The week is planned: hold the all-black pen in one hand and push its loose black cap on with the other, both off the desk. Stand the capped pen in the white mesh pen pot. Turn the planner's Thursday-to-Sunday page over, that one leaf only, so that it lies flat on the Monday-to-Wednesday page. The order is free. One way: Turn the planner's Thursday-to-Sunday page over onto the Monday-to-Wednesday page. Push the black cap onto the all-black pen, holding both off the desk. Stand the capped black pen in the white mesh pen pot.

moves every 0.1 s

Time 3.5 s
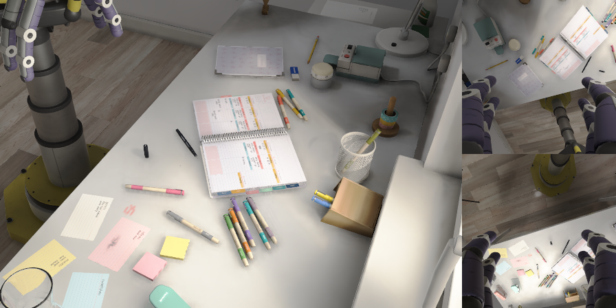C542 R411652499500600500565500576202t529383735i529616735m471616735r471384735e294580496 L519641570500600500435500424202t529617735i529383734m471383734r471617734e532584684

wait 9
Rt500501500i500499500m500499500r500501500 L500500499t500499500i500501500m500501500r500499500
R501502500500496499500t500503501i500496501m500496501r500504501 L500503495500501500500t500497501i500504502m500504502r500496502
R502504499499492498500t500508503i500488504m500488504r500512504 L500507488500503500500t500491503i500513504m500513504r500487504
R504508498498485496500t500502501i500498501m500498501r500502501 L500512477500505501500t500498501i500503501m500503501r500497501
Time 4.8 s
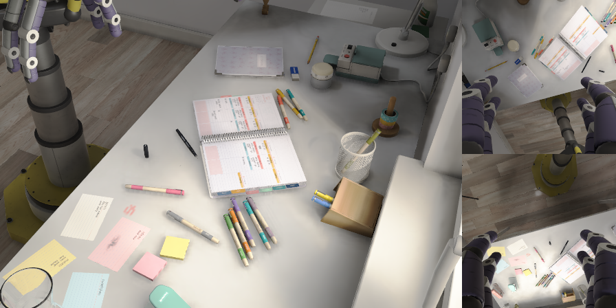C542 R412653499501600500561500579200t529387736i529612736m471612736r471388736e294581495 L519643568500600500433500426200t529613736i529388736m471388736r471612736e532584682

R506510498498479494500t500507502i500490503m500490503r500510503 L501516468500507501500t500494502i500510503m500510503r500490503e506495474
R508513497497473492500t500500498i500502497m500502497r500498497 L501521460499509502500t500501498i500498497m500498497r500502497e497481470
R508514496497471491500t500504497i500497497m500497497r500503497 L501523455499511501500t500495498e497480467
R508514497498470491500t500500498i500503497m500503497r500497497 L500523454498511501500t500500498i500497497m500497497r500503497e498483464
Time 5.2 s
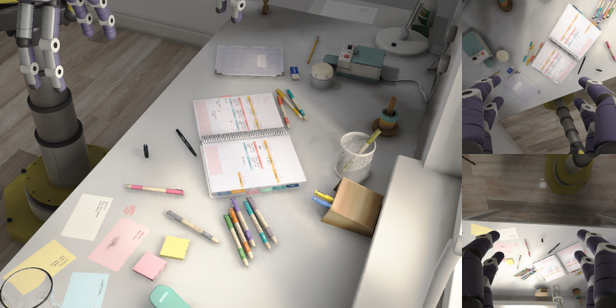C542 R415658498511599498528499596190t529391735i529607736m471607736r471393736e289587490 L520651552497600501424499435192t529609735i529392736m471392736r471608736e533577668

R509515496498469490500t500504499i500498499m500498499r500502499 L501525454497510501500t500496499i500502499m500502499r500498499e499488463
R509516495500470490500t500504500i500496500m500496500r500504500 L501525453497510502500t500496500i500504500m500504500r500496500e496487463
R508516495501471490500t500504501i500493502m500493502r500507502 L501523453497510502500t500495500i500504500m500504500r500496500e498492462
R509515495502471490500t500499500i500499500m500499500r500501500 L501523452497511501500t500499501i500504501m500504501r500497501e496492460
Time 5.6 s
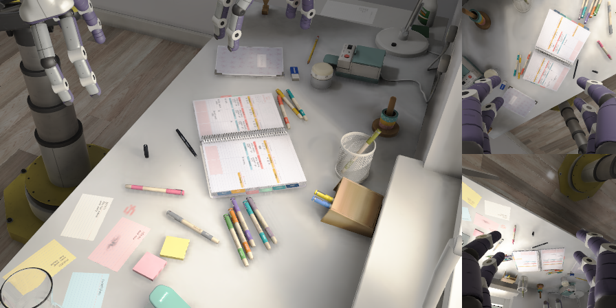C542 R420664497524597506482499598182t529396735i529603735m471603735r471397735e284601482 L521661533495600502415496448183t529604735i529395735m471395735r471605735e532571649

R510516495503471491500t500503500i500497500m500497500r500503500 L502525452497511501500t500493502i500513503m500513503r500487503e497496458
R509514495504473492500i500498499m500498499r500502499 L501526451497511501500t500500501i500504501m500504501r500496501e494495456
R508512495503476492500t500504500i500497499m500497499r500503499 L501526450497511501500t500490501i500516502m500516502r500484502e494498455
R507511496502481493500t500503499i500497499m500497499r500503499 L501525450497511501500t500500499i500500499m500500499r500500499e496504453
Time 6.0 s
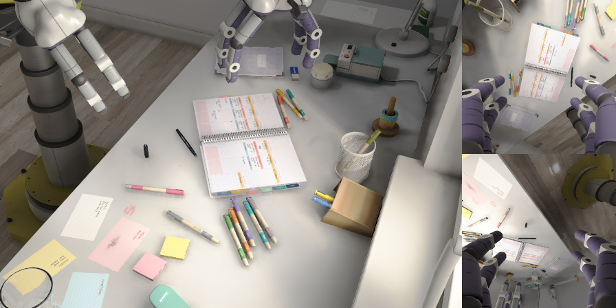C542 R424669496528594520447498585176t529399735i529600735m471600735r471400735e285617477 L522671515493600502408494461172t529601736i529403737m471403737r471597737e530568627

R505508497501487495500t500503500i500496500m500496500r500504500 L501525449497511502500t500503498i500493498m500493498r500507498e497510452
R503505499501492497500t500505500i500495500m500495500r500505500 L502527449497511502500
R501502500i500495500m500495500r500505500 L502529449497511501500r500507498
Rt500509500i500495500m500495500r500505500 L501530452497510501500
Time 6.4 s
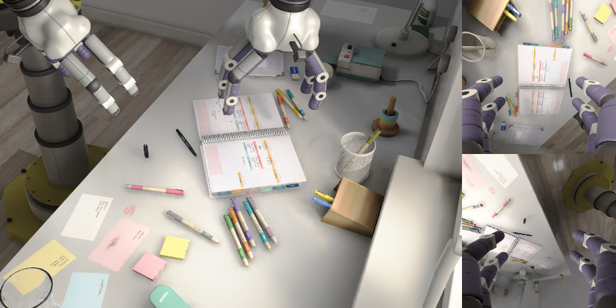C542 R425672496529591528431500573164t529405735i529594734m471594734r471406734e286623476 L523683492489599504403490479178t529602735i529398735m471398735r471602735e529574604

Rt500502500i500495500m500495500r500505500 L500534461497509500500
Rt500507500i500495500m500495500r500505500 L501538472497506500500
R500500501500500500500t500501500i500495500m500495500r500505500 L501541485497503500500
Rt500508500i500495500m500495500r500505500 L501540494
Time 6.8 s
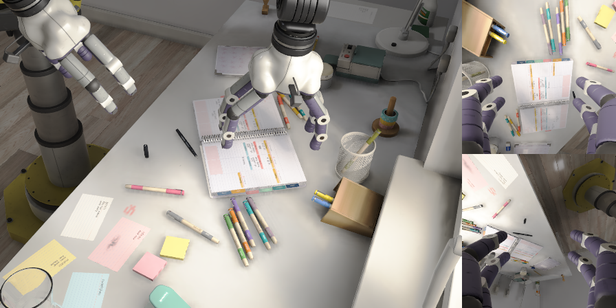C542 R425672496530591528432500573152t529411735i529588734m471588734r471412734e286622476 L524699479488599504401489489179t529603734i529398735m471398735r471603734e528582588

R501500500t500502500i500495500m500495500r500505500 L501538499
Rt500507500i500494500m500494500r500506500 L500533500
R500500500t500501500i500495500m500495500r500505500 L500523500
Rt500502500 L500514500
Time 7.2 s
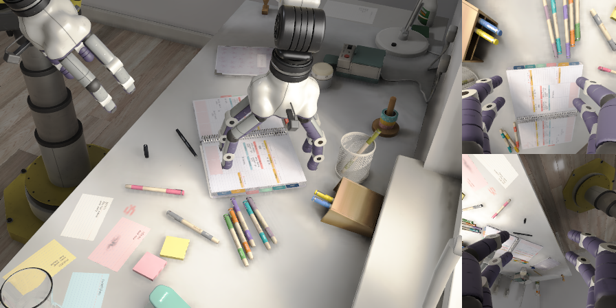C542 R426672496529591528432500573140t529417735i529582734m471582734r471418734e286622476 L524713479489599503401489489179t529603734i529398735m471398735r471603734e530587586

Rt500502500 L500505500
Rt500499500i500497500m500497500r500503500
Rt500505501i500491501m500490501r500509501
Rt500501500i500499500m500499500r500501500
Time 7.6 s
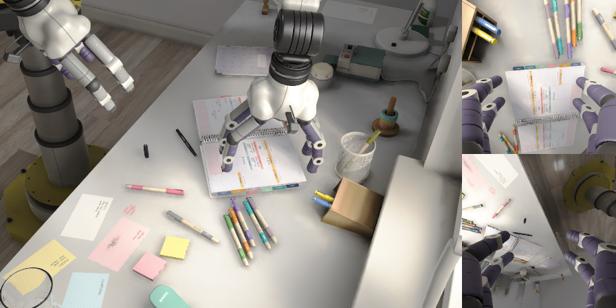C542 R426671496530591528432500573137t529417735i529580734m471579734r471421734e286622476 L524714478489599502401489489179t529603734i529398735m471398735r471603734e530587586

Rt500502500i500502500m500503500r500498500
Ri500505500r500495500 Le493492496
Le485484493
Rm500501500 Le482481491
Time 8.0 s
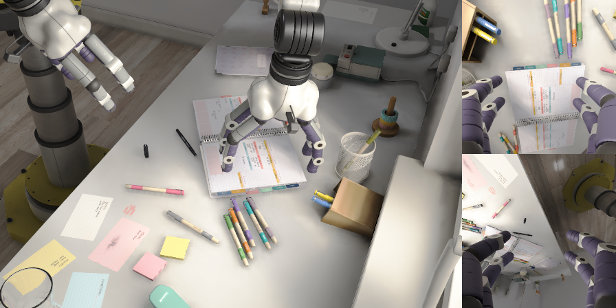C542 R426672496529591528432500573135t529419735i529580735m471580735r471420735e286622476 L524714478488599502401489489179t529603734i529398735m471398735r471603734e528584585

Le482482491
L501500500
hold
hold
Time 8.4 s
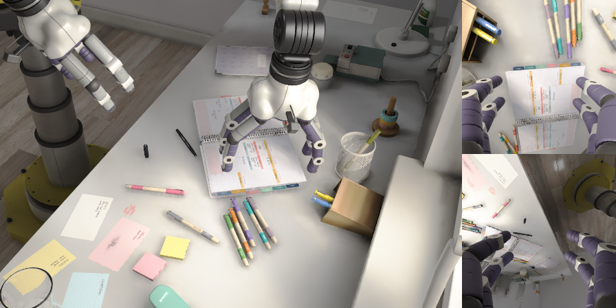C542 R426671496530591528432500573135t529420735i529580735m471580735r471420735e286622476 L524714478489599502401489489179t529603734i529398735m471398735r471603734e524580583

hold
hold
L500501500
L501503499
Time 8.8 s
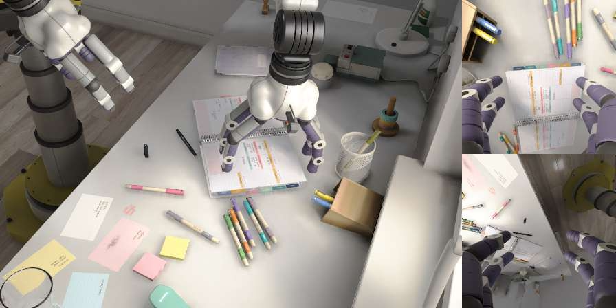C542 R426671496530591528432500573135t529420735i529580735m471580735r471420735e286622476 L524714479489599502401489489179t529603734i529398735m471398735r471603734e523580583

L501505499e504506499
L501506499e507509501
L501506499e508510502
L501506500e508510502
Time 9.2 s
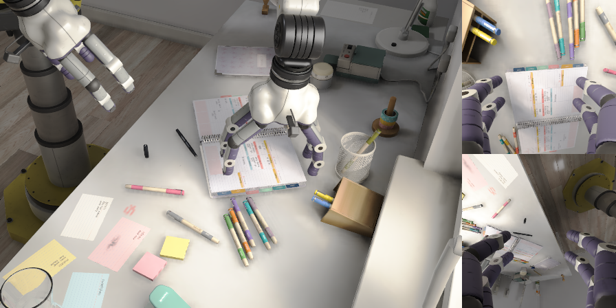C542 R426672496530591528432500573135t529420735i529580735m471580735r471420735e286622476 L525717478489599502401489489179t529603734i529398735m471398735r471603734e526583583

L500505500e508510502
L500506500e508510502
L500506500e507509502
L500506500e505507501
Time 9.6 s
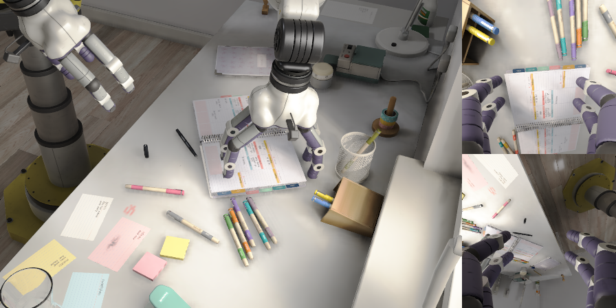C542 R426671496530591528432500573135t529420735i529580735m471580735r471420735e286622476 L525719478489599502401489489179t529603734i529398735m471398735r471603734e529587583

L500506500
L500505500
L500503500
L500502500
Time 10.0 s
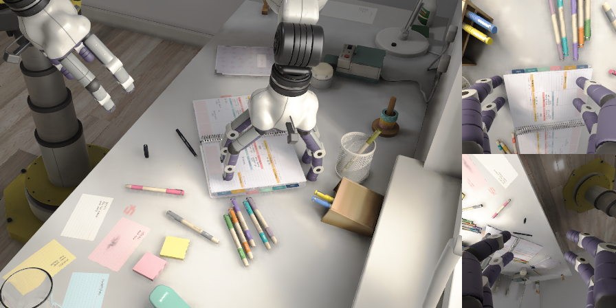C542 R426671496530591528432500573135t529420735i529580735m471580735r471420735e286622476 L525721478489599502401489489179t529603734i529398735m471398735r471603734e529588583

L500500500
hold
hold
hold
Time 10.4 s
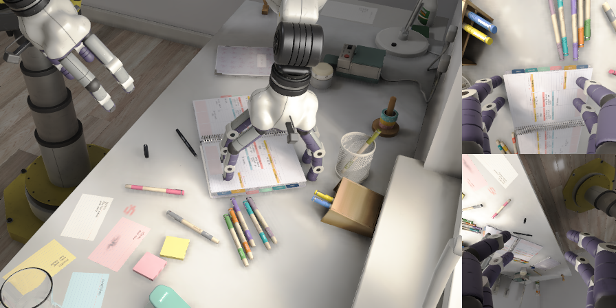C542 R426672496530591528432500573135t529420735i529580735m471580735r471420735e286623476 L525721478489599502401489489180t529603734i529397735m471398735r471603734e529588583

hold
hold
L499500500
L497499499
L497499499500501500500
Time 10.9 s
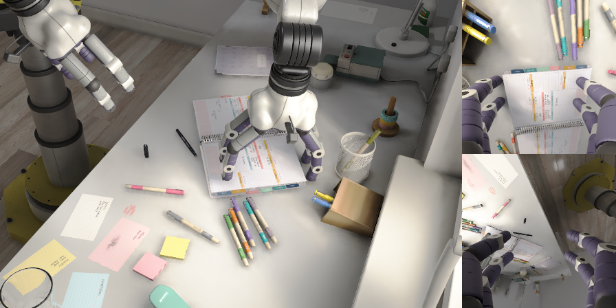C542 R426672496530591528432500573135t529420735i529580735m471580735r471420735e286622476 L524721478489599502401489489180t529603734i529397735m471398735r471603734e529588583

L498500500
hold
L500500500
hold
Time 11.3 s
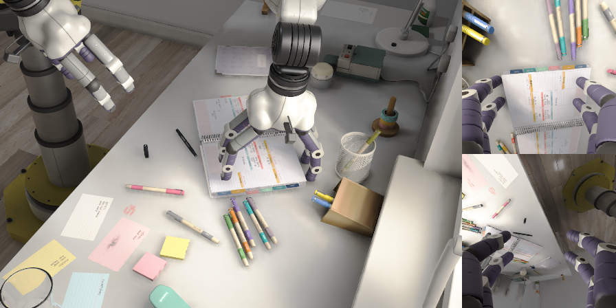C542 R426672496530591528432500573135t529420735i529580735m471580735r471420735e286622476 L524721478489599502401489490180t529603734i529397735m471398735r471603734e529588583

hold
hold
L499500500
hold
hold
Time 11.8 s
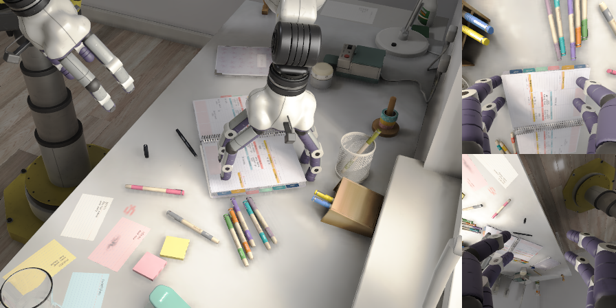C542 R426672496530591528432500573135t529420735i529580735m471580735r471420735e286622476 L523721478489599502401489490180t529603734i529397735m471398735r471603734e529588583

hold
Rt500503500i500497500m500496500r500503500 L501497500500500502500
Rt500509500i500489500m500488500r500511500 L502493500500500504500
Rt500505500i500496500m500495500r500504500 L503487501500500509500
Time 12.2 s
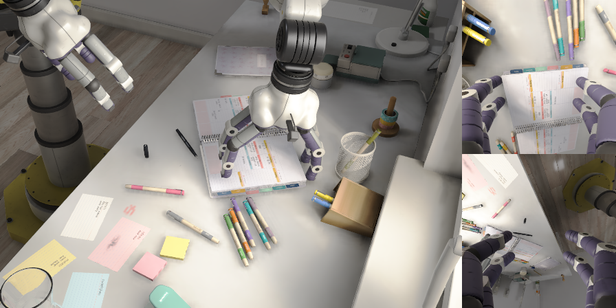C542 R426671496530591528432500573123t529426735i529574735m471573735r471426735e286622476 L524719478485599502402485490180t529603734i529397735m471398735r471603734e530588584

Rt500501500i500497500m500497500r500503500 L504483501500500513500
Rt500508500i500488500m500488500r500512500 L506478502499501515500
Rt500501500i500495500m500496500r500504500 L507474503499501515500
Rt500503500r500502500 L507471506500502515500
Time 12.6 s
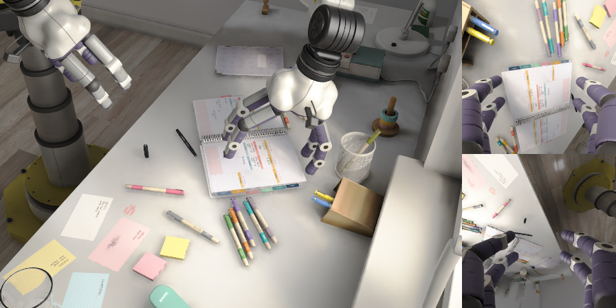C542 R426672496530591528432500573111t529430735i529567735m471566735r471433735e286623476 L525710479468595500406468492180t529603734i529397735m471398735r471603734e537595590

Rt500505499i500493499m500493499r500507499 L506472509501503513500
Rt500512499i500483498m500483498r500517498 L503475513501504508500
Rt500505500i500497500m500497500r500504500 L500477518501504504500
Rt500501501 L498477522501505501500
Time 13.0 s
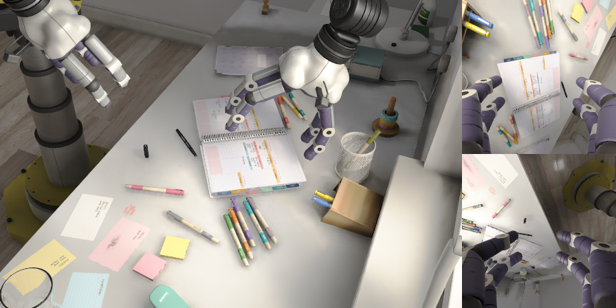C542 R426672496530591528432500573093t529438734i529556734m471556733r471443734e286623476 L525699484456590501410456497180t529603734i529397735m471398735r471603734e540597596

Rt500501500i500504501m500505501r500496501 L498479522501506500500
L498476519501507500500
Rt500505500i500496500m500496500r500504500 L498472515501506500500
Rt500505499i500492499m500492499r500508499 L498472516501506499500
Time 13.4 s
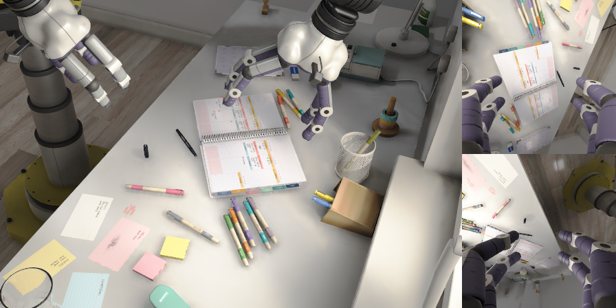C542 R426672496530591528432500573094t529440734i529560735m471560734r471440735e286623476 L524687493457590505410457505180t529603734i529397735m471398735r471603734e541594603

Rt500504500i500496500m500496500r500504500 L497476520501506498500
Rt500503500i500495500m500496500r500504500 L494481522501506496500
Rt500510499i500487498m500487498r500513498 L492485522500505494500
Rt500502500i500497500m500497500r500503500 L492488519500503494500
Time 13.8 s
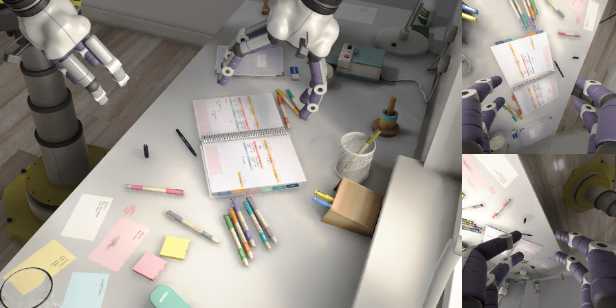C542 R426672496530591528432500573075t529449734i529549733m471549733r471451733e286623476 L522680502464593507408464512180t529603734i529397735m471398735r471603734e541589612

Rt500509499i500487498m500487498r500514498 L494491515500501495500
Rt500499501i500504501m500504501r500496501 L497496508
Rm500504501
Rt500496501
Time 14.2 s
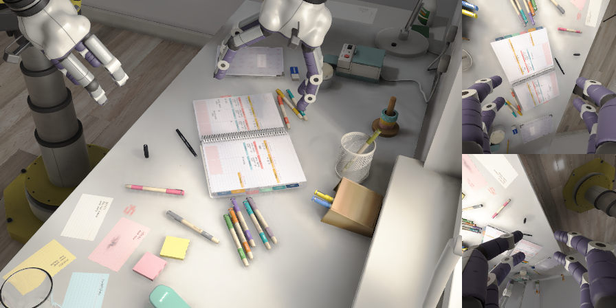C542 R426672496530591528432500573076t529449734i529550734m471551734r471449734e286623476 L520678505468594507406467512180t529603734i529397735m471398735r471603734e541587616

hold
L500501500501500500500
L500504497501499499500
L501509492500498498500
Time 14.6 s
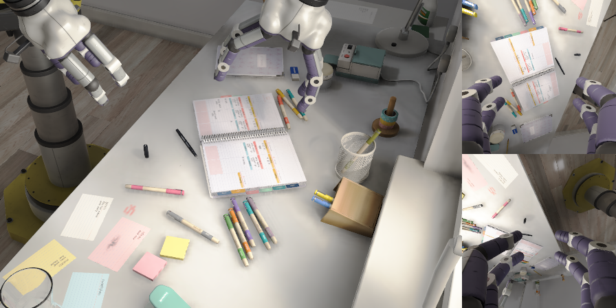C542 R426671496530591528432500573078t529448735i529552734m471552734r471448734e286622476 L521679504468594508406467511180t529603734i529397735m471398735r471603734e540586615

L501516485500496496500
L502523479499495494500
L502530472499493493500
L502534469499492492500
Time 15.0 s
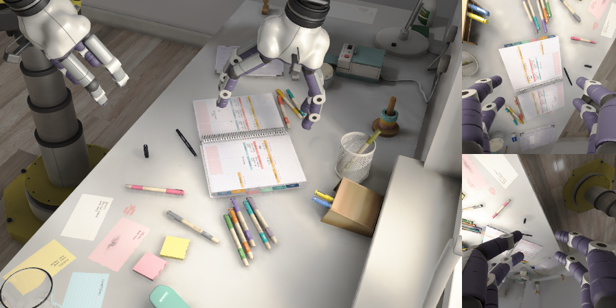C542 R426671496529592528432500573079t529448735i529552734m471552734r471448734e286622476 L522690494475597506403475503180t529603734i529397735m471398735r471603734e537585606

L502536467498492491500
L502537467498492491500
L502536471497493492500
L502534477497494493500
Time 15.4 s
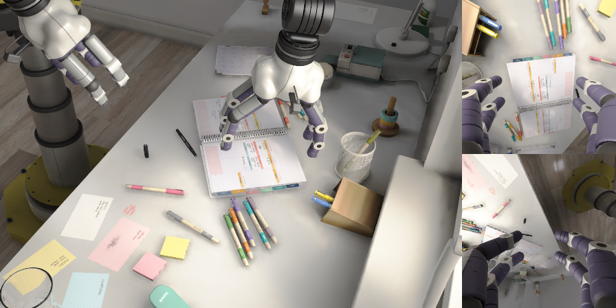C542 R426672496529592528432500573079t529448735i529552734m471552734r471448734e286622477 L524706482485599505401486492180t529603734i529397735m471398735r471603734e532585591

L501529484497496495500
L501524490498498497500
L501517496
L501511499
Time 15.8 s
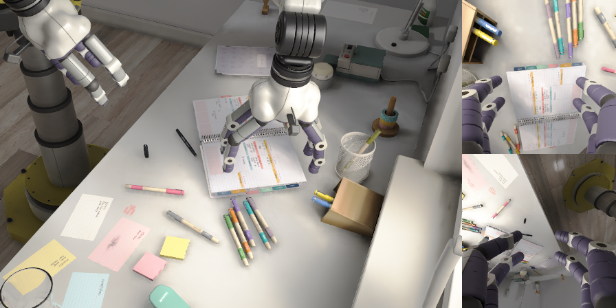C542 R426672496529591528432500573079t529448735i529552734m471552734r471448734e286622477 L525714478489599504401489490180t529603734i529397735m471398735r471603734e530588584

hold
L500501500
hold
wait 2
L499502500
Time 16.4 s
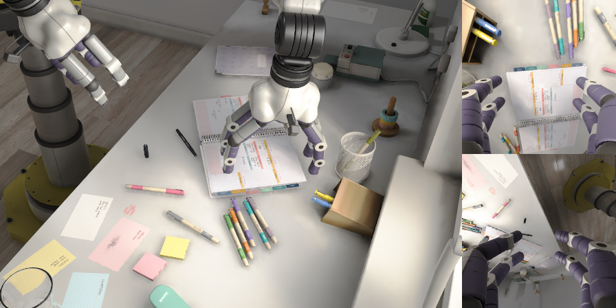C542 R426671496530591528432500573079t529448735i529552734m471552734r471448734e286622476 L525715478489599503401489490180t529603734i529397735m471398735r471603734e530588585

L499504499
L499505499
L500505499
L500505500
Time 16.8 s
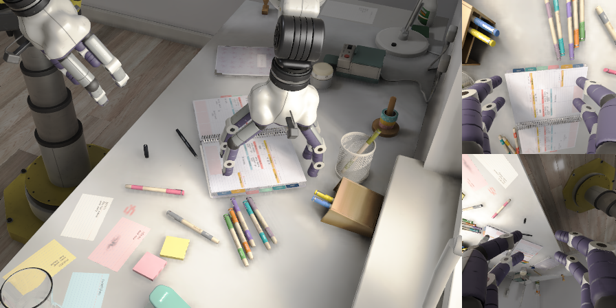C542 R426672496530591528432500573079t529448735i529552734m471552734r471448734e286622476 L524717478489599503401489490180t529603734i529397735m471398735r471603734e530589584

L500505500
L500505500
L500505500
L500505500
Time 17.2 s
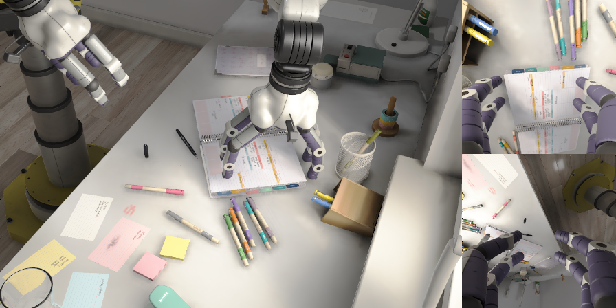C542 R426672496530591528432500573079t529448735i529552734m471552734r471448734e286622476 L524719478489599503401489490180t529603734i529397735m471398735r471603734e530589584

L500504500
L500503500
L500502500
L500502500
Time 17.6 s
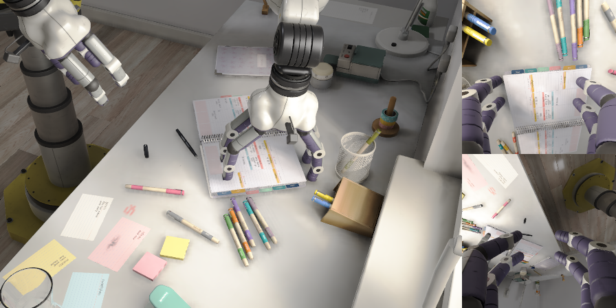C542 R426671496530591528432500573079t529448735i529552734m471552734r471448734e286622476 L524721478489599503401489490180t529603734i529397735m471398735r471603734e530590583

L500502500
L500502500
L500500500
hold
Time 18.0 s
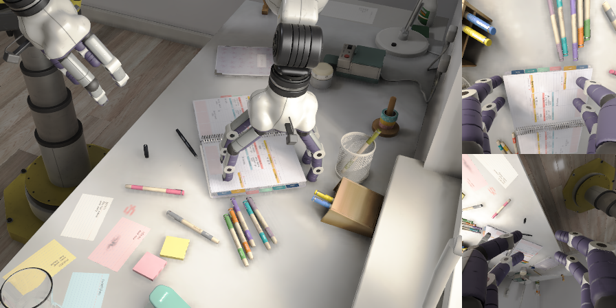C542 R426671496530591528432500573079t529448735i529552734m471552734r471448734e286622476 L525721478489599503401490490180t529603734i529397735m471398735r471603734e530590583

hold
hold
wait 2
L498500500
L497499500499499500500
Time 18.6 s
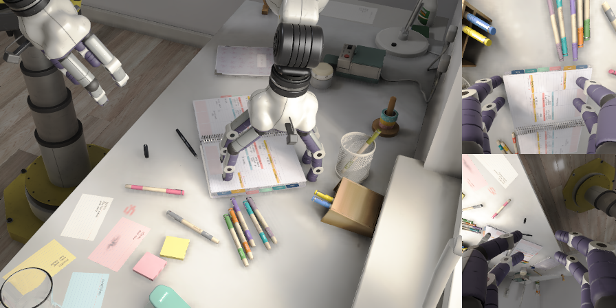C542 R426672496530591528432500573079t529448735i529552734m471552734r471448734e286622476 L525721478489599503401489490180t529603734i529397735m471398735r471603734e530590583

L497499499
L498500500
hold
hold
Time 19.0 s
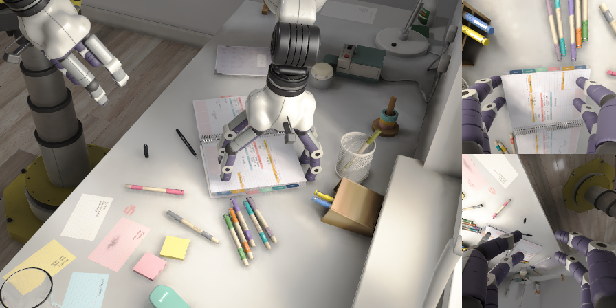C542 R426672496530591528432500573079t529448735i529552734m471552734r471448734e286622476 L523721478489599502401490489180t529603734i529397735m471398735r471603734e530589584

hold
L501496500500500502500
Rt500505499i500494499m500494499r500506499 L502492500500500505500
Rt500505500i500496500m500496500r500504500 L503486500500500509500
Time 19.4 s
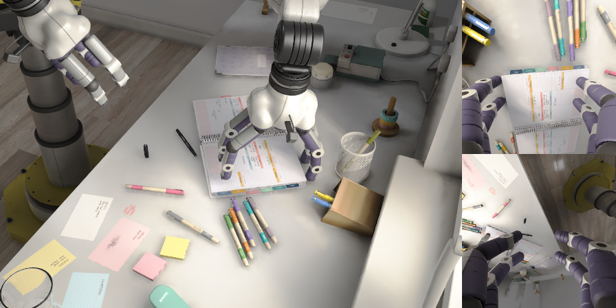C542 R426672496530591528432500573078t529448735i529552734m471552734r471448734e286622476 L523720478488599502401488489180t529603734i529397735m471398735r471603734e531590585

Rt500505500i500496500m500496500r500504500 L504483501499501513500
Rt500504501i500496501m500496501r500504501 L506478502499501515500i500501500
Rt500504500 L507476504500501515500
Rt500505500i500496500m500496500r500504500 L506472506500502515500
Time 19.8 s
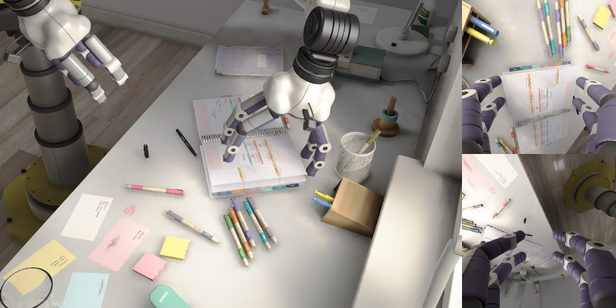C542 R426671496530591528432500573065t529455735i529545735m471546735r471455735e286622476 L525710478468595500406468491181t529603734i529396735m471398735r471603734e538597591

Rt500505500i500495500m500495500r500505500 L505472509500503513500
Rt500505500i500495500m500495500r500505500 L503474514501504509500i500502500
Rt500505500i500495500m500495500r500505500 L500477518501505504500i500502500
Rt500504500i500495500m500495500r500505500 L498478521501505501500
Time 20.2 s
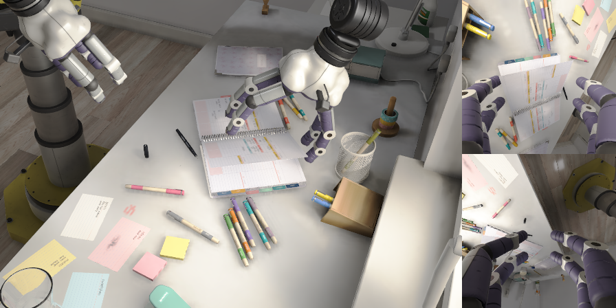C542 R426672496530591528432500573053t529462735i529540735m471540734r471460735e286623476 L525699484456590501410456496179t529603734i529398734m471398735r471603734e541599597

Rt500505500i500495500m500495500r500505500 L498479523501506500500
Rt500504500i500495500m500495500r500505500 L498476519501506500500i500499500
Rt500505500i500495500m500495500r500505500 L499473514501506500500
Rt500504500i500495500m500495500r500505500 L497473515502507499500
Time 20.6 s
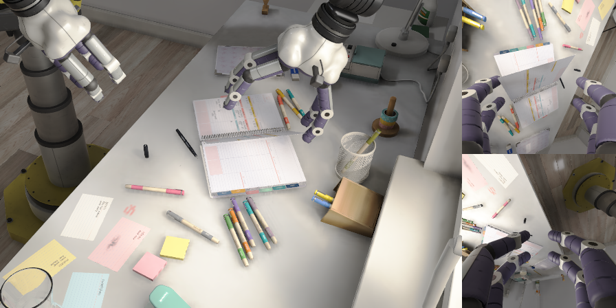C542 R426672496530591528432500573041t529467734i529534734m471534734r471466734e286623476 L525689492457590504410456504180t529603734i529397734m471398735r471603734e542595604

Rt500505500i500495500m500495500r500505500 L496476520502507498500
Rt500504500i500495500m500495500r500505500 L494481522501506495500
Rt500505500i500495500m500495500r500505500 L493485523500504494500
Ri500496500m500495500r500505500 L492488520500503494500
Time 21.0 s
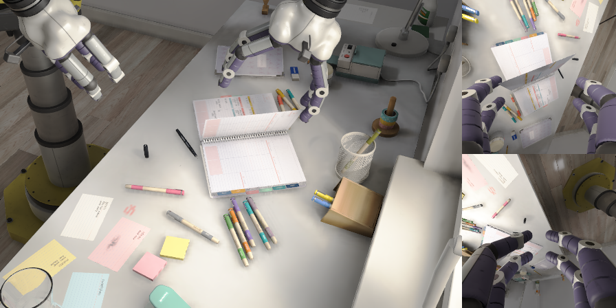C542 R426672496530591528432500573029t529473734i529528734m471528734r471472734e286623476 L522680501463593507408462511180t529603734i529397734m471398735r471603734e542591612

Rt500504498i500494498m500494498r500506498 L494492515500501495500
Rt500509496i500486495m500486495r500514495 L496496508
Rt500502499i500497499m500497499r500503499
Rt500504500i500494499m500494499r500506499
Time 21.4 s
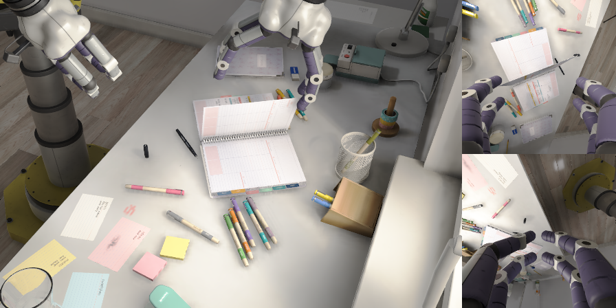C542 R426671496530591528432500573011t529481732i529517731m471518731r471483731e286623476 L520678505468594507406467512180t529603734i529397734m471398735r471603734e542589617

Rt500494503i500507503m500507503r500493503
hold
L499499501
L498498507499500499500
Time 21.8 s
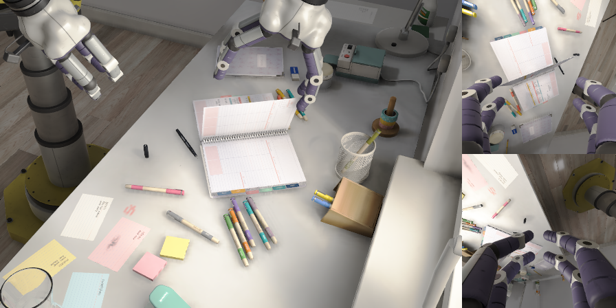C542 R426671496530591528432500573023t529475734i529523734m471524734r471477734e286622476 L520678505467594507407466512180t529603734i529397734m471398735r471603734e542589616

L496496514498500498500
L493494520497500498500
L491494522497500498500
L489495523499498500500
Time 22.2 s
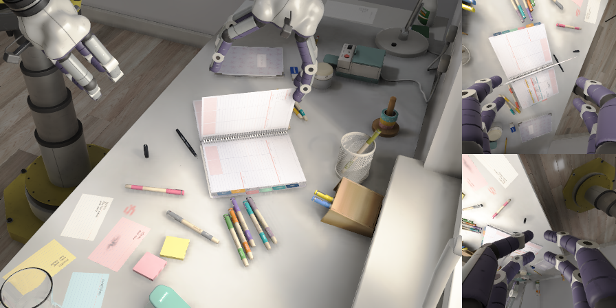C542 R426672496530591528432500573024t529475735i529524734m471524734r471476734e286623476 L517676512471596504405470513180t529603734i529397734m471398735r471603734e544590626

L489496524500497501500
L489498527499498501500e512520531
L491501530497498501500e515529537
L494506528495495501500
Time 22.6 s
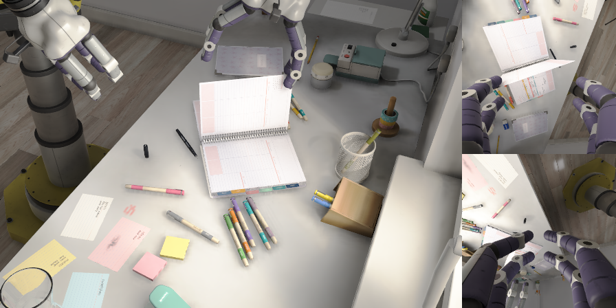C542 R425672496530591528432500573024t529475735i529524734m471524734r471476734e286623476 L513675521471596500405471510180t529603734i529397734m471398735r471603734e548598641

L497510522494491501500
L499516519495487502500
L501521517498485503500
L502523514500485503500
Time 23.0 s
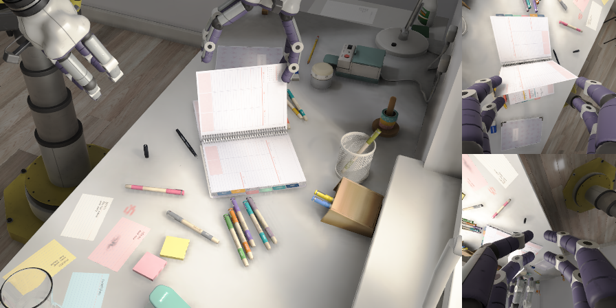C542 R426671496530591528432500573024t529475735i529524734m471524734r471476734e286623476 L511681530472595486404471495180t529603734i529397734m471398735r471603734e554622657

L502523511501486503500
L502521510502488502500
L503524509502488502500e499564500
L504529509502485502500e495555507
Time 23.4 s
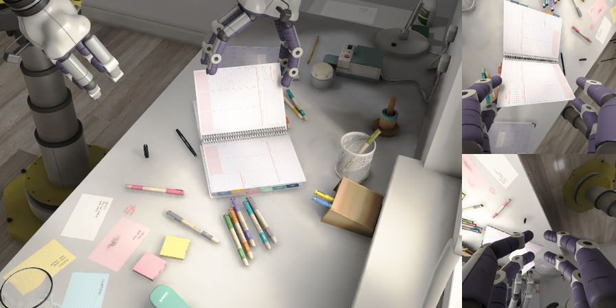C542 R426672496530591528432500573024t529475735i529524734m471524734r471476734e286622476 L512689533472594480408468478180t529603734i529397734m471398735r471603734e556657658

L506533509502485501500e493545512
L506533508501488501500e491542511
L504529506501493500500e492534509
L503526506e492528506
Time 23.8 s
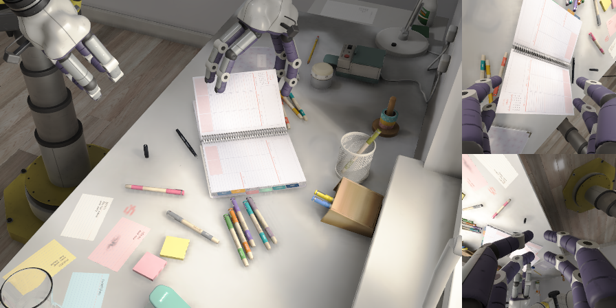C542 R426672496530591528432500573024t529475735i529524734m471524734r471476734e286623476 L514704537474593475416465459180t529603734i529397734m471398735r471603734e552677663

L503520505e494518504
L505515504e496511505
L508508503e498506503
L510502502e499503501
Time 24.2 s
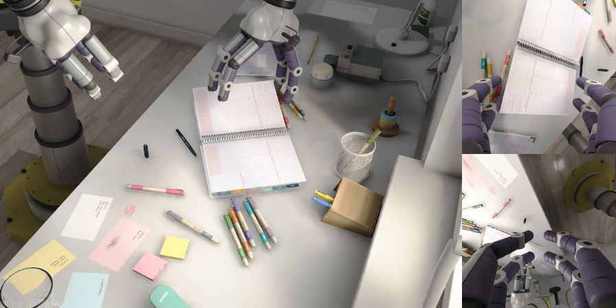C542 R426672496530591528432500573024t529475735i529524734m471524734r471476734e286622476 L515710539474593475416466459180t529603734i529397734m471398735r471603734e549684665

R502502500 L511496501e501497501
R507505500 L512491499
R514511501 L510486499t500497501i500504501m500503501r500496501
R522516501 L505484500t500491502i500513503m500512502r500487503
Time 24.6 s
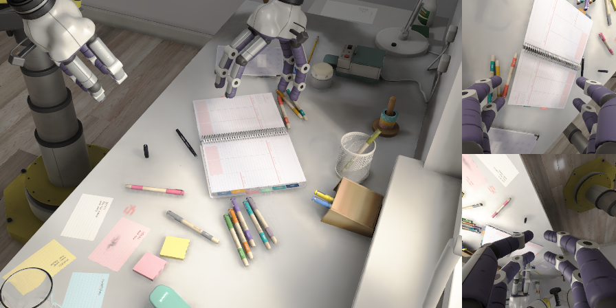C542 R428673496530591528432500573024t529475735i529524734m471524734r471476734e289624477 L520708539474593475415466459180t529603734i529397734m471398735r471603734e550682664

R529522500 L503477500t500495500i500505500m500504499r500495500
R536527501 L503467500m500501499
R535528501 L505462498502499498500t500501499i500500499m500500499r500500499
R528523501 L506466496505499495500t500499499i500501499r500499499
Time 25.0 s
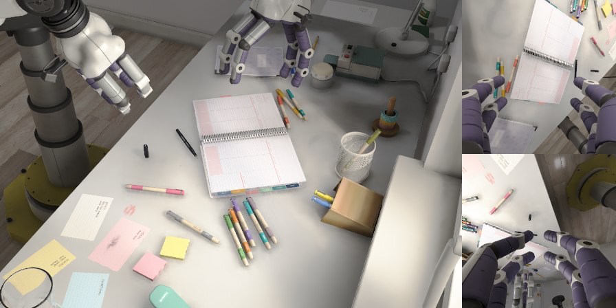C542 R442684497528591529431498573024t529475735i529524734m471524734r471476734e302628480 L522695539476594476415468458167t529597735i529404735m471404735r471596735e553672662

R522520500 L507469494506499493500t500499500i500503500m500503500r500498500
R518520499 L509474493506499493500t500497500i500501500m500501500
R514521500 L510481493507499492500t500494501i500508501m500508501r500492501
R510521500 L510486492507500491500t500498500i500502500m500501500r500498500
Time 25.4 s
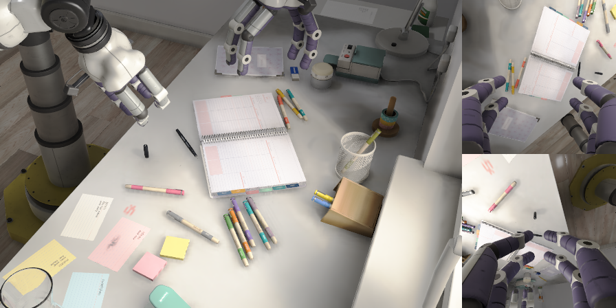C542 R450693498528592529431498573024t529475735i529524734m471524734r471476734e310633483 L526684537486598487413482454160t529593735i529407735m471407735r471593735e556638658

R507520500 L509488492507500491500t500496501i500507501m500507501r500493501
R506523500 L509490493506499491500t500501499i500500499m500500499r500500499
R504526499 L508494493506499492500t500497499i500501499m500502499r500499499
R501523499 L505496495504499495500t500494500i500508500m500508500r500492500
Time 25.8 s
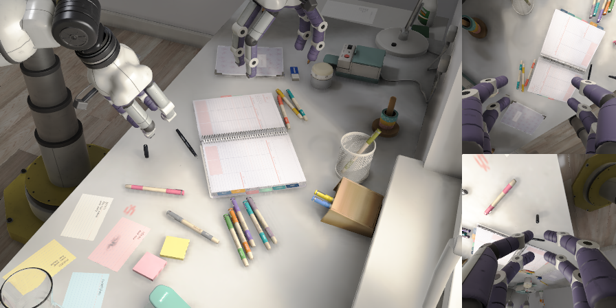C542 R453703498529592528432499573024t529475735i529524734m471524734r471476734e311638483 L531680535498600499412498452154t529591734i529411735m471411735r471589735e552612651

R499515500 Lt500498500i500499500m500500499r500500499
R500508501 Li500498500m500498500r500502500
Lr500504500
R500500499
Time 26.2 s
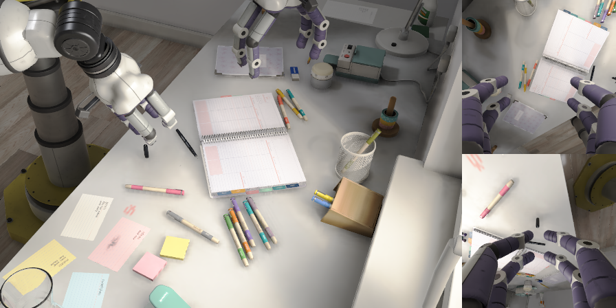C542 R453707498530591528432500573024t529475735i529524734m471524734r471476734e311640483 L531680534500600500413500452152t529589734i529412735m471411735r471588735e552609649

hold
Lt500497500i500503500m500503500r500497500
R500502500 Lt500494500i500504500m500504500r500496500
R500504499 Lt500496500i500502500m500502500r500498500
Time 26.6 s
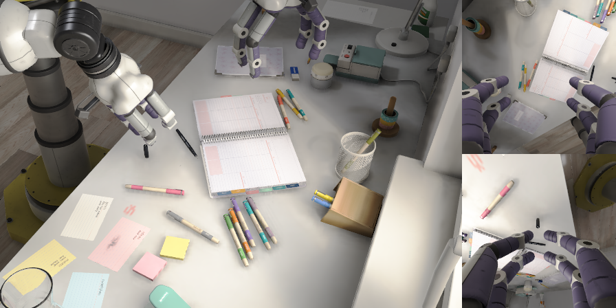C542 R453707498530591528432500573024t529475735i529524734m471524734r471476734e310640483 L531680534500600500413500452145t529585734i529414735m471414735r471586735e552609650

R501509499 Li500504500m500504500r500496500
R501513499 Lt500492501i500515501m500514501r500485501
R501515499 Lt500498500i500505500m500505500r500495500
R500514499 Lt500498500i500504500m500504500r500496500
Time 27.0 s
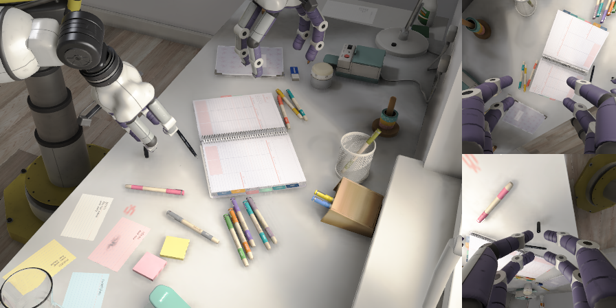C542 R453712497529591528432500573024t529475735i529524734m471524734r471476734e311643483 L531680534500600500413500452130t529579735i529423735m471423735r471577735e552609650

R500514500
R500514500 Lt500498500i500503500m500504500r500497500
R500510500 Lt500496500
R500506499 Lt500496500
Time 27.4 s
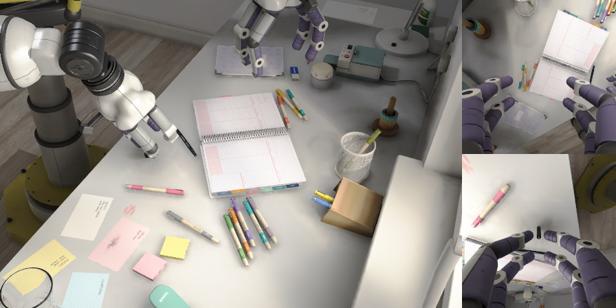C542 R453717497530591528432500573024t529475735i529524734m471524734r471476734e311646483 L531680534500600500413500452128t529578735i529424735m471425735r471576735e552609650

R500503500 L500500500t500499500i500502500m500502500r500498500
Lt500493500i500512500m500511500r500489500
Lt500499500i500503500m500502500r500498500
Rt500504500i500497500m500498500r500503500 Lt500492499i500511499m500511499r500489499
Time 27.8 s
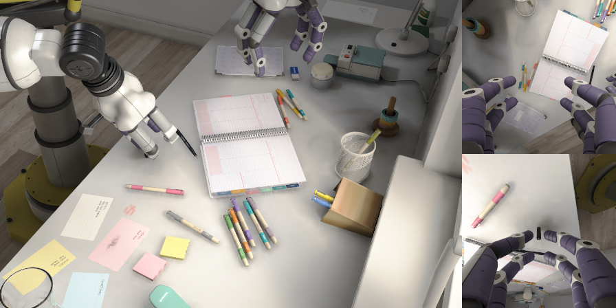C542 R453718497530591528432500573024t529475735i529524734m471524734r471476734e311646483 L531680534500600500413500452116t529573735i529431735m471431735r471569735e552609650

Rt500505500i500496500m500496500r500504500 Lt500499500i500497500m500497500r500503500
Rt500505500 Lt500499500m500497500r500503500
Rt500505500i500496500m500496500r500504500 Li500494500
Rt500505500i500496500m500496500r500504500
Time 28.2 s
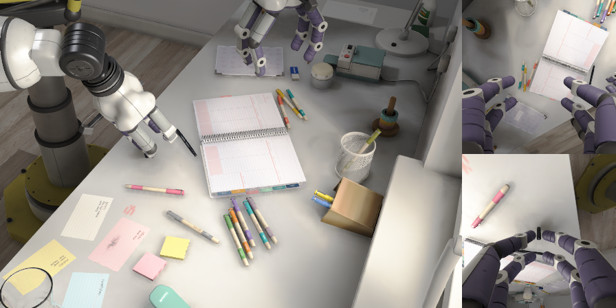C542 R453718497530591528432500573014t529481735i529520734m471520734r471480734e311646483 L531680534500600500413500452117t529572734i529429735m471429735r471571735e552609650

Rt500505500i500496500m500496500r500504500
Rt500505500i500496500m500496500r500504500
Rt500500499i500501500m500496500r500504500
Rt500499500m500496501r500504501
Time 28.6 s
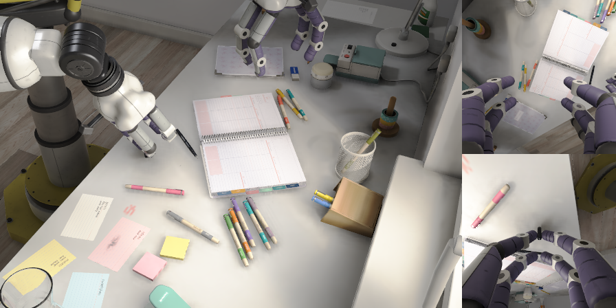C542 R453718497530591528432500573008t529485735i529518735m471516734r471485734e311646483 L531680534500600500413500452118t529572734i529428734m471429735r471572735e552609650

Rm500496500r500504500
Rm500495500r500505500
Rt500503499i500496499m500496499r500504499
Rt500512495i500483494m500485493r500515493
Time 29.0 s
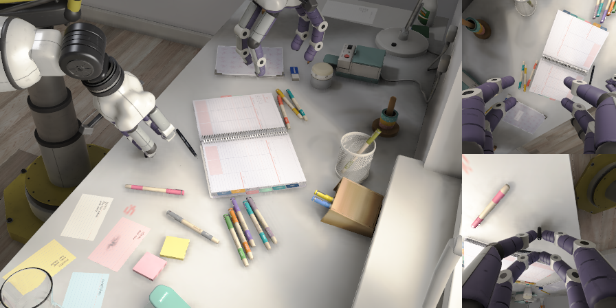C542 R453718497530591528432500573010t529484735i529519734m471512735r471489735e311646483 L531680534500600500413500452118t529572734i529428734m471429735r471572735e552609650

Rt500520491i500472488m500474487r500526487
Rt500522490i500469485m500470484r500531484 Lt500497500i500503500m500502500r500498500
Rr500530484 Lt500496500i500506500m500505500r500495500
Rt500521490 Lt500498500i500502500m500502500r500498500
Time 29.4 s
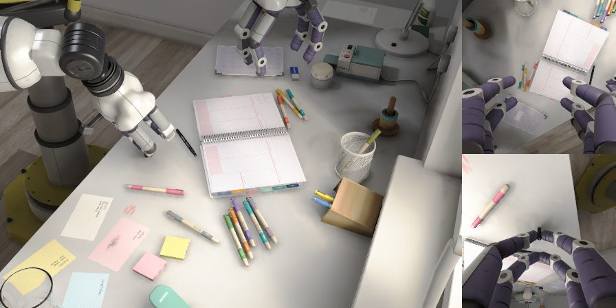C542 R453718497530591528432500573004t529487734i529516734m471510733r471491733e311646483 L531680534500600500413500452112t529569734i529432734m471431735r471569735e552609650

hold
Li500499500
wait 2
R500495500 Lt500498500i500503500m500502500r500498500
R500488499 Lt500493499i500511499m500510499r500490499
R499479498502501500500 Lt500495500i500505500m500505500r500495500
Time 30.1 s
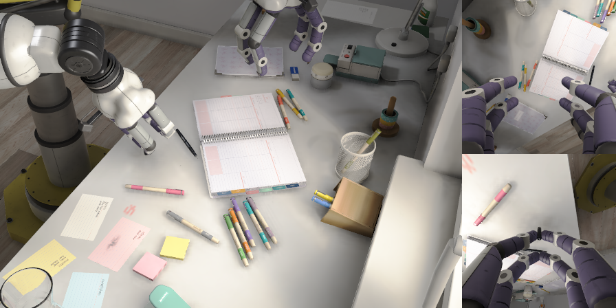C542 R453715497530591528432500573004t529487734i529516734m471510733r471491733e311645483 L531680534500600500413500452102t529565734i529437734m471437734r471564734e552609650

R498473495504503500500 Lt500496500i500505500m500505500r500495500
R495468489509507499500 Lt500489500i500514499m500514499r500486499
R492467484514510499500 Lt500498500i500504500m500504500r500496500
R489471477520513498500 Lt500490499i500514498m500514498r500486498
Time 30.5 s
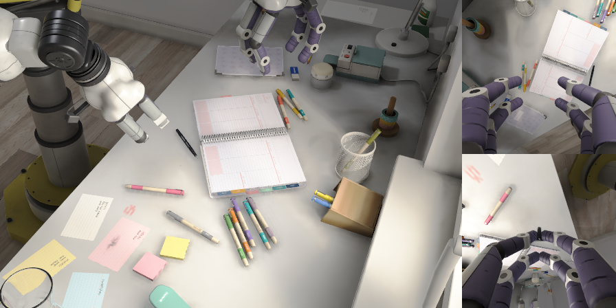C542 R451703494533588535439491579004t529487734i529516734m471510733r471491733e308642481 L531680534500600500413499452085t529557734i529446734m471446734r471555734e552609650

R487474472524516498500 Lt500500501i500499501m500499501r500500501
R484476469527518497500 Lt500496500i500504500m500504500r500496500
R484476470528519497500 Lt500498500i500498501m500498501r500502501
R485477471528519497500 Lt500497500
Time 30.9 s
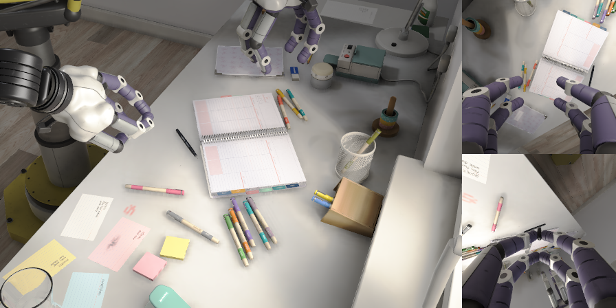C542 R446689481547568556463458583004t529487734i529516734m471510733r471491733e300650478 L531680534499600500413499452079t529553734i529449734m471448734r471552734e552610650

R485476470528519497500 Lt500496500i500502500m500502500r500498500
R484476471528519497500 Lt500496499i500507499m500508499r500492499
R484477471527519497500 L499500500t500496499i500504498m500504498r500496498
R484477472527519497500 L495502499t500496500i500506496m500505500r500495500
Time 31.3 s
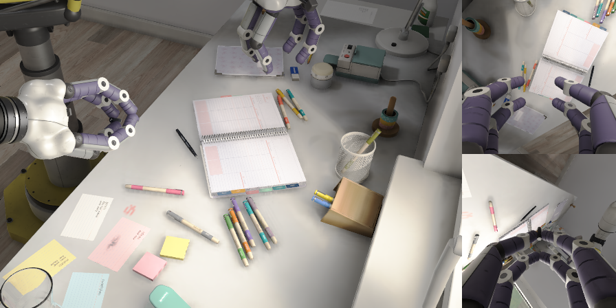C542 R442679470563547562481432571004t529487734i529516734m471510733r471491733e288659475 L531680534499600499413499452070t529549733i529453733m471453733r471547733e552610650

R484476472528520496500 L488505498t500491499i500513492m500511498r500489498
R484476473528519496500 L477508496t500497498i500501500m500502500r500498500e497491491
R484477473527519496500 L468511494t500494498i500506500m500508497r500492497e496487487
R484476474527520496500 L459515492t500502494i500497492m500497491r500503491e494481483
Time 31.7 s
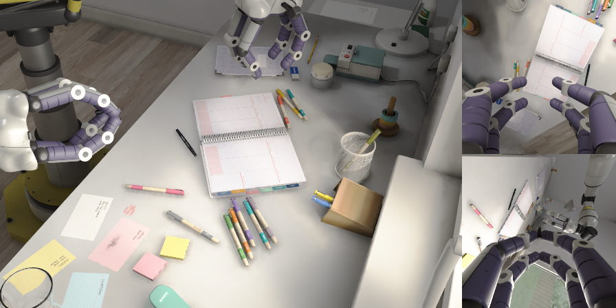C542 R437668458580523556496410543004t529487734i529516734m471510733r471491733e272670474 L523683532500600500413500451059t529543732i529459730m471459732r471541732e551606646

R484475474527520496500 L452516491t500500491i500499491m500498491r500502491
R485478477525517496500 L449516491t500500491i500498491m500497491r500503491
R488483481521514496500 L451517491t500496490i500502491m500501491r500499491
R492487487516511497500 L451518491t500497492i500504490m500503490r500497490
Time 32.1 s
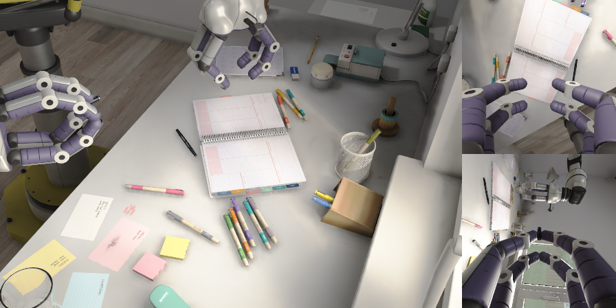C542 R432658448592505539501400509004t529487734i529516734m471510733r471491733e256677474 L503690527501600501413502451055t529541721i529461718m471460720r471540720e546594635

R494491491510508498500 L449517490t500493491i500504493m500504491r500496491e488481471
R497496496505504499500 L450516491t500494493i500504496m500504494r500496494e487483469
L452517491t500493496i500504499m500505497r500496497e485484468
L453518491i500505499m500504499r500496499e485487468
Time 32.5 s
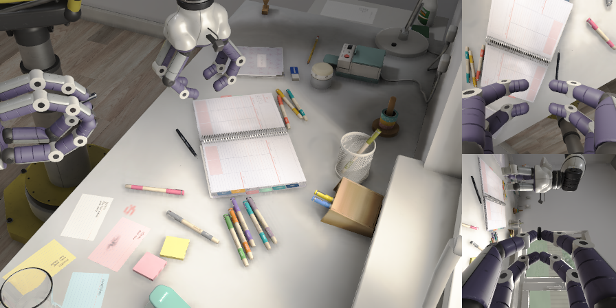C542 R431655445594501533501400500004t529487734i529516734m471510733r471491733e251678475 L480699522502600501413502451040t529532711i529467710m471466711r471535710e539583619

L456521492t500495500i500505500m500505500r500495500e485490468
L466525493t500496500i500505500m500505500r500495500e489496472
L475529495t500494499i500504500m500505500r500495500e494503477
L486530497t500496500i500505500m500505500r500495500e500509485
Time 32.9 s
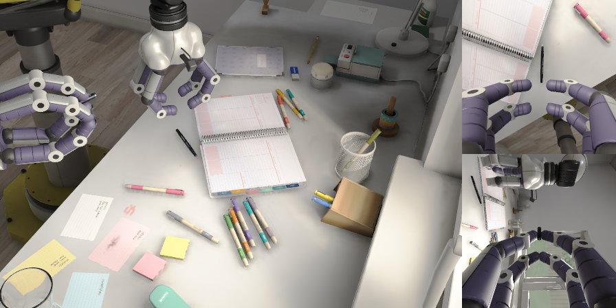C542 R431655445594500533500400500004t529487734i529516734m471510733r471491733e251678475 L466710519502600501413502451028t529526710i529473710m471472710r471529710e533578604

R500500500 L494529499t500498500i500504500m500505500r500495500e503511490
L499522499t500499500i500504500m500505500r500495500e505510496
L500515500t500498500i500504500m500505500r500495500e505508499
Lt500497500e503505501
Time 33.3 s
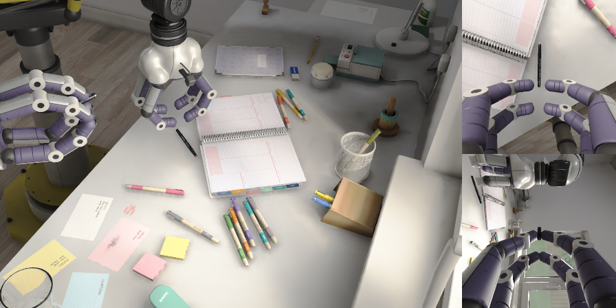C542 R431655445595500533500400500004t529487734i529516734m471510733r471491733e251678475 L466718519500600501413500452021t529524711i529478710m471478710r471523710e533581600

L500502500499500500500t500499499i500503499m500504499r500496499
Lt500495497i500509496m500509496r500491496
Lt500499499i500502499m500502499r500498499
Lt500501501i500498501m500498501r500502501
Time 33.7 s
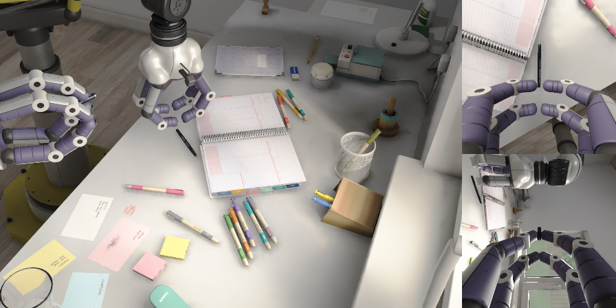C542 R431655445595500533500400500004t529487734i529516734m471510733r471491733e251678475 L466718519500600500413500451012t529521709i529483708m471483708r471517708e533582600

L500503500t500501502i500495503
L500507500m500497502r500503502
L499512499
L499515498
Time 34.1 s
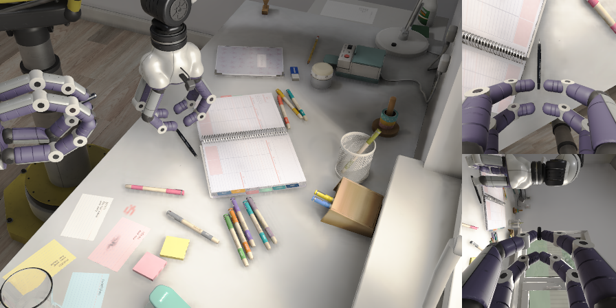C542 R431655445595500533500400500004t529487734i529516734m471510733r471491733e251678475 L465722518500600500413500451017t529521711i529479711m471479711r471521711e533582598

L499516499
L499515500
L500511500
L500508500
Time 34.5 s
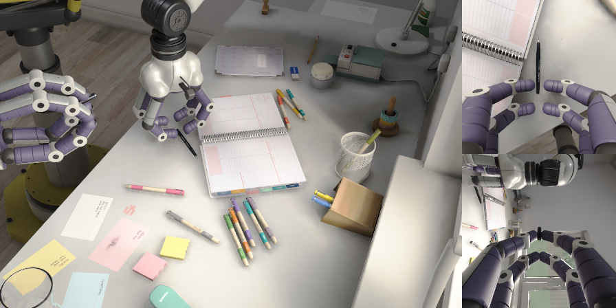C542 R431655445595500533500400500004t529487734i529516734m471510733r471491733e251678475 L465728518500600500413500452017t529521711i529479711m471479711r471521711e532584594

L500506500
L500504500
hold
hold
hold
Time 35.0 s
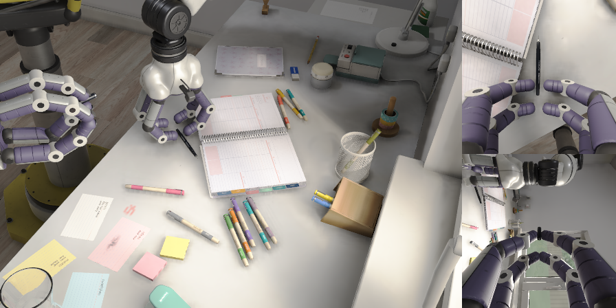C542 R431655445595500533500400500004t529487734i529516734m471510733r471491733e251678475 L465729518500600500413500451017t529521711i529479711m471479711r471521711e532584594

hold
L500501500
hold
L500502500
Lt500494500i500505500m500505500r500495500
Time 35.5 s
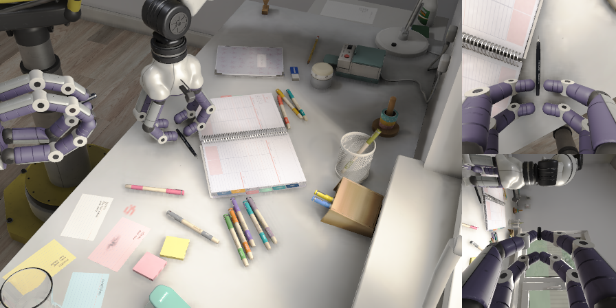C542 R431655445595500533500400500004t529487734i529516734m471510733r471491733e251678475 L465730518500600500413500451017t529521711i529479711m471479711r471521711e532584593

hold
Lt500495500i500505500m500505500r500495500
Lt500496500i500505500m500505500r500495500
Li500505500m500505500r500495500
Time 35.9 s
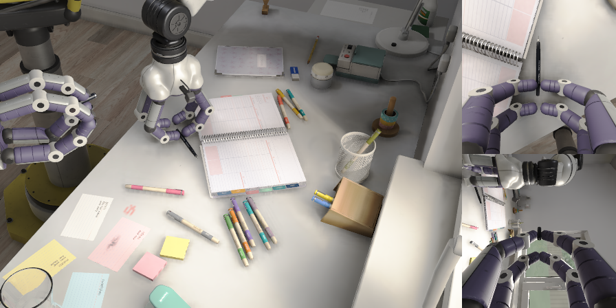C542 R431655445595500533500400500004t529487734i529516734m471510733r471491733e251678475 L465730518500600500413500451005t529515711i529484711m471485711r471515711e532584593

Lt500496500i500505500m500505500r500495500
Lt500496500i500505500m500504500r500495500
L500501500t500499499i500503498m500502499r500498499
Lt500498497i500505496m500503497r500497497
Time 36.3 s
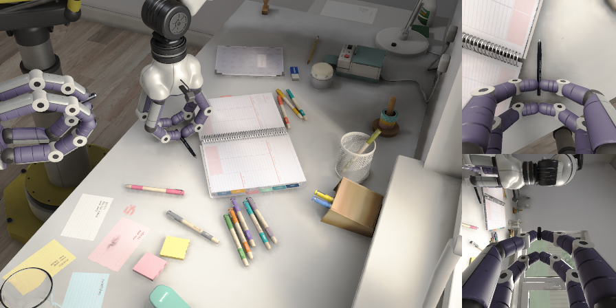C542 R431655445595500533500400500004t529487734i529516734m471510733r471491733e251678475 L465730518500600500413500451001t529513711i529486712m471489711r471511711e532584593

hold
hold
hold
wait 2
L500497500
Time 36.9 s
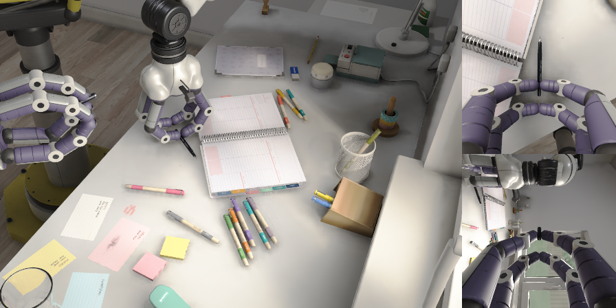C542 R431655445595500533500400500004t529487734i529516734m471510733r471491733e251678475 L465730518501600500413500451001t529514710i529487711m471489710r471511710e532584593

L500493500
L500490500
L500490500
L500489500
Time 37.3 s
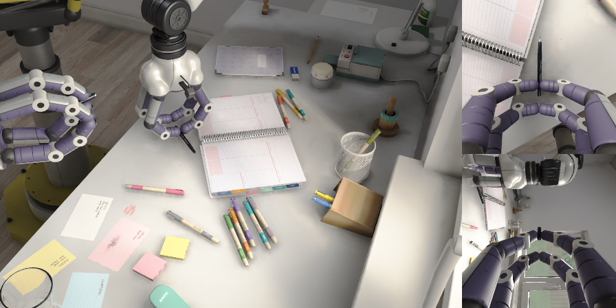C542 R431655445595500533500400500004t529487734i529516734m471510733r471491733e251678475 L465726518500600500413500452001t529514710i529487711m471489710r471511710e532583595

L500487500
L501479499500502500500
L502471498500504500500
L504462495501509500500
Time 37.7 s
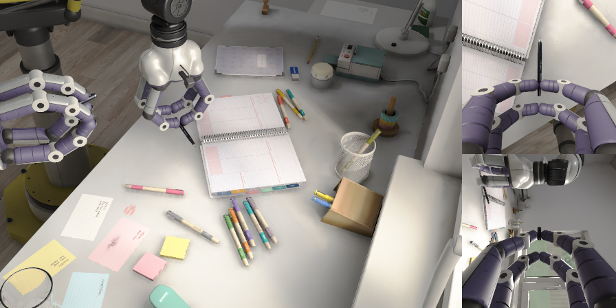C542 R431655445595500533500400500004t529487734i529516734m471510733r471491733e251678475 L466717518500600499411499454001t529514710i529487711m471489710r471511710e533581600

L506456491501515500500e503497514
L509453487501522500500e505500513
L511453485501528499500e504500509
L512453484501531499500
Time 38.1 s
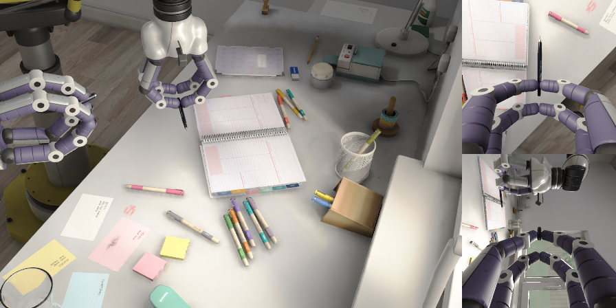C542 R431655445595500533500400500004t529487734i529516734m471510733r471491733e251678475 L469701514499600499403499477001t529514710i529487711m471489710r471511710e535581607

R501500500 L512452483501532499500
R505500504 L513452482501532499500
R511500509 L513453483501532499500
R518500515 L513453483501533499500
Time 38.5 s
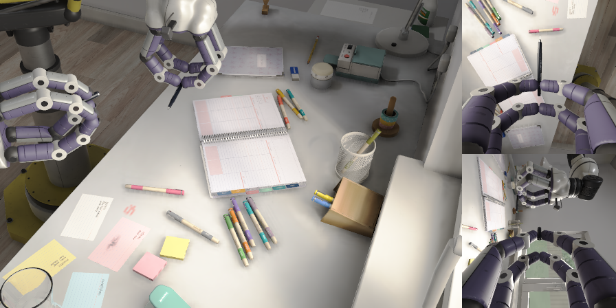C542 R433655447594500533500400500004t529487734i529516734m471510733r471491733e252678475 L475678507499600499405499530001t529514710i529487711m471489710r471511710e535580608

R524500520 L513455483500531499500e497498494
R527501524 L511459484500528499500e496498493
R527501524 L510465487500523499500e494496492
R523500519i500469485 L507475490500517499500
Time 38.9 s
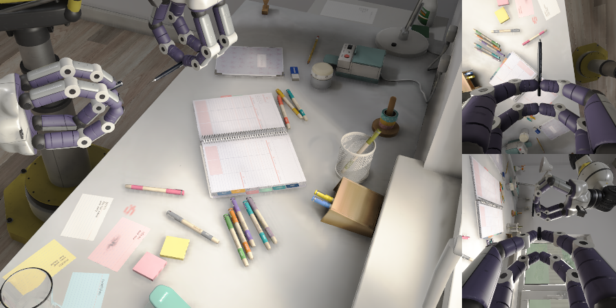C542 R443655456594500533500400500004t529487734i529516734m471510733r471491733e258678475 L480661501498600500424499565001t529514710i529487711m471489710r471511710e534580607

R520499517 L504483493500511499500
R516500514 L502493497500505498500
R513500511
R508500507 L500500500500500499500
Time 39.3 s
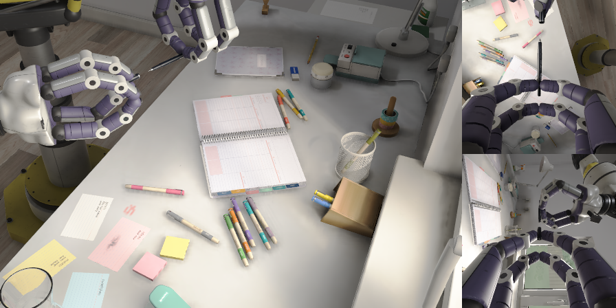C542 R450655463595500533500400500004t529487734i529516734m471510733r471491733e262678475 L481656499499600500432500573001t529514710i529487711m471489710r471511710e533578605

R506499505
R503500502
hold
hold
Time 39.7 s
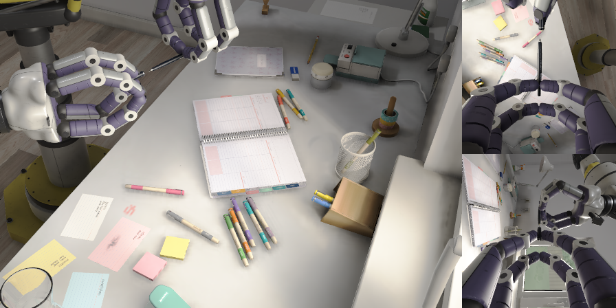C542 R452655464595500533500400500004t529487734i529516734m471510733r471491733e263678475 L481656499500600500432500573001t529514710i529487711m471489710r471511710e533578605

hold
Le498496501
L500500499e492487504
Le487479507
Le485476508
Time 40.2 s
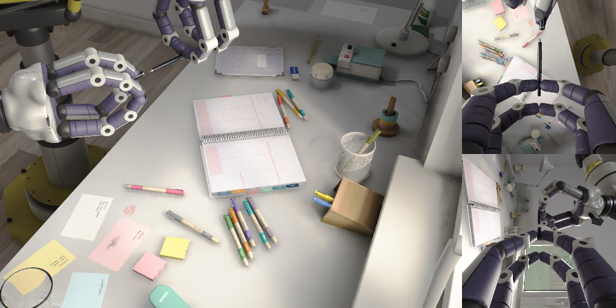C542 R452655464595500533500400500004t529487734i529516734m471510733r471491733e263678475 L481656499499600500432499573001t529514710i529487711m471489710r471511710e530573606

Le484475509
Le483475509
Le481475508
Le485481507
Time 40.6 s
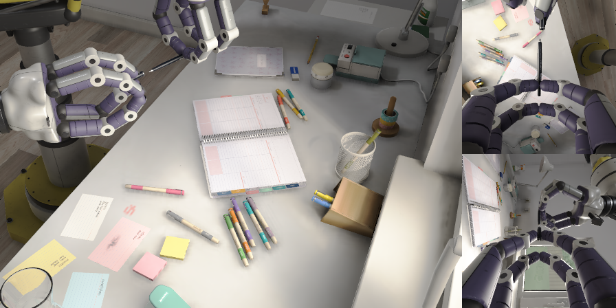C542 R452655464595500533500400500004t529487734i529516734m471510733r471491733e263678475 L481656499499600500432499573001t529514710i529487711m471489710r471511710e522563609

hold
hold
hold
hold
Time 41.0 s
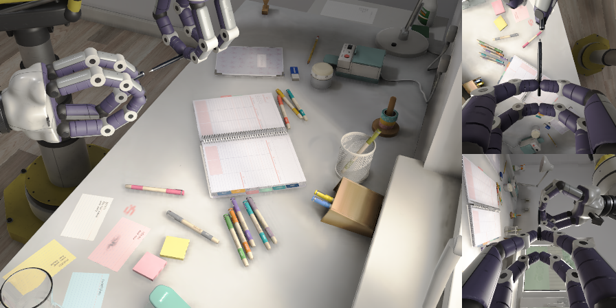C542 R452655464595500533500400500004t529487734i529516734m471510733r471491733e263678475 L481656499500600500432500573001t529514710i529487711m471489710r471511710e521561610

R502499500
R504499499 L500500500
R506500502
R506500504
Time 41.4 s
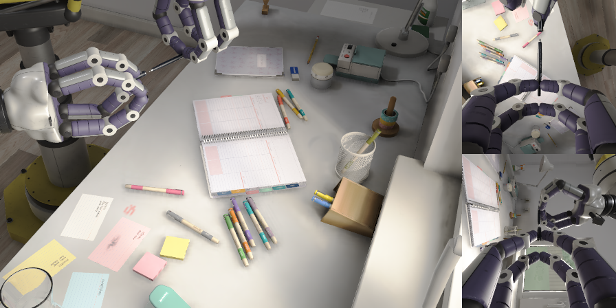C542 R453655464594500533500400500004t529487734i529516734m471510733r471491733e264677475 L481656499500600500432500573001t529514710i529487711m471489710r471511710e520561610

R507500506
R507500506
R508500506
R507500506
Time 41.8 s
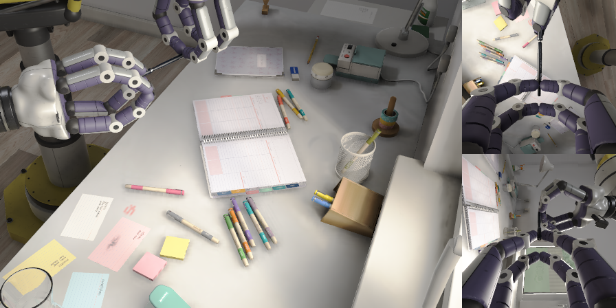C542 R456655467594500533500400500004t529487734i529516734m471510733r471491733e266677475 L481656499500600500432500573001t529514710i529487711m471489710r471511710e520561610

R507500506
R506500505
R505500504
R504500503
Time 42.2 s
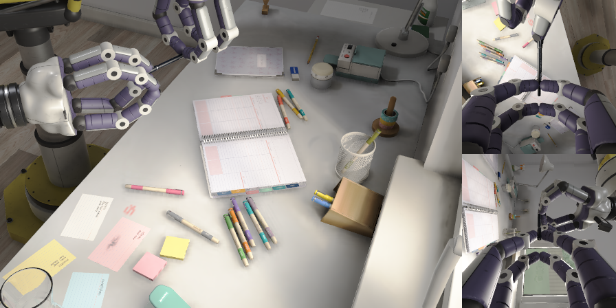C542 R458655469595500533500400500004t529487734i529516734m471510733r471491733e268677475 L481656499500600500432500573001t529514710i529487711m471489710r471511710e520561610

R503500503
R502500502
R501500501
hold
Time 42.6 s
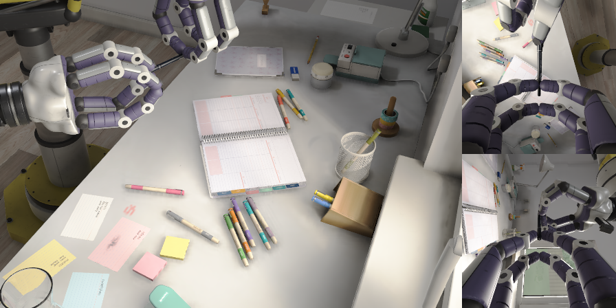C542 R459655470595500533500400500004t529487734i529516734m471510733r471491733e268676475 L481656499500600500432500573001t529514710i529487711m471489710r471511710e520561610

hold
Lt500499499i500502499m500501499r500499499
Lt500499500i500501500m500501500r500499500
Lt500502500i500498500m500498500r500502500
Lt500505500i500495500m500496500r500504500
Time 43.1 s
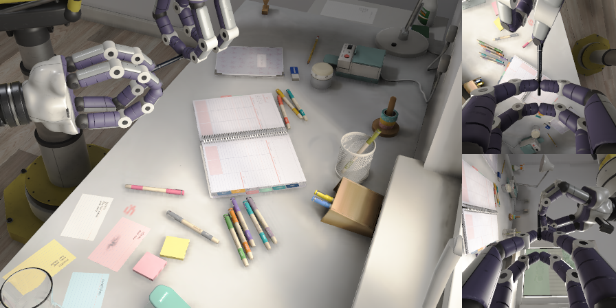C542 R459655470595500533500400500004t529487734i529516734m471510733r471491733e268676475 L481656499500600500432500573002t529514711i529487711m471488710r471512710e521561610

Lt500507500i500493500m500492500r500508500
hold
Lt500502500
hold
hold
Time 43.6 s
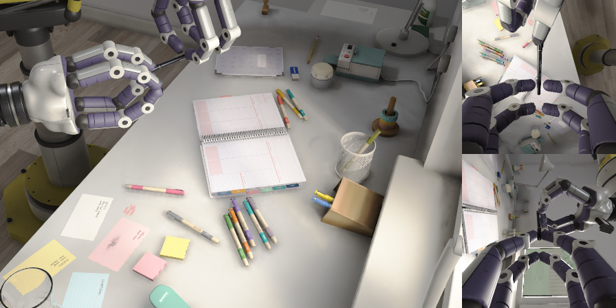C542 R459655470595500533500400500004t529487734i529516734m471510733r471491733e268676475 L481656499500600500432500573015t529520711i529480711m471481710r471520710e520561610

Le505506499
L499502500499500501500
L498505499499500502500e512514499
L496506497498500502500e512514498
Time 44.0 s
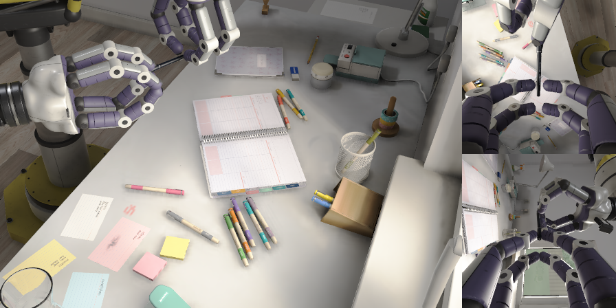C542 R459655470595500533500400500004t529487734i529516734m471510733r471491733e268676475 L481657499498600499432500573015t529520711i529480711m471480710r471520710e523564610

L494507494498500503500e508510497
R500500500 L491506492498500503500
L488505490
L488503489499500501500
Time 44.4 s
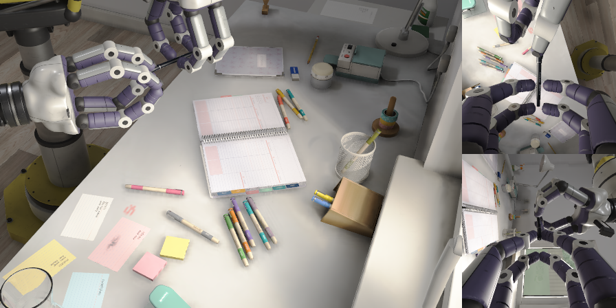C542 R460655470595500533501400500004t529487734i529516734m471510733r471491733e268676475 L477659495496600497432500573015t529520711i529480711m471480710r471520710e524566607

L487501489
L489500491
L493500494
L497499497
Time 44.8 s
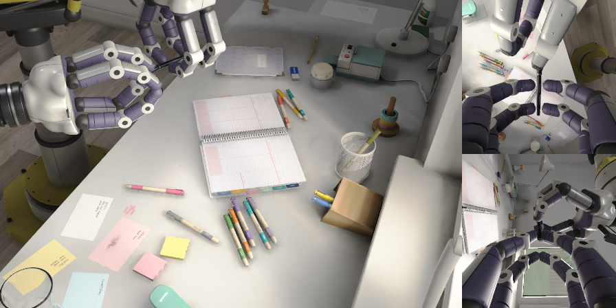C542 R459655470595500533500400500004t529487734i529516734m471510733r471491733e269676475 L473660491496600496432500573015t529520711i529480711m471480710r471520710e522565603

hold
hold
L500501500t500494500i500505500m500504501r500496501
hold
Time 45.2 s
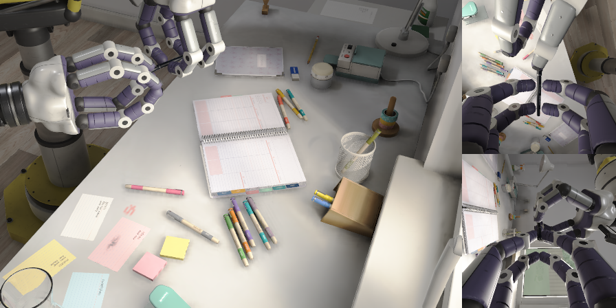C542 R459655470595500533500400500004t529487734i529516734m471510733r471491733e268676475 L473660491495600496432500573010t529517711i529482711m471482711r471518711e522565603

Lt500494500i500505500m500505500r500495500
Lt500501500i500501500m500506500r500495500
Lt500499499i500504498m500504498r500496498
Lt500494495i500512493m500511493r500489493
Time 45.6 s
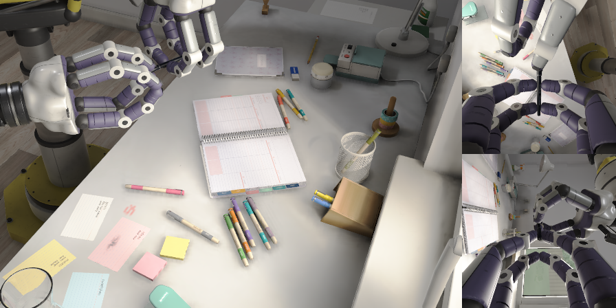C542 R459655470595500533500400500004t529487734i529516734m471510733r471491733e268676475 L473660491495600496432500573006t529516711i529484711m471485711r471516711e522565603

Lt500488493i500518489m500517489r500482489
Lt500487492i500520488m500519488r500480488
Li500519489r500481489
hold
hold
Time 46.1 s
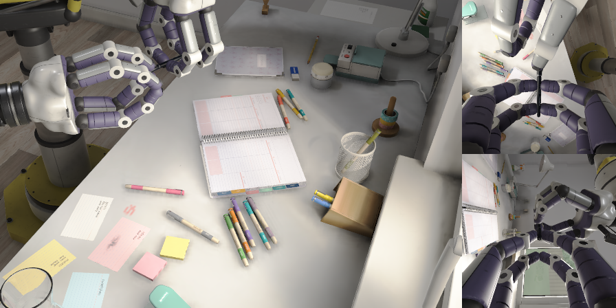C542 R459655470595500533500400500004t529487734i529516734m471510733r471491733e268676475 L473660491495600496432500573003t529514709i529486710m471486709r471514709e522565603

L500499500502501497500e496499493
R501500501 L500498500504501495500
R502500501 L499499499504501496500e493498487
R502500502
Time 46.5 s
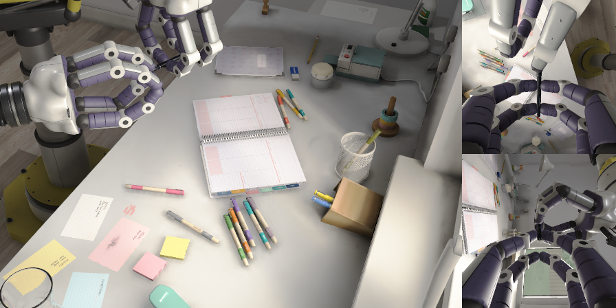C542 R460655470595500533500400500004t529487734i529516734m471510733r471491733e269676475 L473659491500600500433500574003t529514709i529486710m471486709r471514709e520564599

R504500503
R505500504 L500500500
R505499505
R506500506
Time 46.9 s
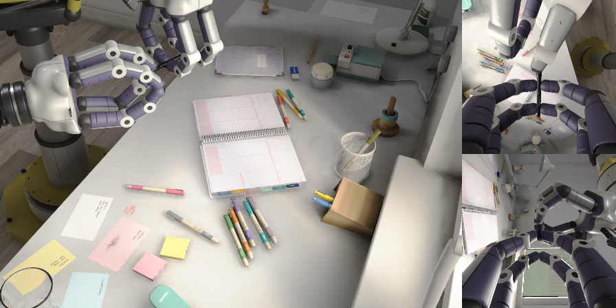C542 R461655471594500533500400500004t529487734i529516734m471510733r471491733e269676475 L473659491500600500433499574003t529514709i529486709m471486709r471514709e520565599

hold
R505500505t500520491i500469485
hold
R505499505
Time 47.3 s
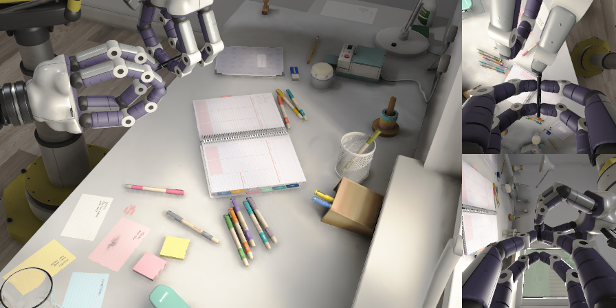C542 R461655471594500533500400500004t529487734i529516733m471510733r471491733e270676475 L474659491500600500433499574003t529514709i529486709m471486709r471514709e520565599

hold
hold
R503500503
R501500502
R499500500
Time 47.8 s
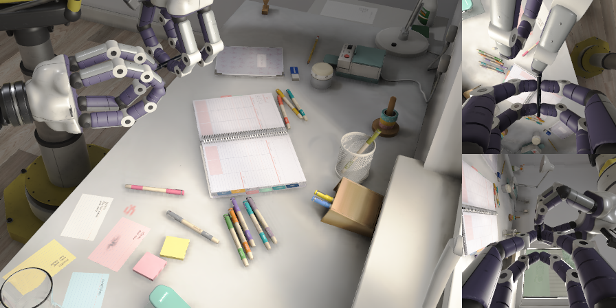C542 R461655471594500533500400500004t529486734i529516733m471510733r471491733e270676475 L473659491499600500433499574003t529514709i529486709m471486709r471514709e520565599

R498500499
R499500499
R499500499
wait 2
R498500499
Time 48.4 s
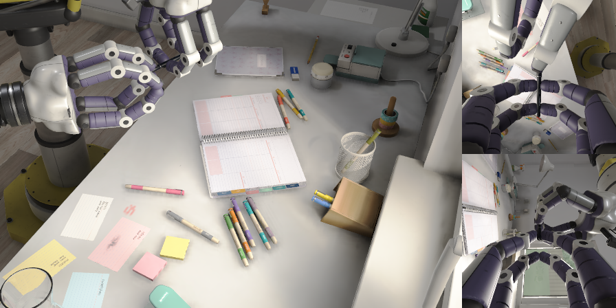C542 R460655470595500533500400500004t529486734i529516733m471510733r471491733e269676475 L473659491500600500433500574003t529514709i529486709m471486709r471514709e520564599

R497500498
hold
hold
hold
L500500500
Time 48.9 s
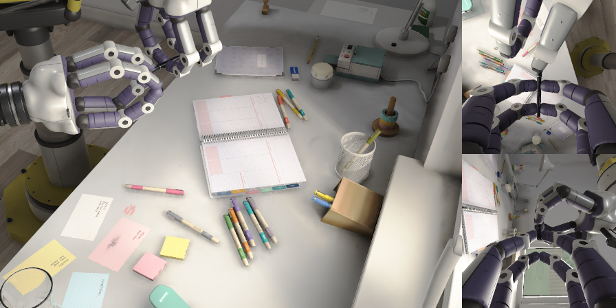C542 R460655470595500532500400500004t529486734i529516733m471510733r471491733e268676475 L473659491500600500433500574003t529514709i529486709m471486709r471514709e519564598

hold
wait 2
Lt500490494i500517490m500517491r500484491
Lt500495497i500508496m500508496r500492496
Lt500501500i500500501m500500501r500500501
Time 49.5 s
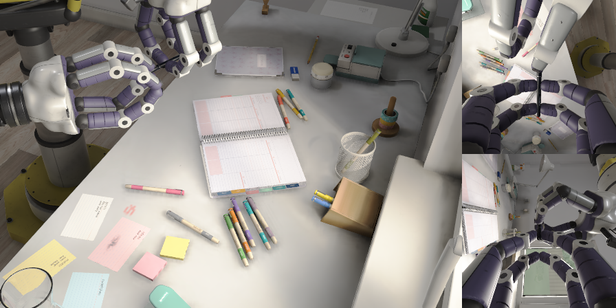C542 R459655470595500532500400500004t529486734i529516733m471510733r471491733e268676475 L473659491500600500433500574003t529514709i529486710m471486709r471514709e519564598

Lt500503500i500498500m500498500r500502500
Lt500504500i500496500m500496500r500504500
Lm500497499r500503499
hold
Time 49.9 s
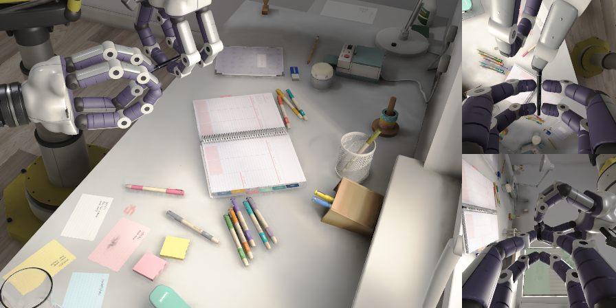C542 R459655470595500533500400500004t529486734i529516733m471510733r471491733e268676475 L473659491500600500433499574012t529519709i529481710m471481710r471519710e519564598

Lt500501500i500498500m500498500r500502500
Lt500502500
L501500501499500501500t500502501m500498501r500502501
L504501503497500503500i500499500
L508502506494500507500
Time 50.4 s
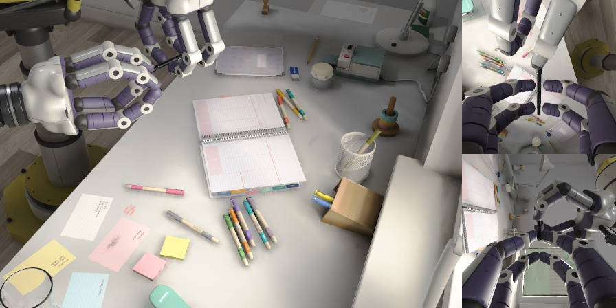C542 R459655470595500533500400500004t529486734i529516733m471510733r471491733e268676475 L473659491497600498433500574015t529521710i529480710m471480711r471520710e521565600

L511503508491500511500
R501500500 L513504510490500514500
L513505510489500515500
L513505510488500515500
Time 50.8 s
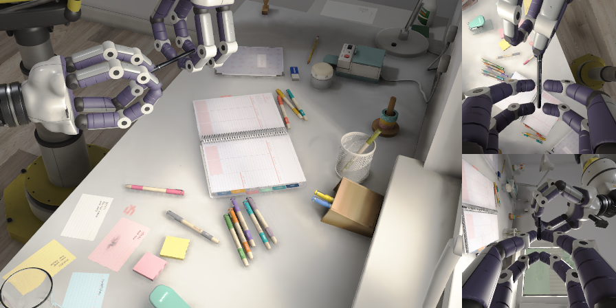C542 R459655470595501532501400500004t529486734i529516733m471510733r471491733e268676475 L477661495480596482433500574016t529521710i529480710m471479711r471521711e536578617

L513505510488500515500
L512504510489500514500
L511505509490500514500
L509504507492500511500
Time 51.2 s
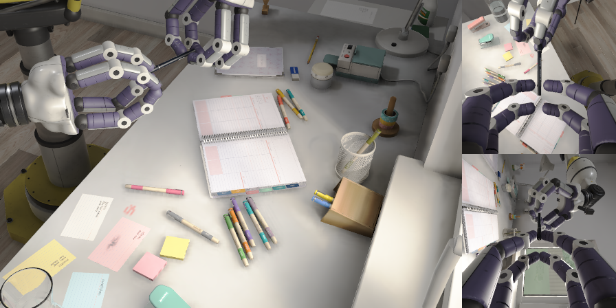C542 R459655470595501532501400500004t529486734i529516733m471510733r471491733e268676475 L481662498464588468433500574016t529521710i529480710m471479711r471521711e549601636

L507503505495500508500
L503502502497500505500
hold
hold
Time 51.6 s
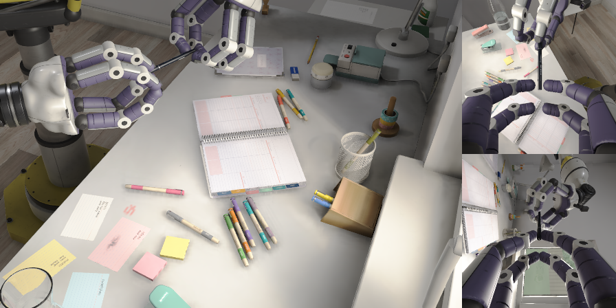C542 R459655470595500533501400500004t529486734i529516733m471510733r471491733e268676475 L482663499458582462433499574016t529521710i529480710m471479711r471521711e553611642

Lt500497500i500502500m500502500r500498500
Lt500495500i500504500m500505500r500495500
Lt500495500i500504500
Lt500496500i500504500m500505500r500495500
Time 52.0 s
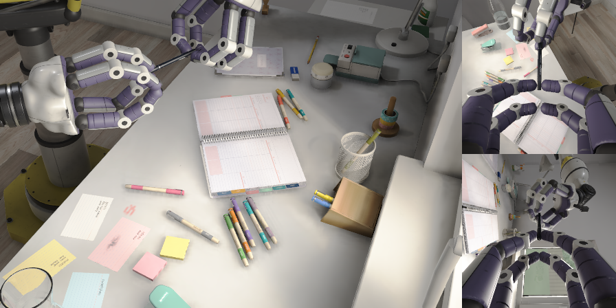C542 R459655470595500533500400500004t529486734i529516733m471510733r471491733e268676475 L482663499458582462433499574008t529516710i529483710m471483711r471517711e553611642

Lt500496500i500504500m500505500r500495500
L500500500i500505500m500505500r500495500
Lt500502500i500499500m500505500r500495500
Lt500499498i500504498m500503498r500497498
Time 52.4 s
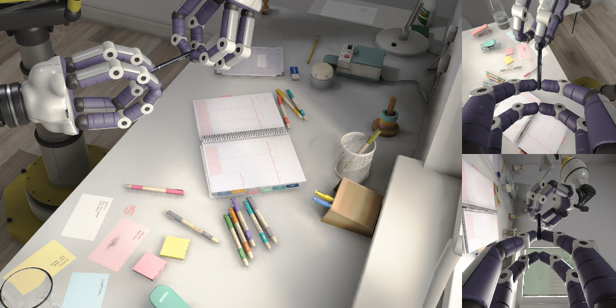C542 R459655470595500533500400500004t529486734i529516733m471510733r471491733e268676475 L482663499458582462433499574006t529516711i529484711m471489711r471511711e553611642

Lt500494496i500509495m500507495r500493495
Lt500491495i500513493m500511492r500489492
Lt500491495i500512493m500511493r500489493
Li500513493m500512494r500488494
Lt500492496
Lr500489494
hold
Rt500519491i499472487m500473486r500526486
Rt500509497i500487495m500488495r500512495
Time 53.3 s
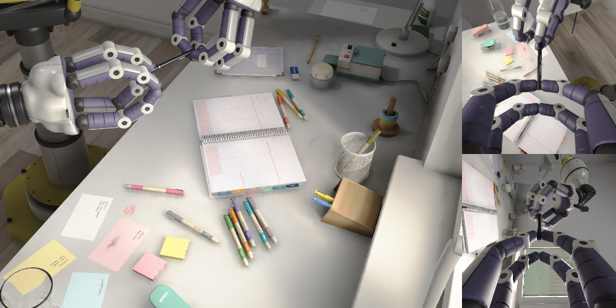C542 R459655470595500533500400500004t529486734i529516733m471510733r471491733e268676475 L482663499458583463433499574001t529513709i529487709m471490709r471510709e553611642

Rt500499500i500501500m500501500r500499500
Rt500497500i500502500m500502500r500498500
Rt500496500i500504500m500504500r500496500
Rt500491500i500509500m500510500r500489500
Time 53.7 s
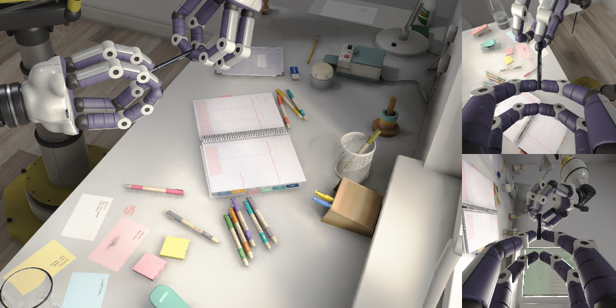C542 R459655470595500533500400500010t529483735i529519734m471513734r471488734e268676475 L482663499458583462433499574001t529513709i529487709m471490709r471510709e553611642

Ri500509500m500510500r500489500
Rt500496500i500503501m500508501
Rt500499500i500500501m500505501r500495501
R498500498t500498500i500501501m500505501r500495501
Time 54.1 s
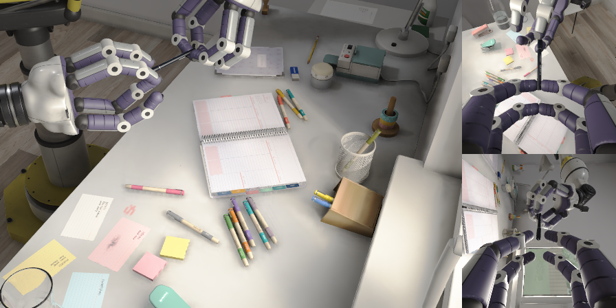C542 R459655470595500533500400500025t529476735i529526734m471522734r471478734e268676475 L482663499458583462433499574001t529513709i529487709m471490709r471510709e553611642

R495500496i500501500m500503500r500497501
R488499493t500495500i500504500m500505500r500495500 L502500502
R483498491t500498500i500502500m500502500r500498500 L505500504
R477494493t500495500i500506500m500506500r500494500 L509499506501500499500
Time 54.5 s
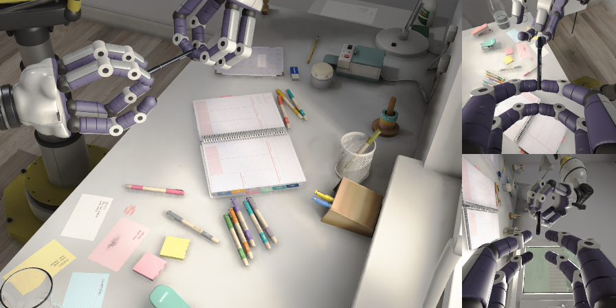C542 R455655467595500532500400500031t529471735i529528735m471528735r471472735e265676475 L483663500458582462433499574001t529513709i529487709m471490709r471510709e553612643

R473490499t500499500i500502500m500502500r500498500 L514499508501501498500
R468484506t500494500i500506500m500506500r500493500 L520498507502502495500
R466480513t500498500i500502500m500502500r500498500 L527498505503503491500
R466478518t500493500i500507500m500507500r500493500 L532496498505505485500
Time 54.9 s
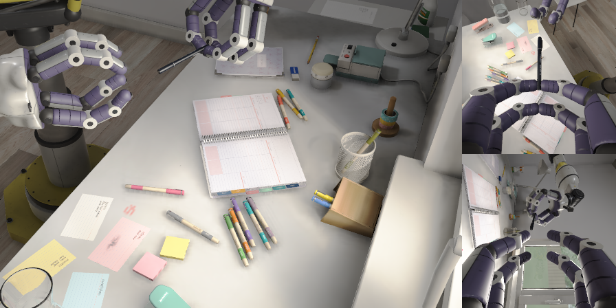C542 R444650467595500532500400500039t529467735i529532735m471532735r471468735e251673474 L490663503461585464434501575001t529513709i529487709m471490709r471510709e553613645

R466478519t500499500i500502500m500502500r500498500 L536494492507507480500e486458474
R467479519t500494500i500507500m500507500r500493500 L538493488508508476500
R471482516t500499500i500502500m500502500r500498500 L539494486508509475500
R479486512t500493500i500507500m500507500r500493500 L540494485508508474500
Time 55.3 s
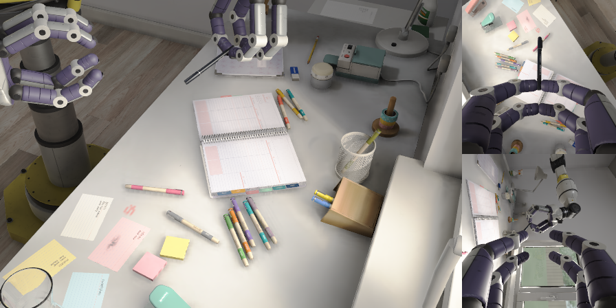C542 R428640475595500531501400500051t529462735i529538735m471538735r471462735e236666474 L508661501484596478446510584001t529513709i529487709m471490709r471510709e548597634

R487490508t500498500i500501500m500502500r500499500 L541494486508508473500
R494496504t500493500i500507500m500507500r500493500 L539495486508508473500
R498498502t500499500i500502500m500502500r500498500 L539495487507508474500
Rt500493500i500508500m500507500r500492500 L539495486507508474500
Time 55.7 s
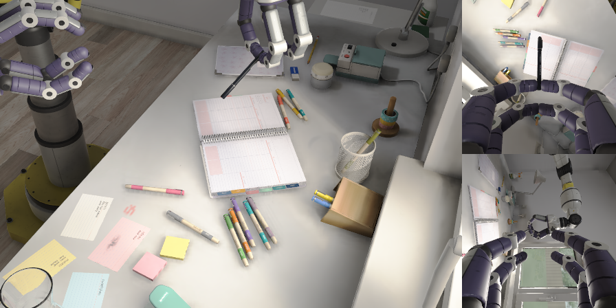C542 R424638477595501532501400500062t529456735i529544735m471544735r471456735e232665474 L527659497515598490462515591001t529513709i529487709m471490709r471510709e538581620

Rt500499500i500501500m500501500r500499500 L539496487507509474500e478477474
Rt500492500i500507500m500507500r500493500 L540496486507509473500e479480475
Rt500499500i500501500m500502500r500499500 L540497487506509474500
Rt500492500i500508500m500508500r500492500 L540496487506509473500
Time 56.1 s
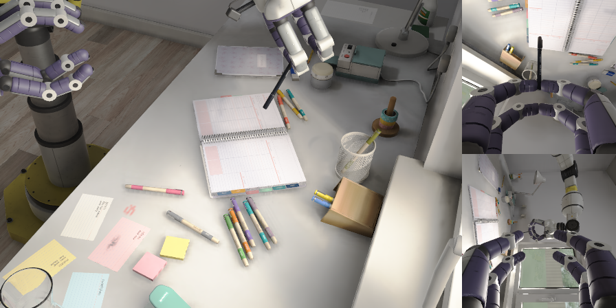C542 R424637477594500533500400500073t529451735i529549735m471549735r471451735e233665474 L546657493547588497480513597001t529513709i529487709m471490709r471510709e531573610

Rt500499500i500502500m500502500r500498500 L539497488506509474500
Rt500492500i500508500m500508500r500492500 L539497487506509474500
Rt500499500i500502500m500502500r500498500 L540498488506509475500e491498482
Rt500493500i500508500m500508500r500492500 L535502490506508478500e499506485
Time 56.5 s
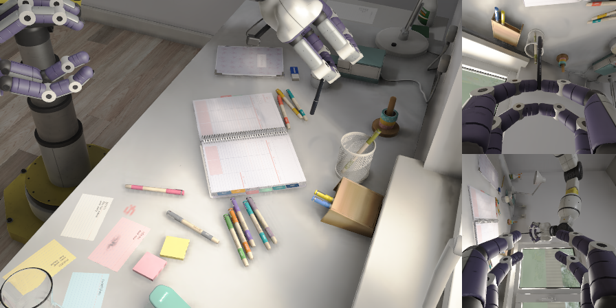C542 R424637477595500533500400500083t529445735i529554735m471554735r471446735e233665474 L562655489570571499494508600001t529513709i529487709m471490709r471510709e525569602

Rt500499500i500502500m500502500r500498500 L532508492505507482500
Rt500492500i500508500m500508500r500492500 L525513493502505487500
Rt500498500i500502500m500502500r500498500 L519517495501503492500
Rt500492500i500508500m500508500r500492500 L514520497500502496500
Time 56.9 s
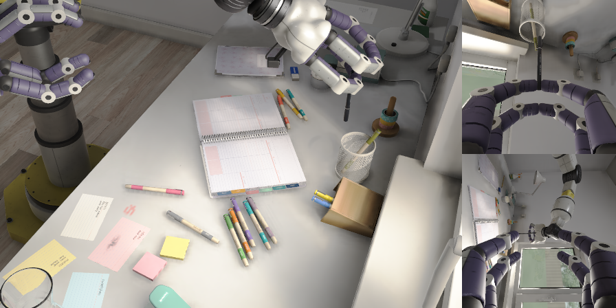C542 R424637477595500533500400500096t529439735i529560735m471560735r471440735e233665474 L576659486584554497503500600001t529513709i529487709m471490709r471510709e525572597

Rt500498500i500502500m500502500r500498500 L511520498
Rt500493500i500508500m500508500r500492500 L507515499e505509498
L504510500e505507499
Ri500505499 L502506500
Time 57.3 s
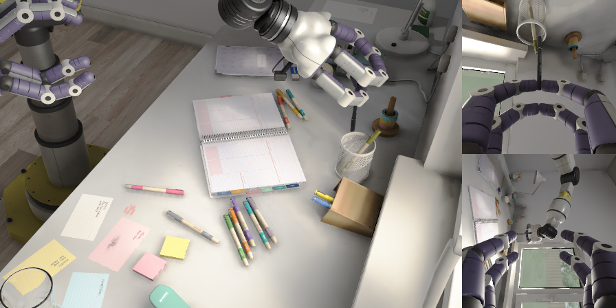C542 R424637477595500533500400500106t529434735i529566735m471566735r471434735e233665474 L579666486585553497504500600001t529513709i529487709m471490709r471510709e527575596

hold
hold
hold
L501502499
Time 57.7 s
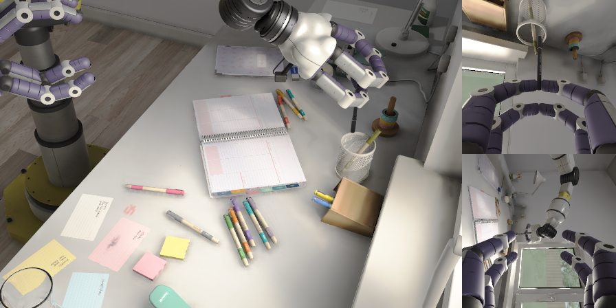C542 R424638477595500533500400500112t529432735i529569734m471569735r471431735e233665475 L579667486585553496504500600001t529513709i529487709m471490709r471510709e528576596

L501505499500501499500
L501510498
L501514498499502499500
L502520498498502499500
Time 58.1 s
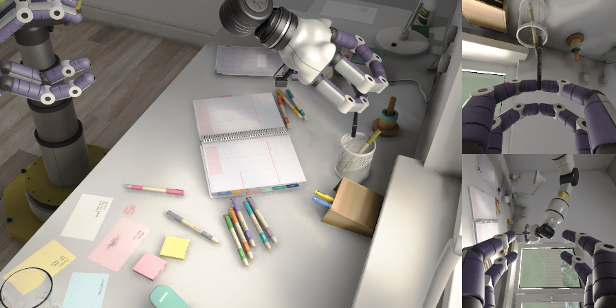C542 R424637477595500533500400500112t529432735i529569734m471569735r471431735e233665475 L580669485585552495505500600001t529513709i529487709m471490709r471510709e528577595

L503525499499501499500e504511494
L503528499e504513491
L502529499e504513491
L501528500
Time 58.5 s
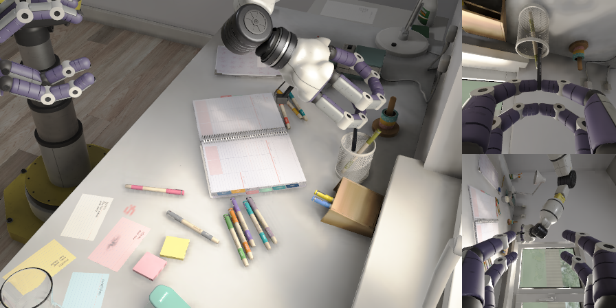C542 R424637477595500533500400500112t529432735i529569734m471569735r471431735e233665474 L581681485586551494506501600001t529513709i529487709m471490709r471510709e529582591

L501527500
L501524499500501500500
L501519500
L501513501
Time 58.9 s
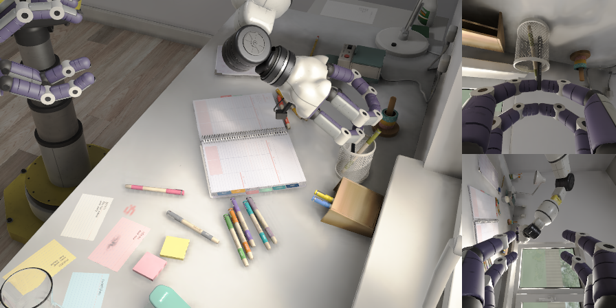C542 R424638477595500533501400500112t529432735i529569734m471569735r471431735e233665474 L582691485586550494507501600001t529513709i529487709m471490709r471510709e530585587

L501509500
L500506500
L500504500
Le503504501
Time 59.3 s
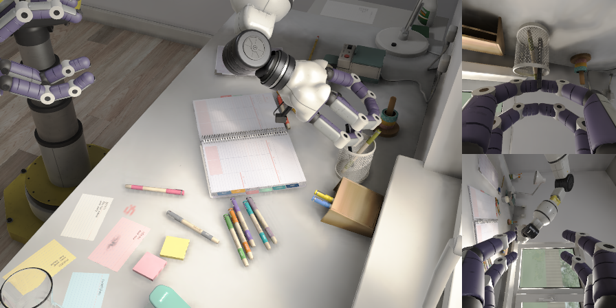C542 R424637477595500533500400500112t529432735i529569734m471569735r471431735e233665474 L582694485586550493507502600000t529511708i529490708m471490709r471510709e530586586

Lt500494497i500510496m500512494r500488494
hold
Lt500493497i500510495
Lm500513493r500487493
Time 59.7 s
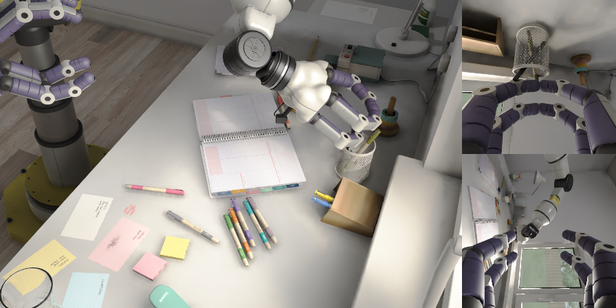C542 R424637477595500533500400500112t529432735i529569734m471569735r471431735e233665474 L582694485586550493507501600000t529511709i529491708m471490709r471510709e531587587

hold
L500499500
L500496500t500495497i500507496m500509495r500490495
L500491500t500497498i500504497m500507496r500493496
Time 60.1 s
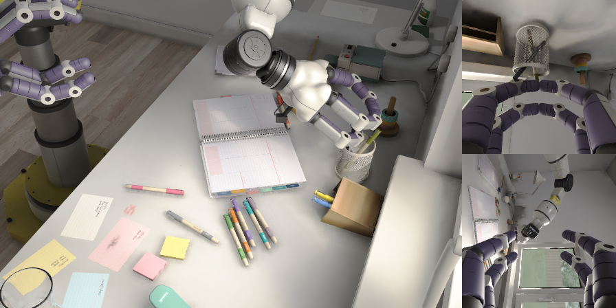C542 R424638477595500533500400500112t529432735i529569734m471569735r471431735e233665474 L582694485586550493507501600000t529510709i529490708m471490709r471510709e531587587

L500484500t500500499i500501499m500502498r500498498
L498479500t500507501i500493501m500494500r500506500
L494475500t500510501i500490502m500490501r500510501
L488473501t500510502i500488502m500488502r500512502e497489507
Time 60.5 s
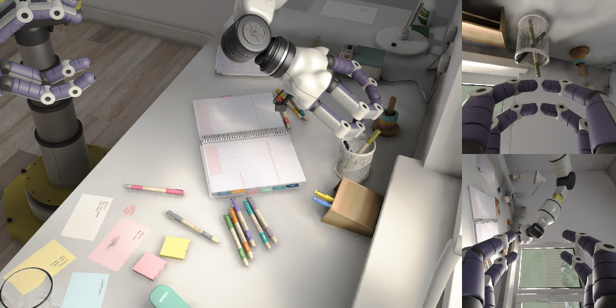C542 R424637477595500533500400500112t529432735i529569734m471569735r471431735e233665474 L580684485586551493507502600011t529519710i529483710m471483710r471517710e529582590

L480473502t500506501i500493501m500492501r500508501e496489506
L474475503t500505500i500494500m500493500r500506500e497493504
L467475502m500497500e494492500
L463477503t500505500i500495500m500495500r500505500e490488497
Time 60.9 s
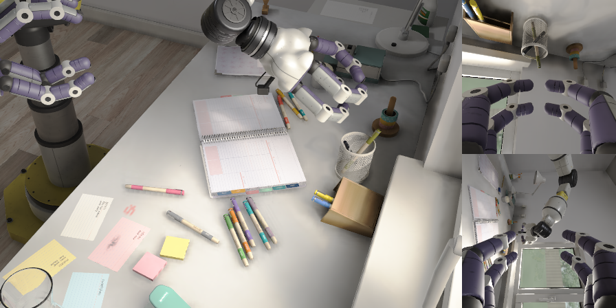C542 R424638477594500533500400500112t529432735i529569734m471569735r471431735e233665474 L568674485586551492508502600024t529525710i529475710m471475710r471525710e528579593

L462477503t500503500m500497500r500503500e495495496
L463478503t500505500i500495500m500495500r500505500e498500496
L469481503t500503500e494497495
L474484502t500504500i500496500m500496500r500505500e490492493
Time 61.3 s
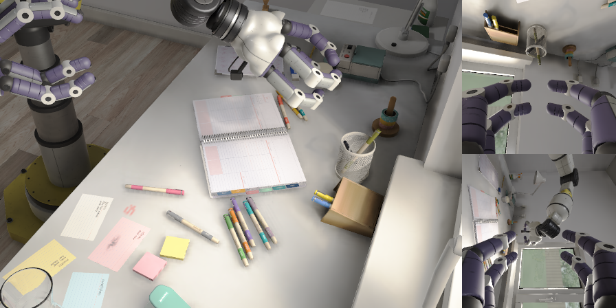C542 R424638477594500533501400500112t529432735i529569734m471569735r471431735e233665474 L555666486586551492508502600034t529530710i529471710m471471711r471529710e526576592

L480488501i500497500m500497500r500503500
L488493501
L495498500
hold
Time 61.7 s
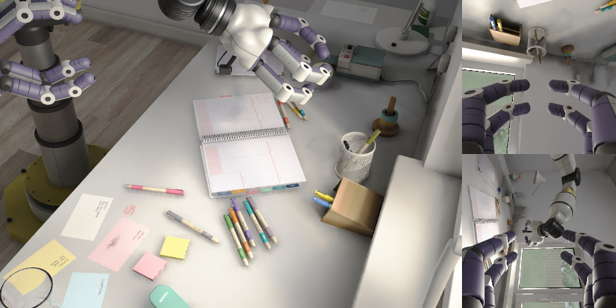C542 R424638477595500533500400500112t529432735i529569734m471569735r471431735e233665474 L549662486586550493507502600039t529532710i529468710m471468711r471532710e524574591

hold
hold
hold
hold
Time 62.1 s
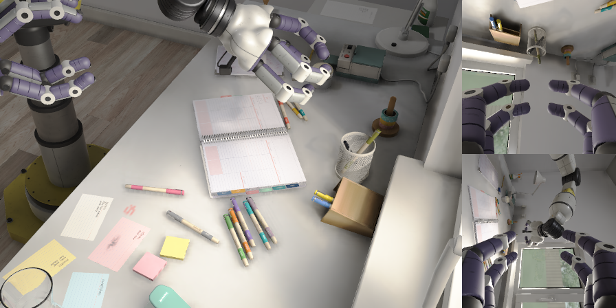C542 R424637477595500533500400500112t529432735i529569734m471569735r471431735e233665474 L549662486586550493507501600039t529532710i529468710m471468711r471532710e524574590

hold
hold
hold
hold
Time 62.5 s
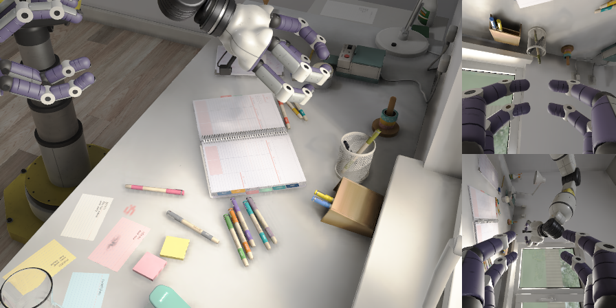C542 R424637477595500533500400500112t529432735i529569734m471569735r471431735e233665474 L549662486586550493507501600039t529532710i529468710m471468711r471532710e524574590

done
